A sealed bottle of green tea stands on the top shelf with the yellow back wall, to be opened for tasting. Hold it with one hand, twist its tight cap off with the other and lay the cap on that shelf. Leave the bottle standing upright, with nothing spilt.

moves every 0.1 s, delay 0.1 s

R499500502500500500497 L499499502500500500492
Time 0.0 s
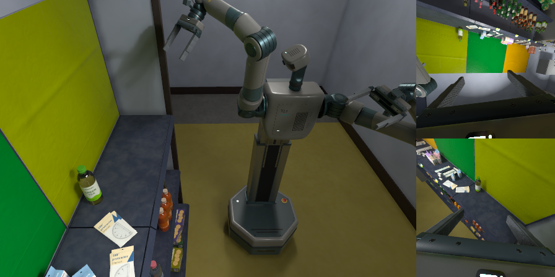C540 R457609526445573459439498579128e547585494 L633628435410507456544526414128e750686466

R497503499 L498500502499500499500
R494507494500501500497 L496501501498501498485
R489515486499502501500 L493502500497502496500
R482523477499504501497 L490503499495503494492
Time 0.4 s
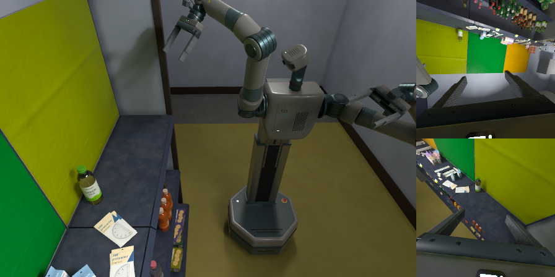C540 R456610525445573460439498579122e547586493 L632628435410508457544524413113e749686466

R476531469499505502500 L486505499493504492500
R472536463500506502496 L482507498491505490493
R471539460499507503500 L479508498489505488500
R470541460499507503497 L478508499488506487492
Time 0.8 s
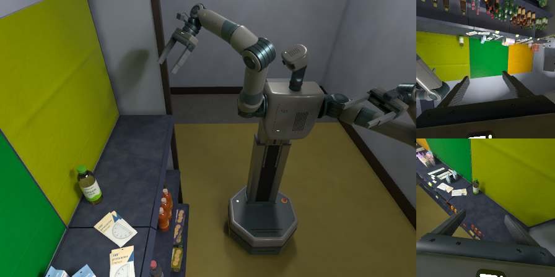C540 R448621513441571463444497583115e545592482 L628630434409513460541512410098e746684462

R470541460499507503500 L479509500488506487500
R471541461499506502497 L479508500488506488492
R471540460498506502500 L479508499488506488500
R471540460498506503497 L479508499488507488493
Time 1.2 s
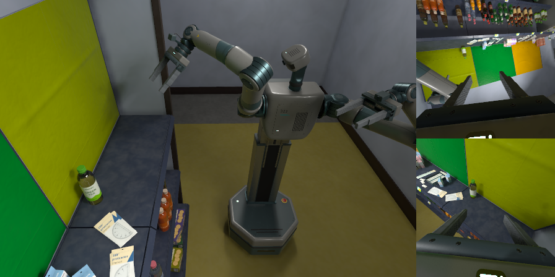C540 R436637497435569467452497588109e540607463 L619634433409522465534490406082e738680455

R471540460498507503500 L479509499488507488500
R471540460499507503496 L480509498488507489492
R471540460498507503500 L480509498488507489500
R471540460498506503497 L480508498488507489493
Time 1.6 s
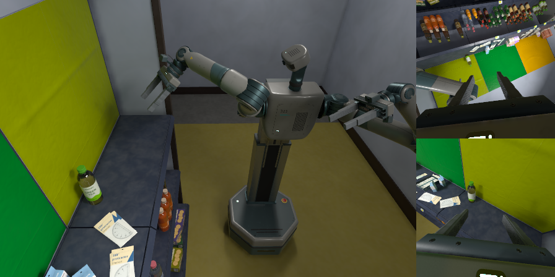C540 R425652482430566472460496591102e537622450 L612638432410530469523472407067e731678450

R472539460498506504500 L480507499488507489500
R472539460498506504497 L480509499488507489492
R472539459498506504500 L480509499488507489500
R472540459498506503500 L480509499488508489500
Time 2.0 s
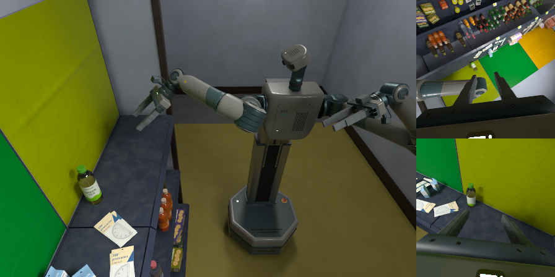C540 R416664470426563475466497594096e536635443 L605640431411536472512458410052e726675447

R471540459498506503500 L481508499488508490500
R471540460498506503500e498548484 L481509498488508490500
R472539460498506504500 L481509498488508490500
R473539459498505504500 L481509499488509490500
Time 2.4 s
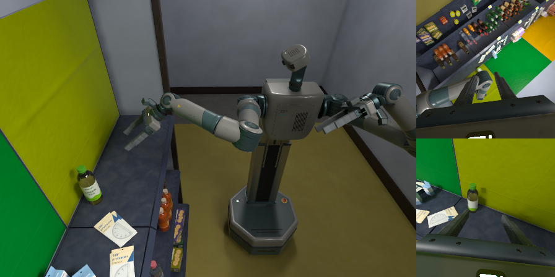C540 R404680453422559481475498597096e533656435 L597644430414544475495443418052e717671442

R473539459498505504500 L482509499488509489500
R472539459498505504500 L482509498488509490500
R473537461498505504500 L483508499489508491500
R475534464498505504500 L486507499491507492500
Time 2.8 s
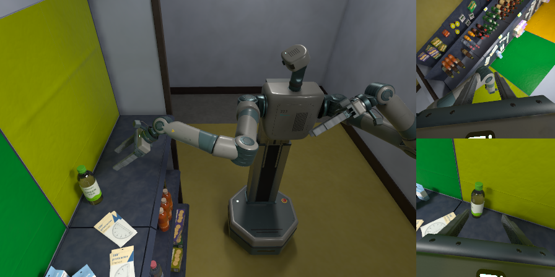C540 R395693440419556485480498598096e532668432 L592647429417550477481435427052e712669440

R481528471498504503500e494527499 L490505500493505494500
R487519479498503503500 L494504500495504496500
R493510488 L497502501497503497500
hold
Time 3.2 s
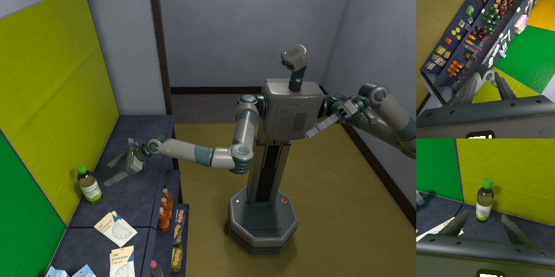C540 R388703430416553488485500599096e529679432 L587649429419554478471431434052e707667438

hold
hold
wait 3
R502497502 L502498503
hold
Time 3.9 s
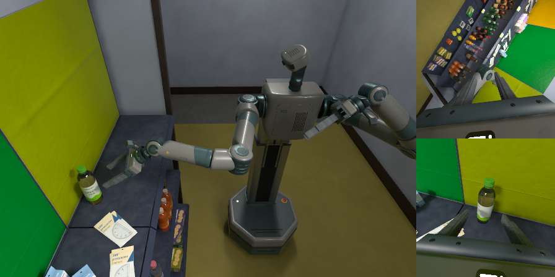C540 R387704429416552487485500599096e528680432 L587650429420555478470431434052e706667438

L503498503
R502498502
hold
hold
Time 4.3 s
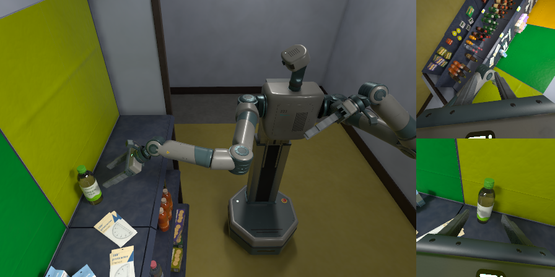C540 R388703430416552487485500599096e528680432 L587649429420555478470431434052e706667438

R501498502
Re497515500
Re494533501
Re488551504
Re484555507
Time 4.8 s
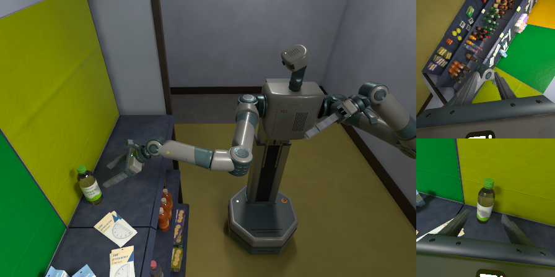C540 R388703430416552487485500599096e527684432 L588649429420555478470431434052e706667438

R501498501500500500500e481555511
Re479554514
Re476551517
R501498501e474546519
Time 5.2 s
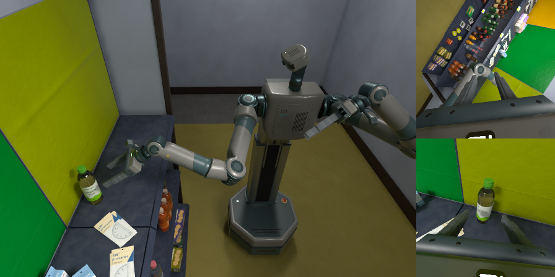C540 R388703430416553488486500599096e521703435 L587649429420555478470431434052e706666438

Re472544522
Re469541525
Re467539528
Re465535531
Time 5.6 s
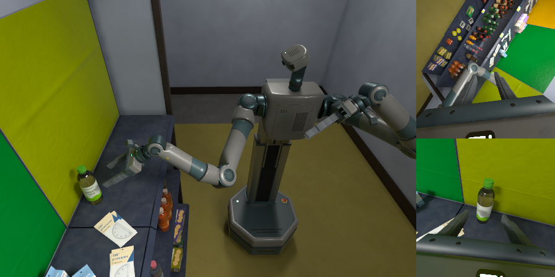C540 R388703430416553488486500599096e509722445 L588649429420555478470431434052e706667438

R501499501e464531533
Re463526534
Re462522536
Re467516531
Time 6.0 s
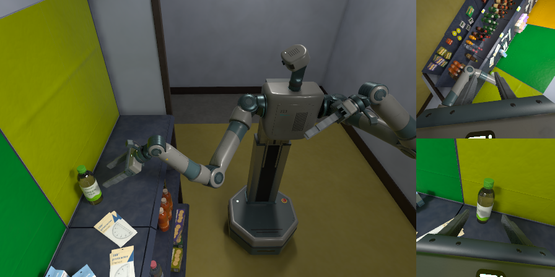C540 R388703430416552488486500599096e496732457 L587649429419555478470431434052e706667438

hold
hold
hold
hold
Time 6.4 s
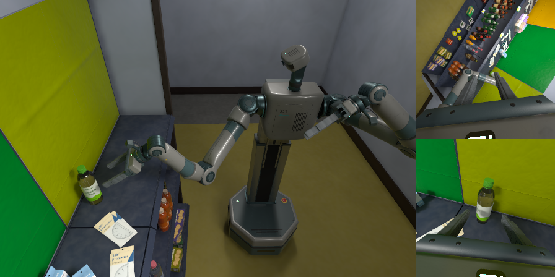C540 R387703430416553488486500599096e491734462 L587649429420555478470431434052e706667438

hold
hold
R495502500 L499500502498501500500
R488507499500500500494 L497502501497502498500
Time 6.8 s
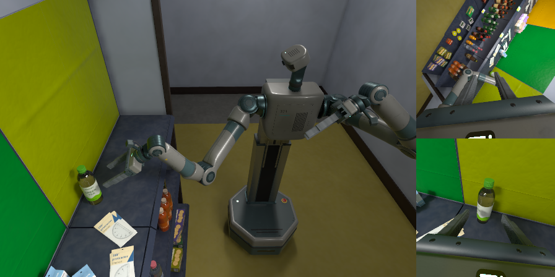C540 R388703430416553488486500599096e491734462 L588649429419555478470431434052e706667438

R477514496e491499507 L493504500495504496500
R466521494499500500495e486498510 L489506499493506494500
R458525492e483495511 L484509499490509492500
R456527491e483493510 L482511499488511490500
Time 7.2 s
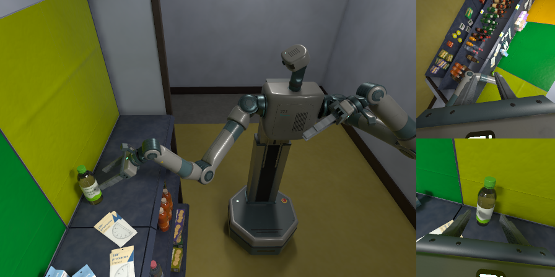C540 R380708428416553488486500599086e488733464 L585651428421557479465429439052e703666438

R460524492 L482512498488511490500
R467520494 L483512498488511490500
R475514496 L483512497488512490500
R483509497499500501495 L484512498488512490500
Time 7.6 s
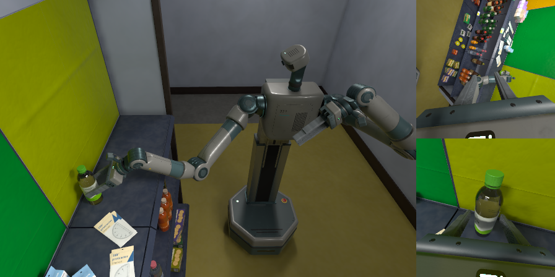C540 R364718425416553488486500599086e482730468 L577655427426564481447426458052e694663435

R490504500 L485511498489511490500
R496501501500500501495 L487510499491510492500
L490507499493507494500
R502498501500499500495 L494505500495505496500
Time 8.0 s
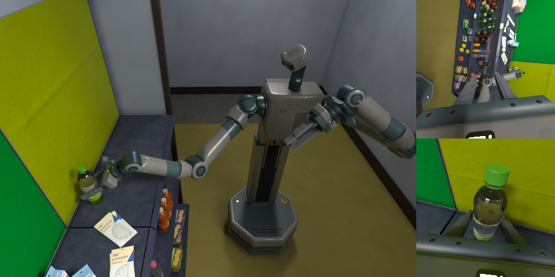C540 R360720424416552488486501599076e481729469 L572659426430569482436428474052e688662435

hold
R502498501500500500495
hold
R501499501500500500495 L502499501500500500500
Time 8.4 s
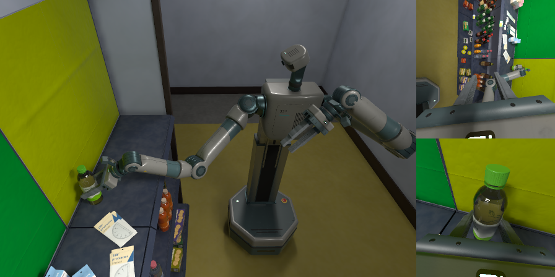C540 R361720424416552487485500599066e481729469 L570661426432571482432430480052e686661434

hold
R501498501500500500495 L501499501
hold
R501498501500500500495
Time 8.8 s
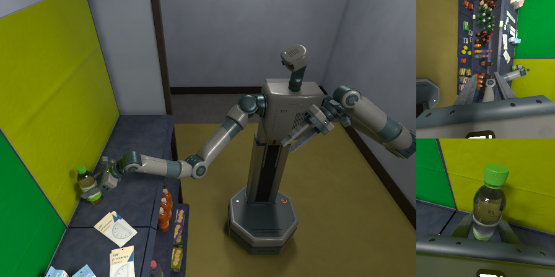C540 R361720424416552488485500599059e481729469 L571661426432571482432430480052e686661434

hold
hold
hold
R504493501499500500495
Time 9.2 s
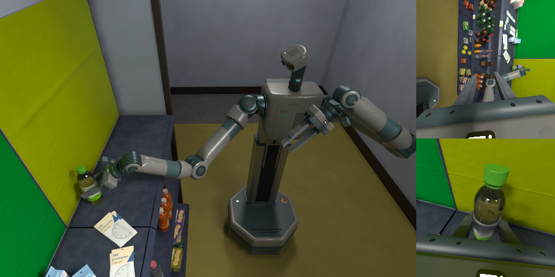C540 R360720424416553488486500599058e481729469 L570661426432571482432430480052e686661434

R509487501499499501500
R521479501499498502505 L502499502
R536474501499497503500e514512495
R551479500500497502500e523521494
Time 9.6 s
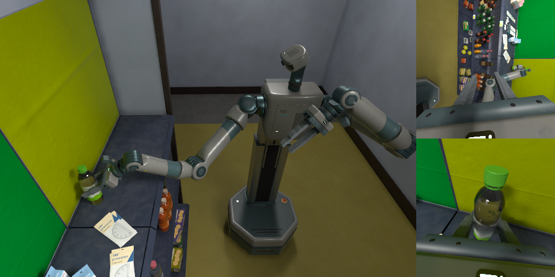C540 R363717424416552486484501599058e482730468 L570661426432571482432430480052e686661434

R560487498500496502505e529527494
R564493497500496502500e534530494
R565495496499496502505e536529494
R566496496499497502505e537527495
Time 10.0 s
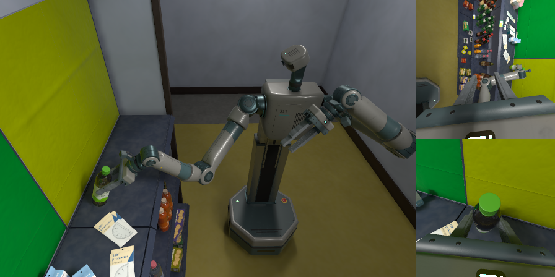C540 R382712423415549482479501598064e491739466 L571661426432571482432430480052e686661434

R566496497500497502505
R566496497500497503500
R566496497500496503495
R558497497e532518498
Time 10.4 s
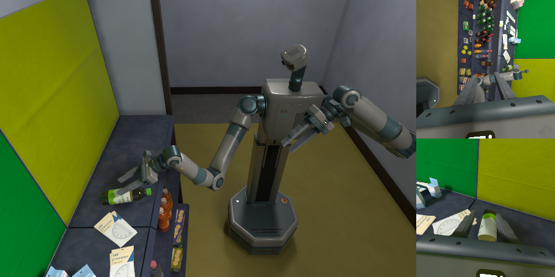C540 R404711421414546478475501597060e504748464 L571661426432571482432430480052e686661434

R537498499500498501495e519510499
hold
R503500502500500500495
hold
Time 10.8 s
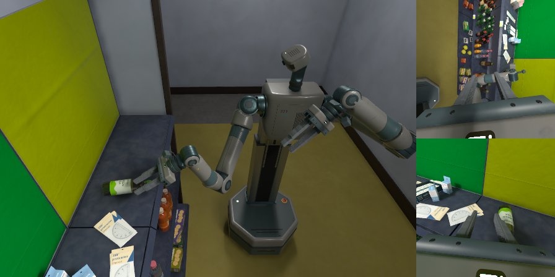C540 R419710420414544475472500596045e512753464 L571661426432571482432430480052e686661434

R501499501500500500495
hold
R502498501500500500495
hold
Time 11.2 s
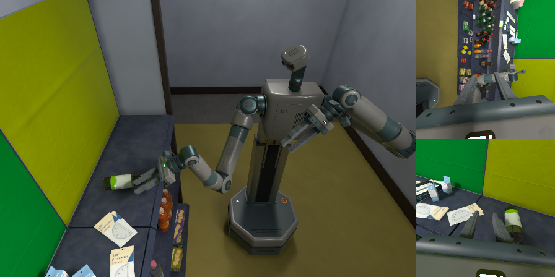C540 R419710420414544475472500596040e512753464 L570661426432571482432430480052e686661434

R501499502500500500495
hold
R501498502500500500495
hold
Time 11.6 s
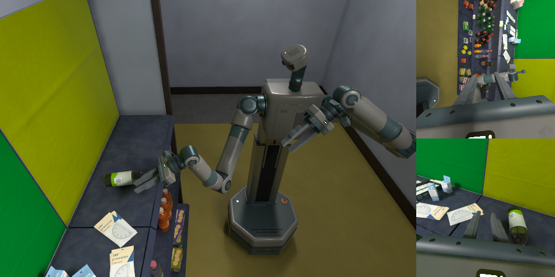C540 R419710420414544475472500596030e512753464 L570661426432571482432430480052e686661434

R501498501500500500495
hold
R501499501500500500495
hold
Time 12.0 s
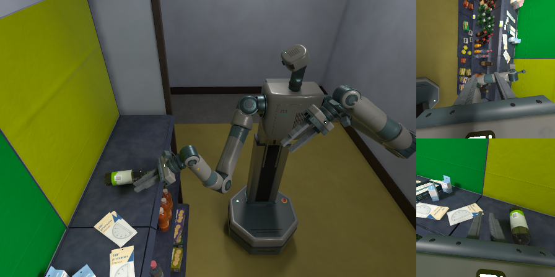C540 R419710420414544475472500596020e512753464 L570661426432571482432430480052e686661434

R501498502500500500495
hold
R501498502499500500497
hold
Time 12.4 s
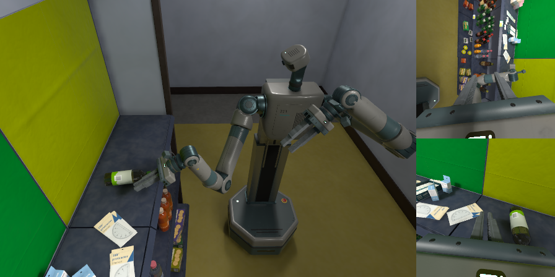C540 R419710420414544475472500596010e512753464 L570661426432571482432430480052e686661434

R500499504499501499525
R497498515499503495500
R491498529498505491500
R485496545496507488500e502475478
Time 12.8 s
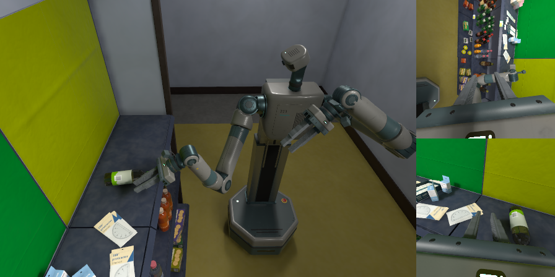C540 R418711421414545475473502596030e512752463 L570661426432571482432430480052e686661434

R480496556494509486500e506466470
R479496561493511485500e507457465 L501499502
R480497560492512485500e498454470
R483498553492513485500e496450472
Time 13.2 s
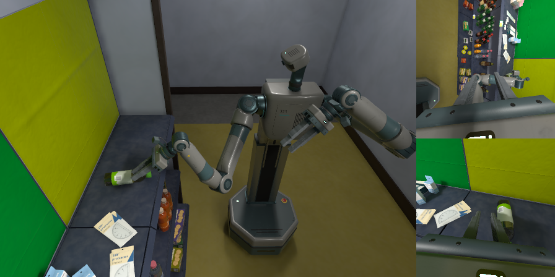C540 R412710438420557480484512598030e512742455 L570661426432571482432430480052e686661434

R487499542488517486508e497453476
R493498526478525487500e506459477
R498498513467534489511e516465478
R501498504460540490500e524467478
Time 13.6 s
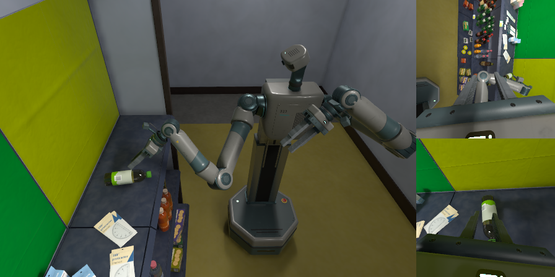C540 R406710454428568485511533594047e512722444 L570661426432571482432430480052e686661434

R502498501457542491509e525467480
R502498501457542491500
R501498502457542491508
R501498502457542490500
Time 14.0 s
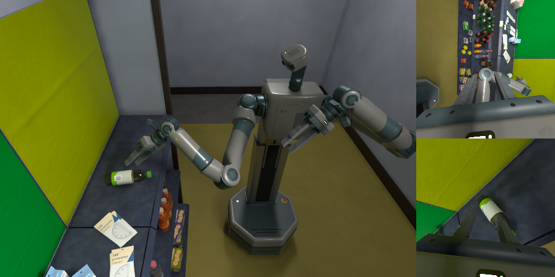C540 R407709454428568486550565557056e518713439 L571661426432571482432430480052e686661434

R501499501456542490509
R501499501456542490500e516466490
R502499501457542491508
R501498501457542491500
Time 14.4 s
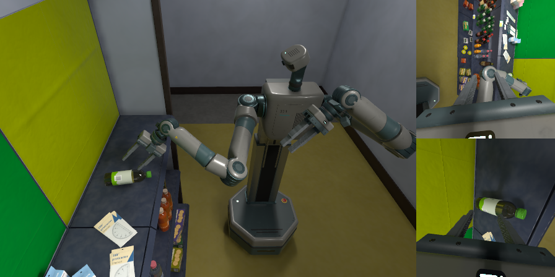C540 R407710454429568486570570487073e525700434 L570661426432571482432430480052e686661434

R502498501457542490509
R501498501456542490500
R501499502460540490506
R500503502471532489500
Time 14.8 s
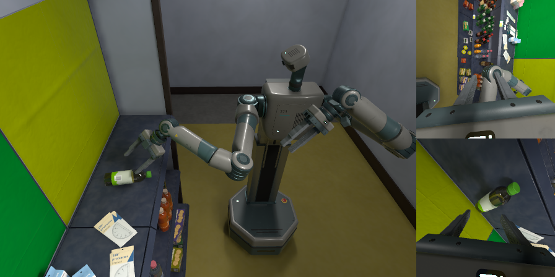C540 R407710454429569486552539424090e529687432 L570661426432571482432430480052e686661434

R499508502482523487500
R496513502489517486500
R495515502493514486500
R496514503495512487500
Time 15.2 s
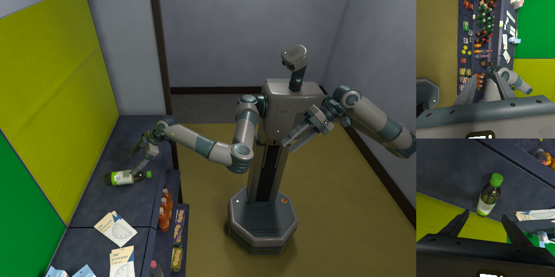C540 R405713454436576489524506403096e526676433 L570661426432571482432430480052e686661434

R498510502496509488500
R500505502498506492500
hold
hold
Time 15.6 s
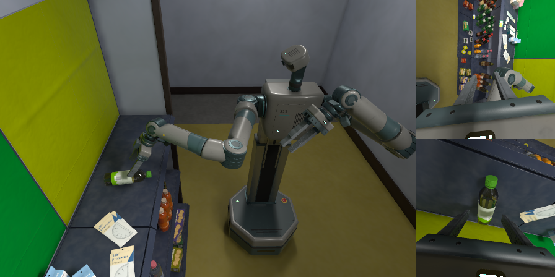C540 R404717455445583492514500401096e521673434 L570661426432571482432430480052e686661434

hold
hold
R498503501500500500497
R495510501500500501495
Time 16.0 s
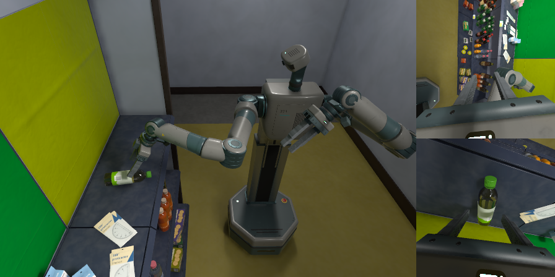C540 R404717455445583492514500401096e521673434 L570661426432571482432430480052e686661434

R488521500
R483530499499499501495
R481532498
R483531498500499501495
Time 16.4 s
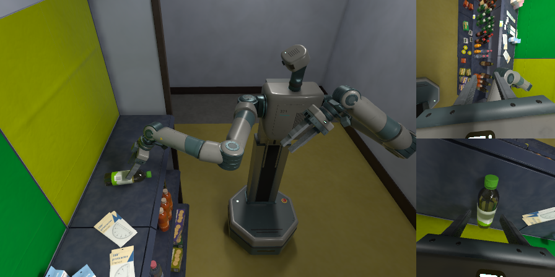C540 R401723454445583492514500401086e518677435 L570661426432571482432430480052e686661434

R486524499
R489519499e491518503
R491514500499500500500e492516503
R493511500e492513503
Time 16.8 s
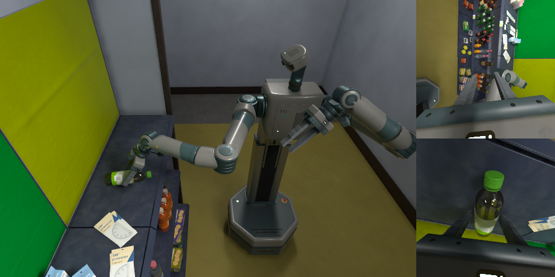C540 R394734453444583492515500401081e513685436 L570661426432571482432430480052e686661434

R496506501e495508502
R498502501e497502501
R500499501
R501498501500500500495
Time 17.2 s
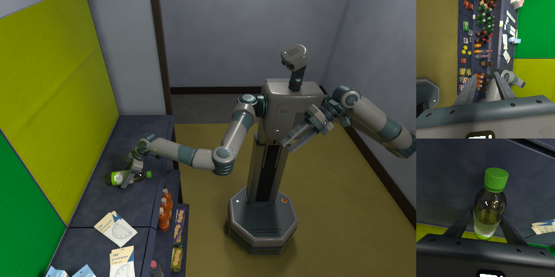C540 R392737453445583491515499401081e512686437 L570661426432571482432430480052e686661434

hold
R501498501500500500495
R501499501500500500495
R501499501500500500495
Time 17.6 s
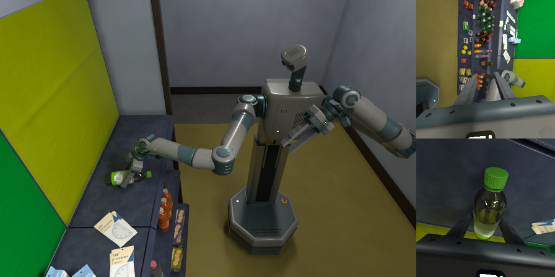C540 R392737453445583491515500401074e511686437 L570661426432571482432430480052e686661434

R501499502500500500495
R502498502500500501495
R501498502500500501495
R501498502500500500495
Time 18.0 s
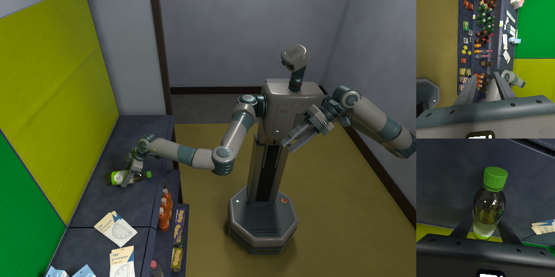C540 R392737453445583491515500401064e512686437 L570661426432571482432430480052e686661434

hold
R501498501500500500495
hold
hold
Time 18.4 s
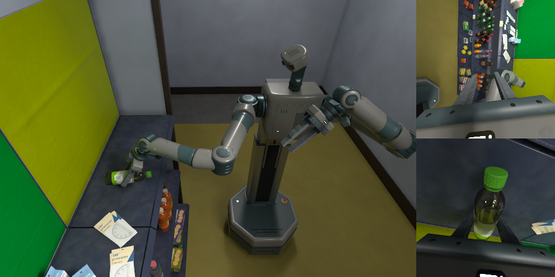C540 R392737453445583492515500401059e512686437 L570661426432571482432430480052e686661434

R501498501500500500495
hold
R501498501500500500505
hold
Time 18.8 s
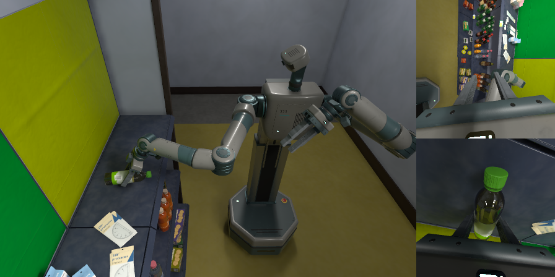C540 R392737453445583492515500401058e512686437 L570661426432571482432430480052e686661434

hold
R503494501
R504489500499500501500
R506482498499499506500
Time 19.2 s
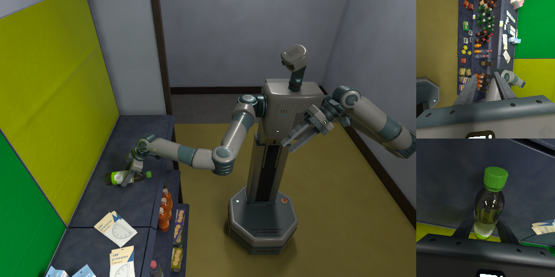C540 R392737453445583492515500401057e512686437 L570661426432571482432430480052e686661434

R508475496498497512500
R513470494498496517500
R515469493498496518500
R517470491499496518500
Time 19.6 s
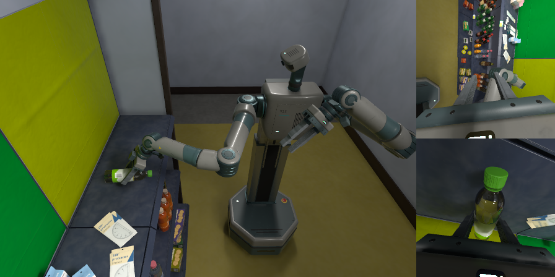C540 R394730451436576489517500402057e519687434 L570661426432571482432430480052e686661434

R517471490500496518500
R519472489500496519500
R521471489500495519500
R523471488501495519500
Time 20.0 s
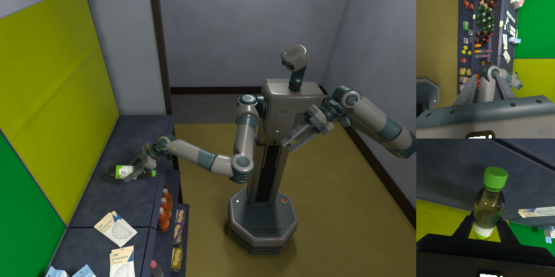C540 R400721447421560485522504403057e532694432 L570661426432571482432430480052e686661434

R524471488501496519500
R522474489502496519500
R519477491504495519500
R512485495519491517500
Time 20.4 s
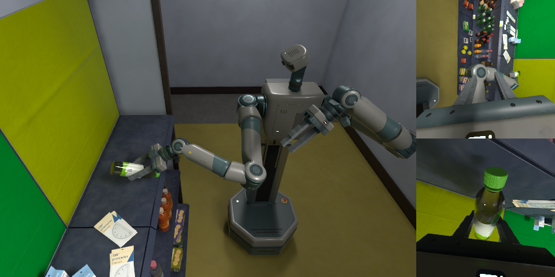C540 R407712442411541481526511404057e546706432 L570661426432571482432430480052e686661434

R506492499536486515500
R502496501549483513500
R500498502553482513500e477556525
R501497502553482513500
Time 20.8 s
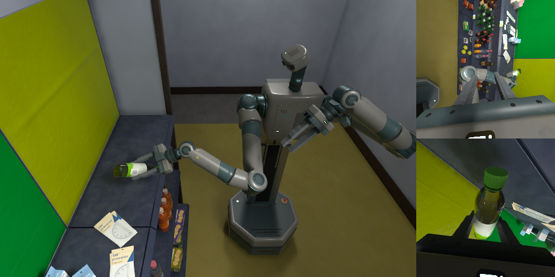C540 R410708440407532480536556425057e545728439 L570661426432571482432430480052e686661434

R502498502553482513500
R502497502553482513500
R501497502554482513500
R501497502554481514500e463541535
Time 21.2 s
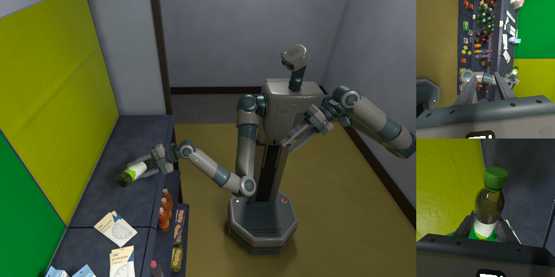C540 R410708440407532480535592484057e535744450 L570661426432571482432430480052e686661434

R501497502554481514500
R501497502553481513500
R501497502553482513500e458527540
R501497502553482513500
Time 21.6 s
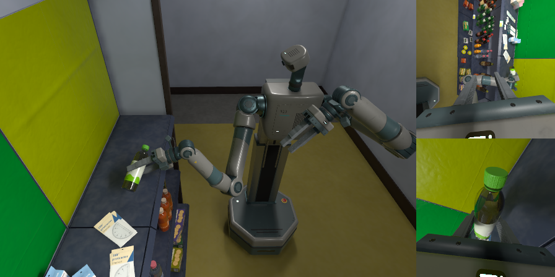C540 R410709440407532480520587544057e524754459 L570661426432571482432430480052e686661434

R503497502551482513500
R512497499538485510500
R525497496523489506500
R541498492513492503500e510510507
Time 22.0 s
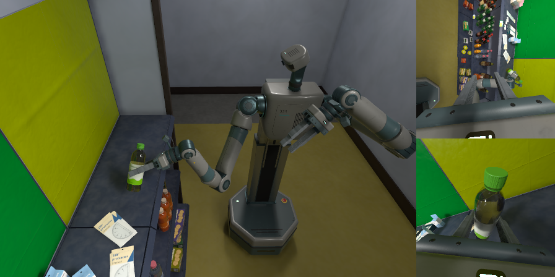C540 R411709440407531480497547588057e511761473 L570661426432571482432430480052e686661434

R553498490509493502500e520510502
R560499488508493502500e525511501
R562501488507493502500e530511499
R561502488507493502500e531511499 L499500502499501499500
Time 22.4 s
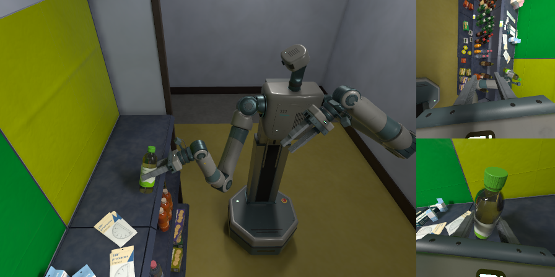C540 R427709436408532475486533593057e516764475 L570661426432571482432430480052e686661434

R561503488507493502500e533511499 L496502501497503497500
R561505488507493502500e534510500 L492506500494507495500
R561506488507494502500e536511501 L488510499492510492500
R562508488507494502500e537511504 L485513498490513490500
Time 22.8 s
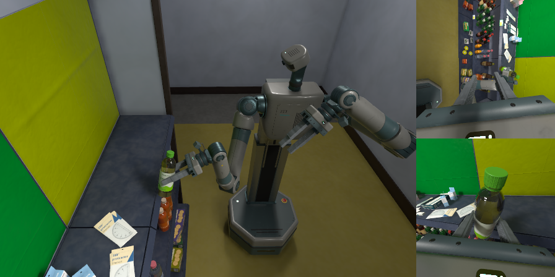C540 R448711431410532471478523595057e527768475 L569662426434573482429431484052e684660434

R562509487506494502500e538510505 L484515497489514489500
R562511487506493502500 L483516498489516489500
R561512488506494502500 L483517498489516489500
R562513488505494502500 L483518497489516489500
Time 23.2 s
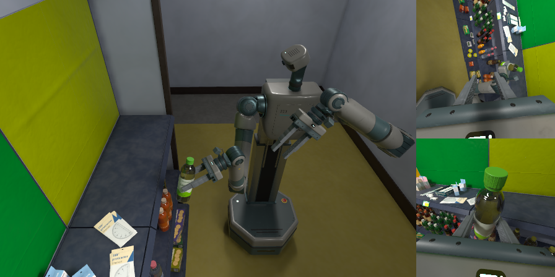C540 R469715426412533467470514594057e540772477 L563667424440578483420440505052e676658434

R562515487505494502500e539510515 L483518497489516489500
R562517487505493503500e537511518 L484518497490517488500
R562518487505494503500e535510520 L485518498490517488500
R562520488505494502500e536509521 L485519498491517489500
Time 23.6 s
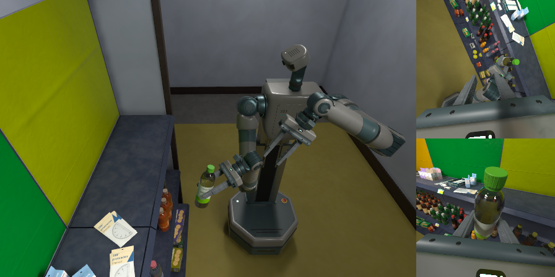C540 R490721421413533462462506592057e554776482 L557674423448584484416453528052e666657434

R562521487504494502500e535507522 L485519497491517489500
R562524487504494502500e530507522 L486521497492518489500
R561525487503494502500e519507519 L486521497493518489500
R552521490503495501500e506506513 L486521498494518489500
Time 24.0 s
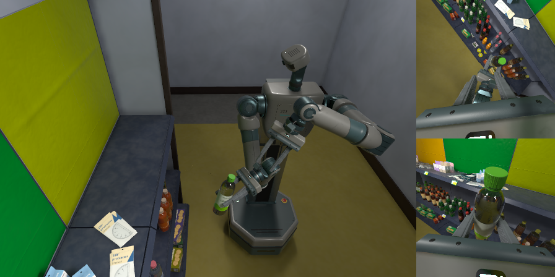C540 R514730415415532458455499589057e567779491 L550682421458590486420471553052e654657435

R539517493502495501500e501504509 L486521498494518489500
R523509496e500502504 L486522498494519489500
L487523498495519489500
R503499500500499500500 L489522497496518490500
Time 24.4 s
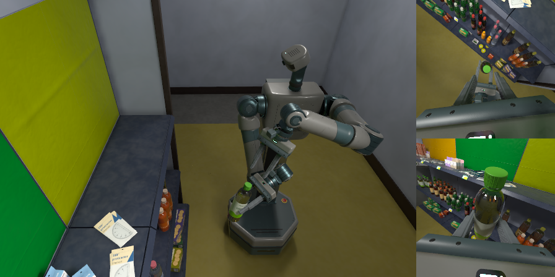C540 R526737412417533454451496587057e568781494 L546689420466593488430484569052e647657436

R501497501 L491520498497517491500
L493516499497513493500
L496511500498509496500
hold
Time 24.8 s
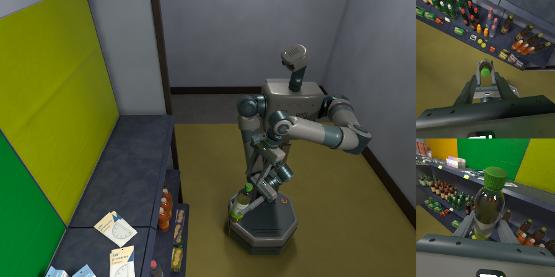C540 R527737412418533454450496586057e568781494 L541697419475596490445494583052e638659438

hold
hold
hold
hold
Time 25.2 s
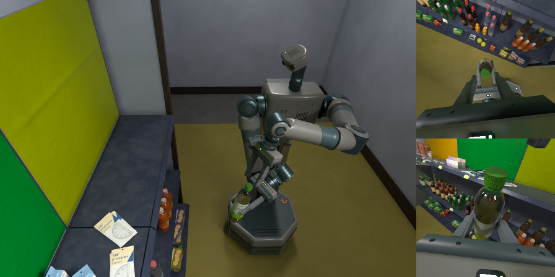C540 R527737412418533454450496586057e568781494 L541698418476597490448496585052e637659439

hold
hold
L501503501500500499500
L500508501500500499497
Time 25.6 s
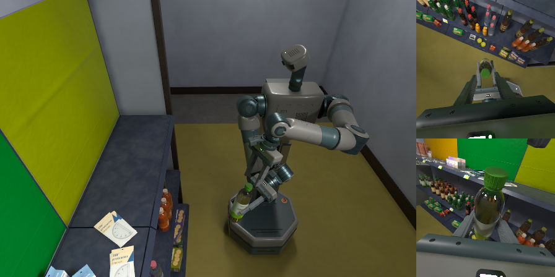C540 R527737412418533454450496586057e568781494 L541698418476596490448496585052e637660439

L499516500
L497521500499500499500
L497521500
L497518500
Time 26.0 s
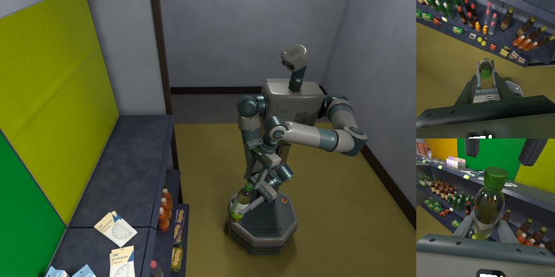C540 R527737412418533454450496586057e568781494 L540703418477597490448496585049e636662438

L498512500
L500507501
L501503501
hold
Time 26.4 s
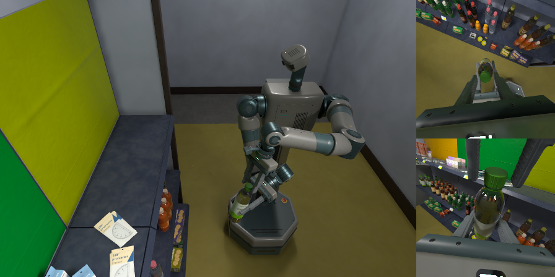C540 R527737412418533454450496586057e568781494 L539709418478597490448497585049e635665438

hold
L501499501500500500460
L501498502500500500460
L501498502500500500463
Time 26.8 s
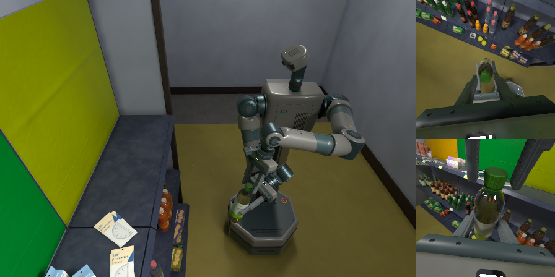C540 R527737412418533454450496586057e568781494 L539709417478597490448497585030e635665438

hold
L502498502500499501500
L502498502501494501500
L502499501503488502500
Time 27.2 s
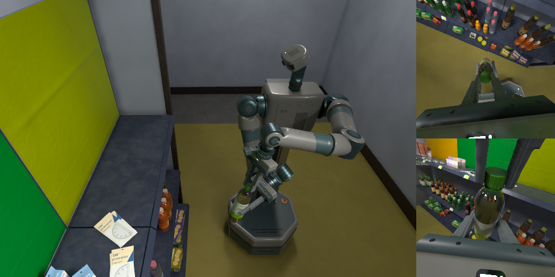C540 R527737412418533453450496586057e568781494 L539709418477597489447497585030e635665438

L501499501505479502500
L501498502507470504500
R500498502499504500505 L501498502510460504500
R501498502499505500505 L502498502511452505500
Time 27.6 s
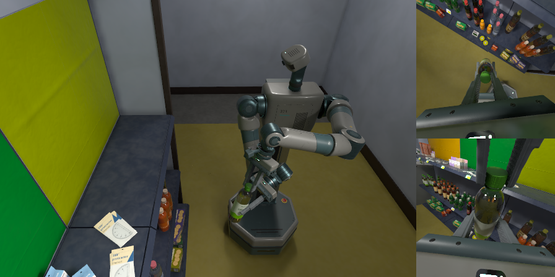C540 R527737412419533452447496585056e567781495 L539709418477597490429491570030e635665438

L502498501514443506500
L502498501515437507500
L502498501515434507500e499504500
L502498502515434507500
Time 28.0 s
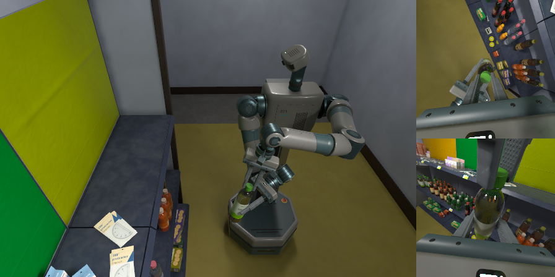C540 R527737412417533455451496587056e568780494 L539709417477597491403478508030e635665438

L502498502515434507500
L502498502516434507500
L502498502516433507500
L503498502516433506500
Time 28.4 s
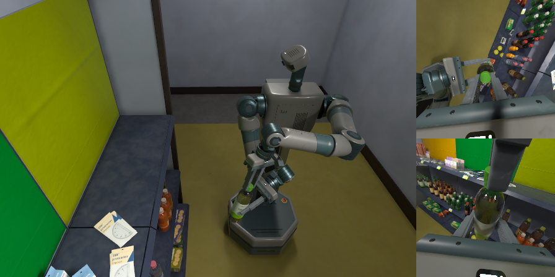C540 R527737412417532455451496587056e568781494 L539709418476597491424475440030e635666438

L502498502516433506500
L502498502516434506500e498504500
L502499502516434506500
L503499502516434507500
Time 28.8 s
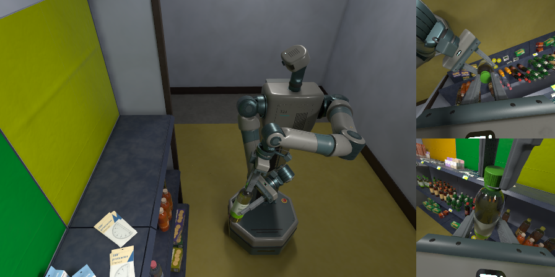C540 R527737412417532455451496587056e568781494 L539709417476597490493489401030e635666438

L503499502516433507500
L503498503516433507500
L502498503516433507500
L502498503516434507500
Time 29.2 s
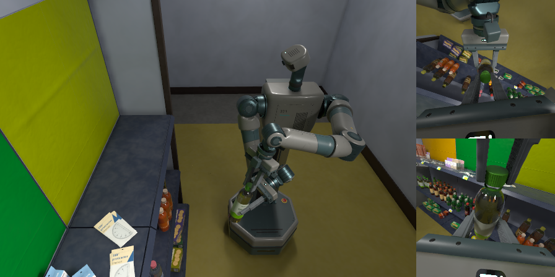C540 R527737412417532455451497587056e568781494 L539709417476596490567509427030e636667437

L502498503516434507500
L502498503516434507500
L502498503516433507500e497504500
L501498503516433507500
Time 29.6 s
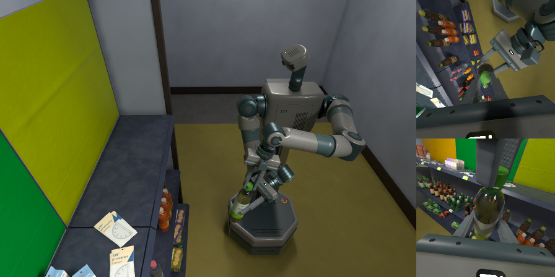C540 R527737412417532455451497587056e568781494 L539708417476596489597524500030e636667437

L501498503516434507500
L501498503516436507500
L502495503513449505500
L503492503509464504500
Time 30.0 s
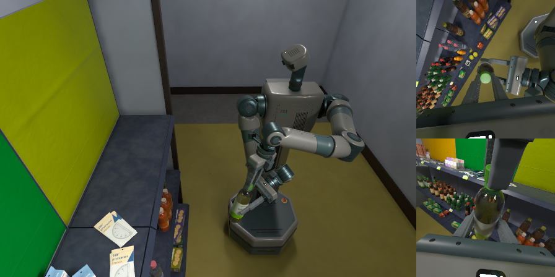C540 R527737412417532455451497587056e568780494 L539708417476597489564524573030e635668437

L503492503505481502500
R501497501500499500500 L503495502502491501500
hold
hold
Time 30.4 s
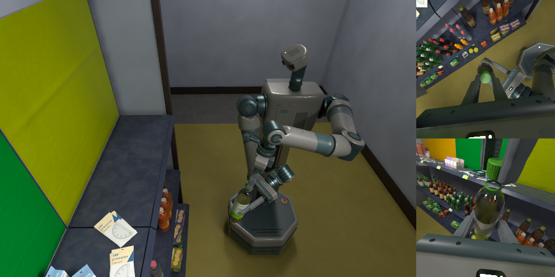C540 R527737412417533455451496587056e568780494 L539706418477597490536519591030e635667438

R501498502
L502498502
L503493503
L505486502499501500500
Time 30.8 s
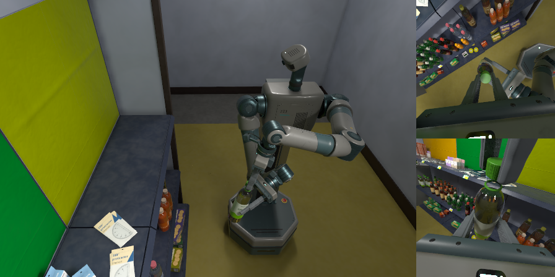C540 R527737412417533454451496587056e568780494 L539706418477597490535518592030e635666438

L506477500498504501500
R501497501 L507470495496508502500
R497496501 L508467490494513504500
R491493502500500500500 L508467485492516505500
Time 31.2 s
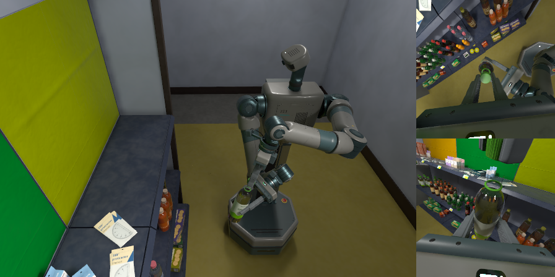C540 R527737412417533454451496587056e568780494 L541699417475596488541522589030e638662438

R480489503500501499500 L507468483491518506500
R470484504500502499500 L505470482490519506500
R457480504500503498500e496492480 L502475483490520506500
R449476505500504498500e493489475 L500480484490520507500
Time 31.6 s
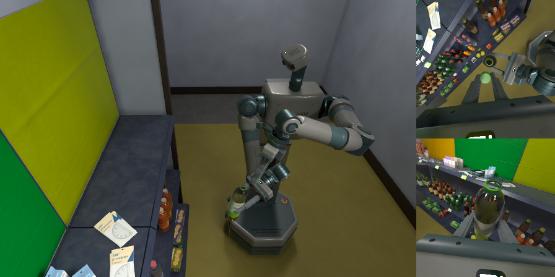C540 R521734412417534455451497587056e565780491 L543689411467593485555532577030e642659437

R444474506501504498500 L497488486490519506500
R442472506500505498500e484483467 L494495486490519507500
R441472506500505498500e487480466 L489503487490519506500
R441473506500505497500 L486510488491519506500
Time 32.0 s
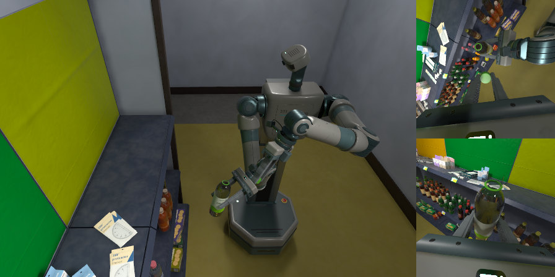C540 R502726414416537459455497589056e561775482 L541684405456588484568545558030e646660436

R442473506501504498500 L484515490491518506500
R441473506501504498500 L482519491491518506500
R440475506501504498500e474474467 L482520492491517506500
R440477506500505497500e475473469 L483519493492515505500
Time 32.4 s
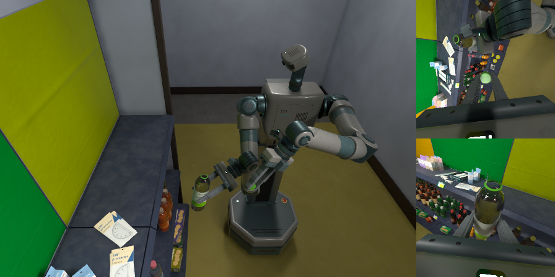C540 R478717416416541465461498592056e550766468 L535690400445583486576556533030e645670434

R440480506500505497500 L488514495494512504500
R439482506500505498500 L493509497496508503500
R438485506500504498500 L497505500
R437488506500504498500 L499501502499502501500
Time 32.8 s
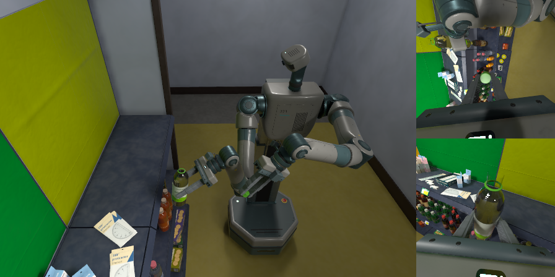C540 R456711417416545470466499594056e538757460 L530696398440579489577561519030e644675434

R437491507501504498500e455481492 L501499502
R437494507501505497500e455482495
R437496507501505497500
R437499506500504498500
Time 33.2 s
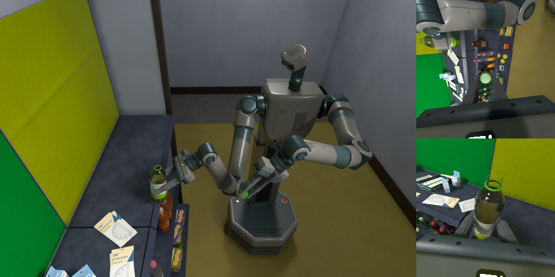C540 R433709420416548475471499596056e523750457 L529696398439579489577562517030e644675434

R437500506500504498500
R437501506500504498500e460482503
R437500507501504498500e459480504
R437500507501504498500e459478505
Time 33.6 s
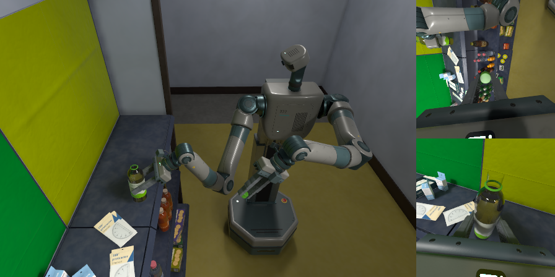C540 R413710421416551479476500597056e513745457 L530696398439579489577562517030e645675434

R437500507500504498500e460475505
R438501506500504497500e460472505
R439502506500504497500e461471506
R442502505501504498500e463471507
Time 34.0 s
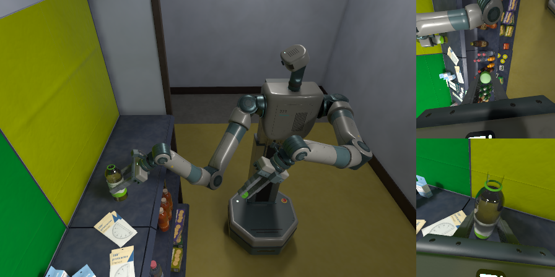C540 R390712424417554484481500598056e499737459 L529696398439579489577562517030e645675434

R447504504
R453506502
R463509502
R473510501
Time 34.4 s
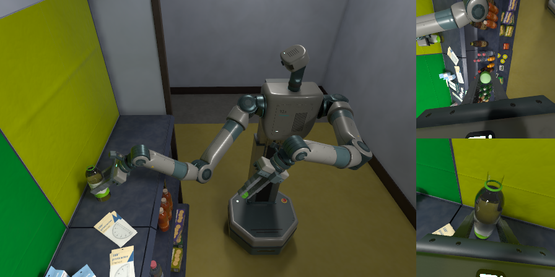C540 R370714425418556488484499599056e487728462 L529696398439579489577562518030e645675434

R486510501
R495508501
R501504501
hold
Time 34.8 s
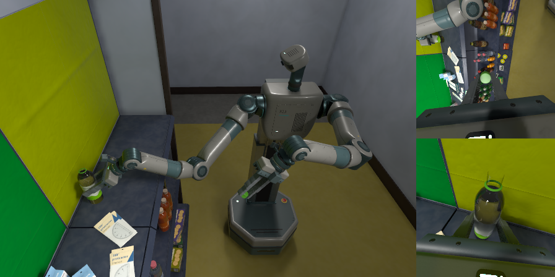C540 R362719425418556487484499599056e483727465 L530696398439579489577562517030e645675434

hold
hold
hold
R501497501500500500500
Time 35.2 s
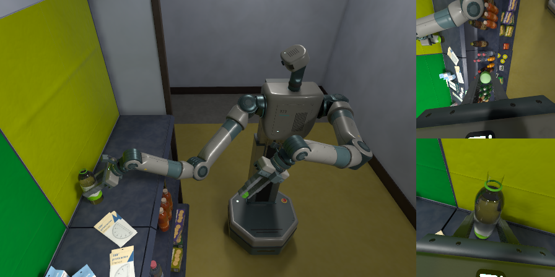C540 R363719425418555487484499599056e483727465 L530696398439579489577562517030e645675434

hold
hold
hold
R502497502
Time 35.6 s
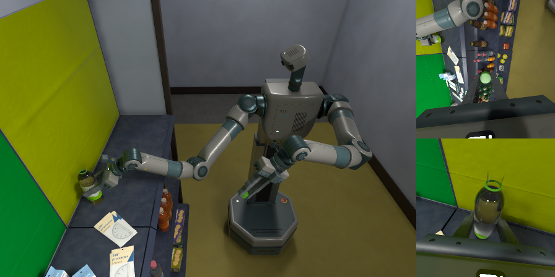C540 R363719425418556487484499599056e483727465 L530696398439579489577562518030e645675434

hold
hold
hold
R502498501500500500532
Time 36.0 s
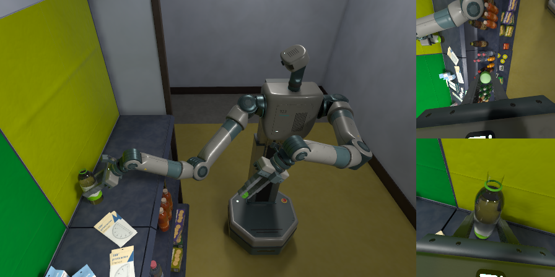C540 R363719425418556487484499599056e483727465 L530696398439579489577562518030e645675434

hold
hold
hold
hold
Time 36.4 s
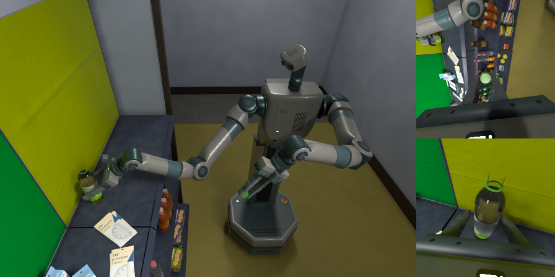C540 R363719425418556487484499599088e483727464 L530696398439579489577562517030e645675434

hold
R502498502
R507495503
R514491504
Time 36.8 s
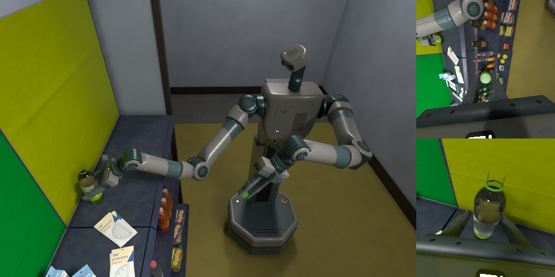C540 R363719425418556487484499599088e483727464 L530696398439579489577562518030e645675434

R526484505
R538477506
R551476506500500502500e526517490
R558480505499500506496e533528493
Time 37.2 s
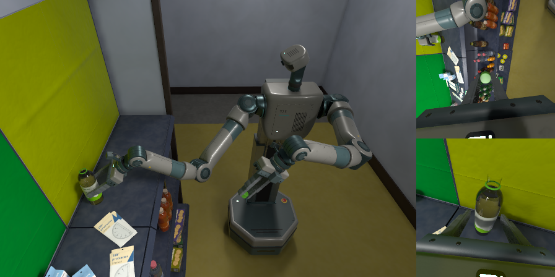C540 R370715426418555487484499599088e488729462 L530696398439579489577562518030e645675434

R563489503498499510500e541542500
R563498500498499514497e547551506
R564504499497499515500e550555513
R564507498497499516500e551555519
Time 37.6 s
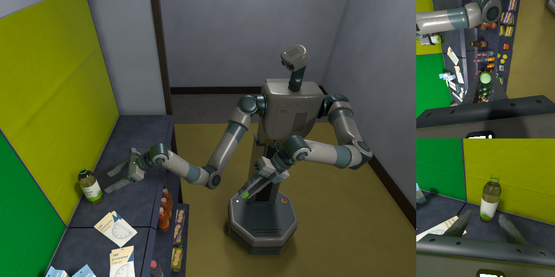C540 R393710426412544485483499598081e505747462 L530696398439579489577562518030e644675434

R564507498497499516500e551552523
R564507497497499517495e551549527
R564507497497499517500e551545530
R565507497497499517500e550541533
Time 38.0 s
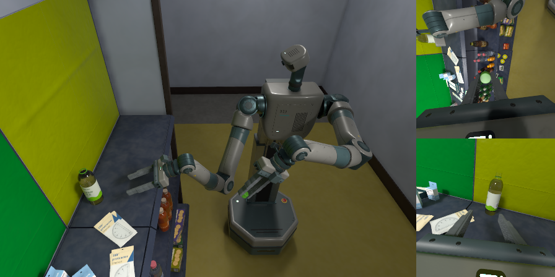C540 R412713425406528482481499598076e518760468 L530696398439579489577562518030e644675434

R565507497497499517500e549537535
R565507497497499517495e548533536
R565507497497499517500e546529537
R565505498497499517497e544525537
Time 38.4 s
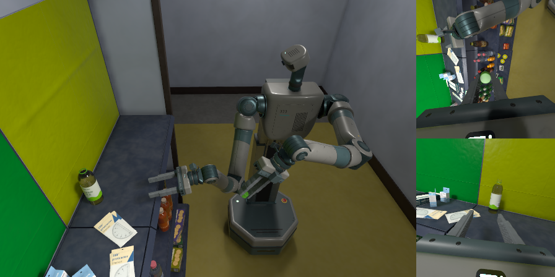C540 R438716423402506480480499598071e540776483 L530696398439579489577562518030e644675434

R566503498497499517500e540521537
R566501498497499516500 L500499503
R567501498498499512500 L498502508
R566500498498499508495 L495506515
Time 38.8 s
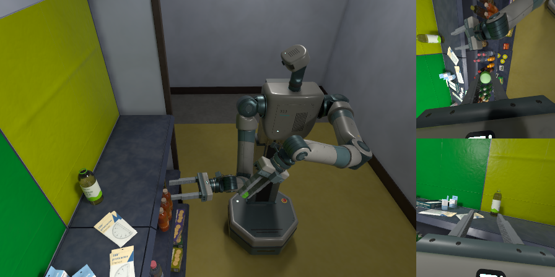C540 R457718421403488479479498598068e551782493 L530696398439579489577562518030e644675434

R566498499e535501512 L491512527
R566496499e523501508 L487517537
R566494500e510500504 L483521544
R564494500500500500495e508499501 L480523545
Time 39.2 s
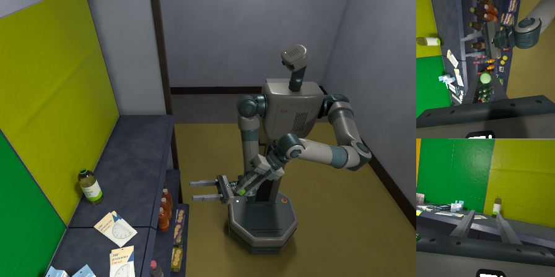C540 R484717420404481478478498598063e564783499 L526701407439579489577562518030e643679434

R561493500e504498497 L479526539
R555494500e505497494 L479527529
R542495500e503497493 L483523516
R528497500e499498493 L487517507
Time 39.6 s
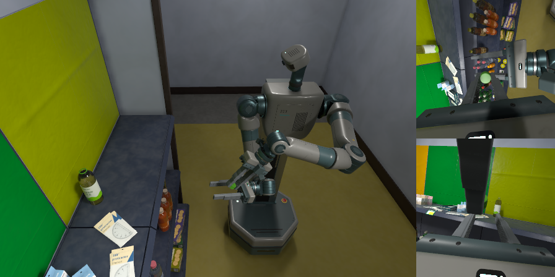C540 R504716419404481478478498598058e567783499 L519710420439579489577562517030e639684435

R514497500e496498495 L493510502
R506498501e495499496
hold
hold
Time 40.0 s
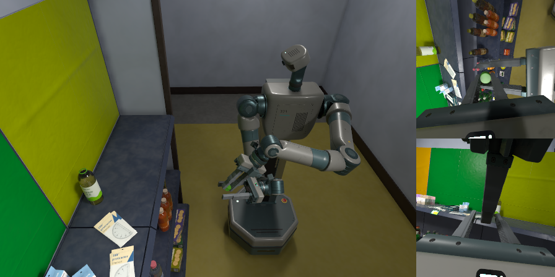C540 R509715419404481478478498598058e566783498 L516714420439579489577562518030e637686435

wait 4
R501499501
hold
hold
R504496502500501500497
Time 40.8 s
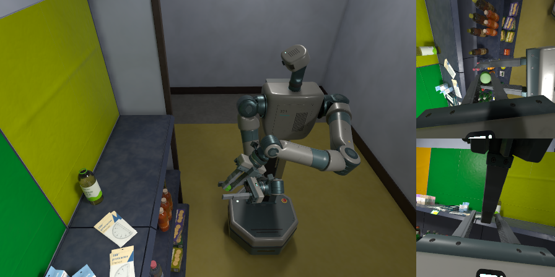C540 R509715419404481478478498598058e565783498 L516714420439579489577562518030e637686435

R507492503
R511487504500501501497
R513484505e501495490
R511486504500501500497e498496490
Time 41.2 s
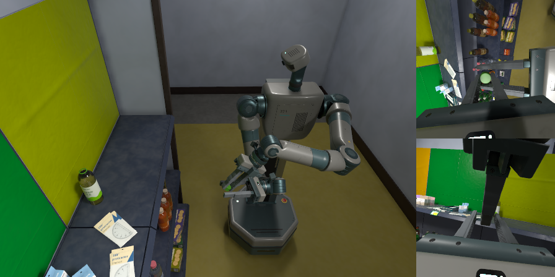C540 R511713420404481479479498598052e567782497 L516714420439579489577562517030e637686435

R508489503
R505493502499500500497
hold
R502498502500500501497
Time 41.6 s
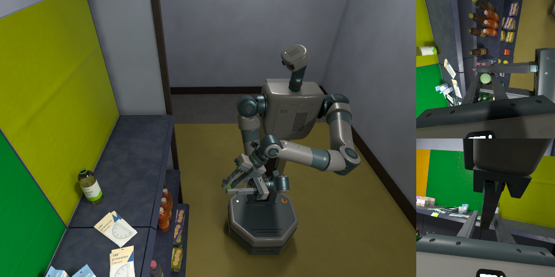C540 R514709420404481480480498598046e567781494 L516714420439579489577562517030e637686435

hold
R501499502500500500497
hold
R501499501500500500497
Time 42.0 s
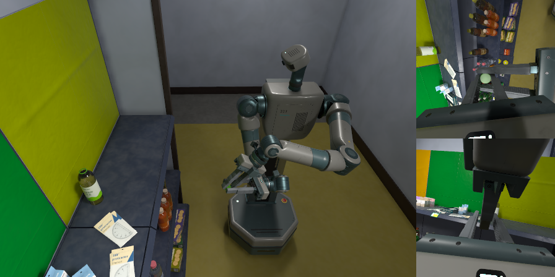C540 R514709420404481480480498598040e567781494 L516714421439579489577562517030e637686435

hold
R501498501500500500497
hold
R501498502499500500497
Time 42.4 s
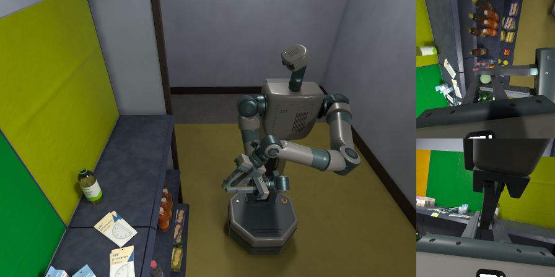C540 R514709420404481480480498598034e567781494 L516714420439579489577562518030e637686435

hold
R501499501500500500497
hold
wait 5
L501498502499500500516
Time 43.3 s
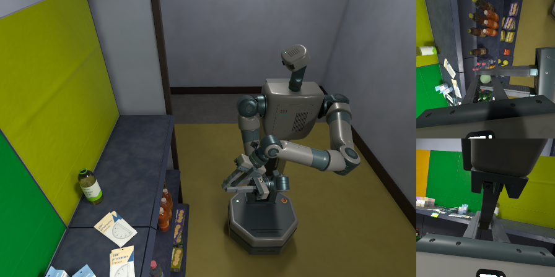C540 R514709420404481480480498598030e567781494 L516714420439579489577561518030e637686436

hold
hold
hold
hold
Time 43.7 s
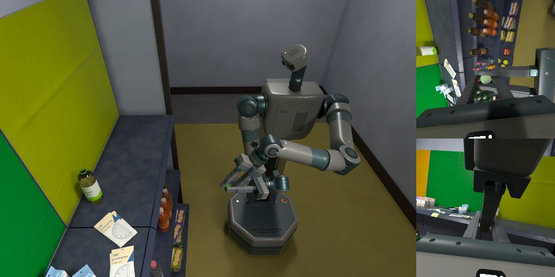C540 R514709420404481480480498598030e567781494 L516714421440579489577562517046e637685436

hold
L503496501
L507491502
L515481504
L525468506
L535460502
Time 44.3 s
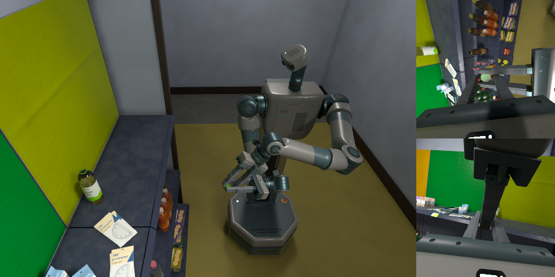C540 R514709420404481480480498598030e567781494 L518710421439579488577562517046e639684435

L541459495
R498499501 L545464483
R492501501500500498500 L546473471
R479503502501500495500 L545479463
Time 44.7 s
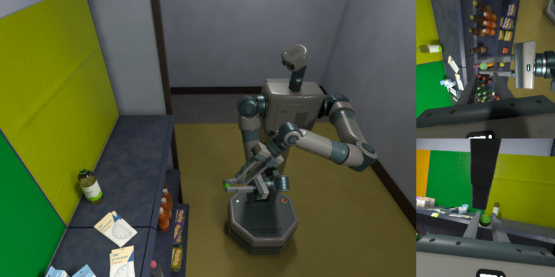C540 R514709420404481480480498598030e567781494 L532697418439579488577562517046e649677433

R464506503502500492500 L543483461
R451508504502500489500 L537486466
R442510505502500487500 L527489476
R437510505502500485500e479494481 L516493486
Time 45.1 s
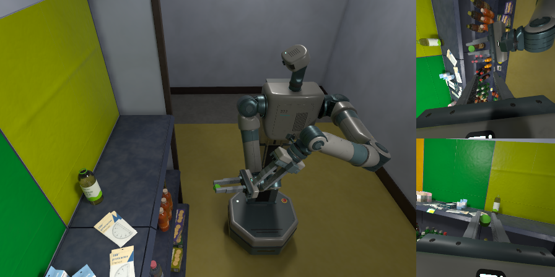C540 R500712421402491480480498598030e564781493 L546691404439579489577562517046e660675431

R435510505503500485500e475492478 L508496494
R435511505503500485500e471490476
R436511504503499484500e470488475
R436511505503499484500e467486475
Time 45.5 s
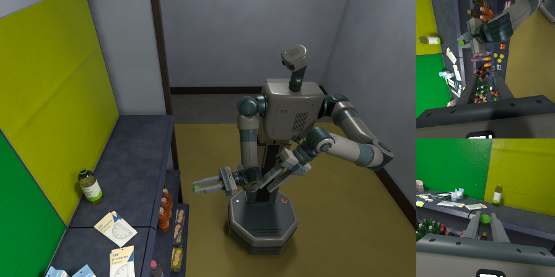C540 R478716423402509480480498598030e556778486 L549690401439579489577562517046e663675431

R436510505503499485500e464484474
R436511505503500485500e462482474
R437511505503500485500e460480474
R438511504503500485500e459478476
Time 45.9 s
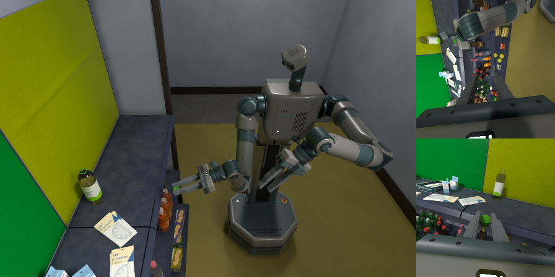C540 R455720424406528480479499598030e544774478 L549690401439579489577562517046e663675431

R440512504503500485500e458477479
R443513503502500487500
R448514503
R452516502
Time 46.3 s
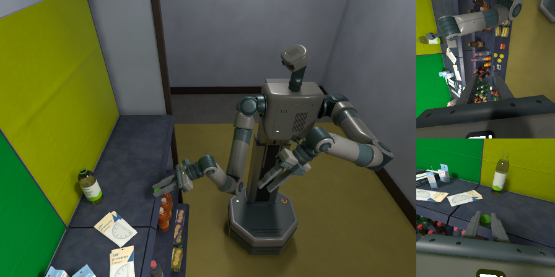C540 R431726425412544481479500598030e527765471 L549690401439579489577562517046e663674431

R455517501
R459518500
R467519500
R477518501e488505512
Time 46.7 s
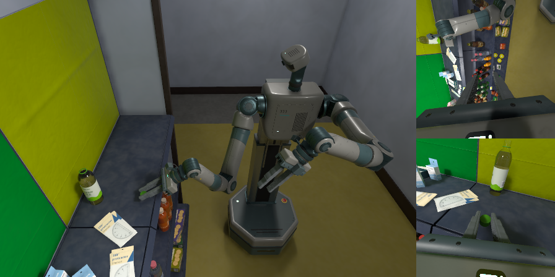C540 R416732426413545481479500598030e519765474 L549690401440579489577562517046e663674431

R489514501
R497509501
hold
hold
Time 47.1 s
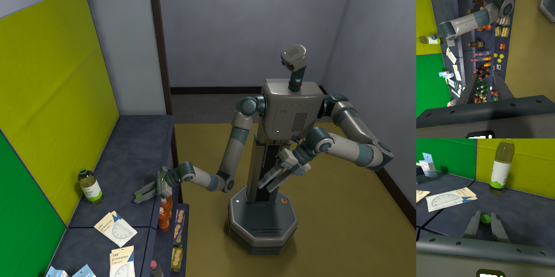C540 R413737426413545481479500598030e518766476 L549690401440579489577562517046e663674431

hold
hold
R501499501500500500524
hold
hold
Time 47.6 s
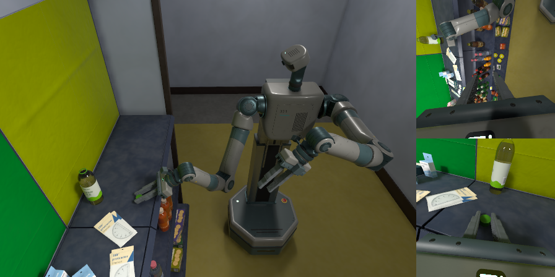C540 R413737426413545481479500598030e518767476 L549690401439579489577562517046e663674431

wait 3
R502498502
R504494502
R508489503
R516479504
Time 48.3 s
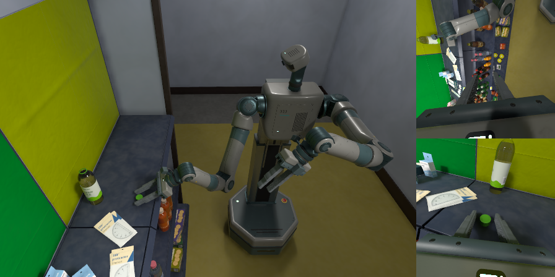C540 R413737426413545481479500598054e518767476 L549690401440579489577562517046e663674431

R525471506500500499500
R536465508501500496500
R544463509501500494500e510480473
R548463509502500492500e520474464
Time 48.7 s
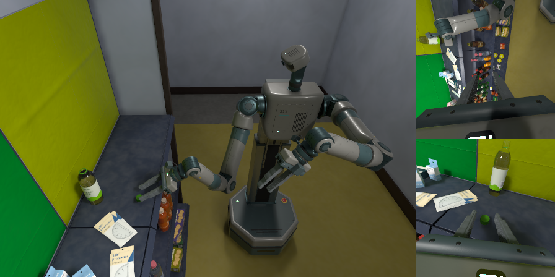C540 R423727427414547481479500598054e521762469 L549690401440579489577562517046e663674431

R549465509502500492500e537466454
R547468509502500492500e551459449
R543471508501500493500e553457454
R533477507501500494500e544463465
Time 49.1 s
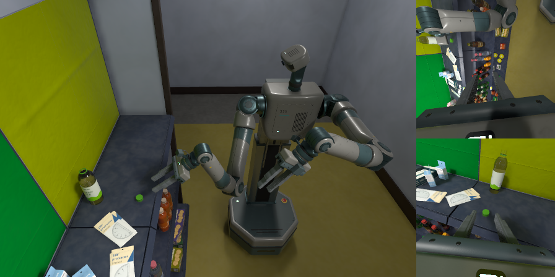C540 R439715430419555482478500598054e535750454 L549690401440579489577561517046e663674431

R522485505e530473478
R511492504
R504496503501501499500
hold
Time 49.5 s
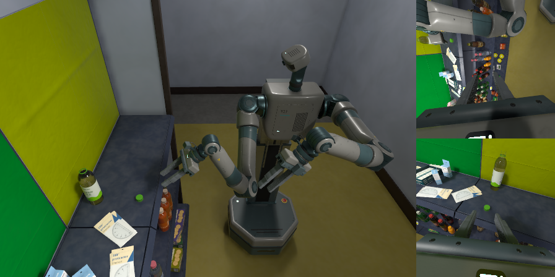C540 R446710431421559482478501598054e543743448 L549690401439579489577562517046e663674431

hold
R502498501 L502499501
hold
hold
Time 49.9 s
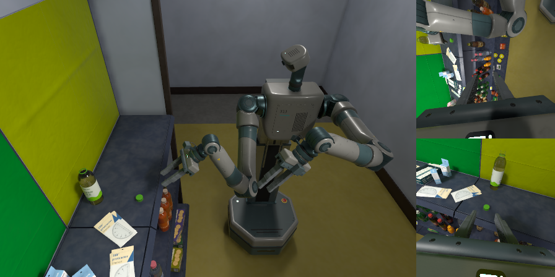C540 R446710431421559483479500598054e543743447 L549690401440579489577562517046e663674431

hold
R502498501
hold
hold
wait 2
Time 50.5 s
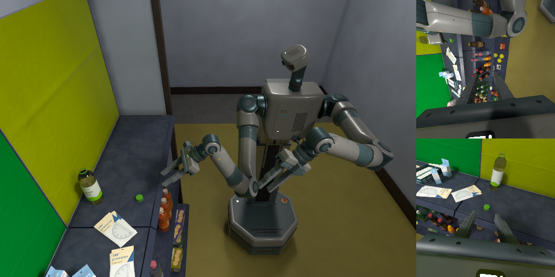C540 R447710431421559483479500598054e543743447 L549690401440579489577562517046e663674431

hold
hold
hold
hold
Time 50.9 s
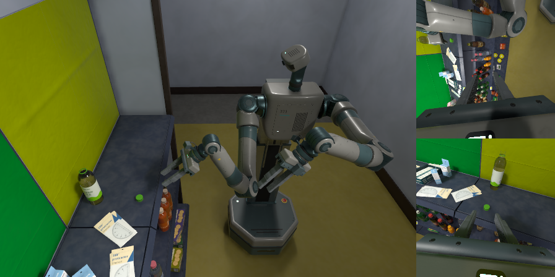C540 R447710431421559483479500598054e543743447 L549690401440579489577562517046e663674431

hold
hold
hold
hold
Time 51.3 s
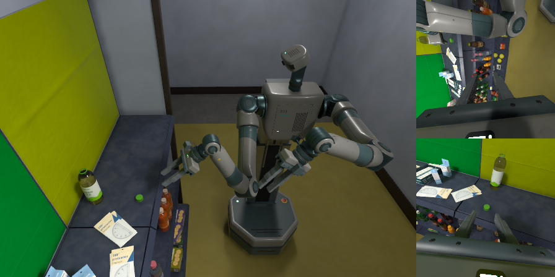C540 R447710431421559483479500598054e543743447 L549690401440579489577562517046e663674431

done
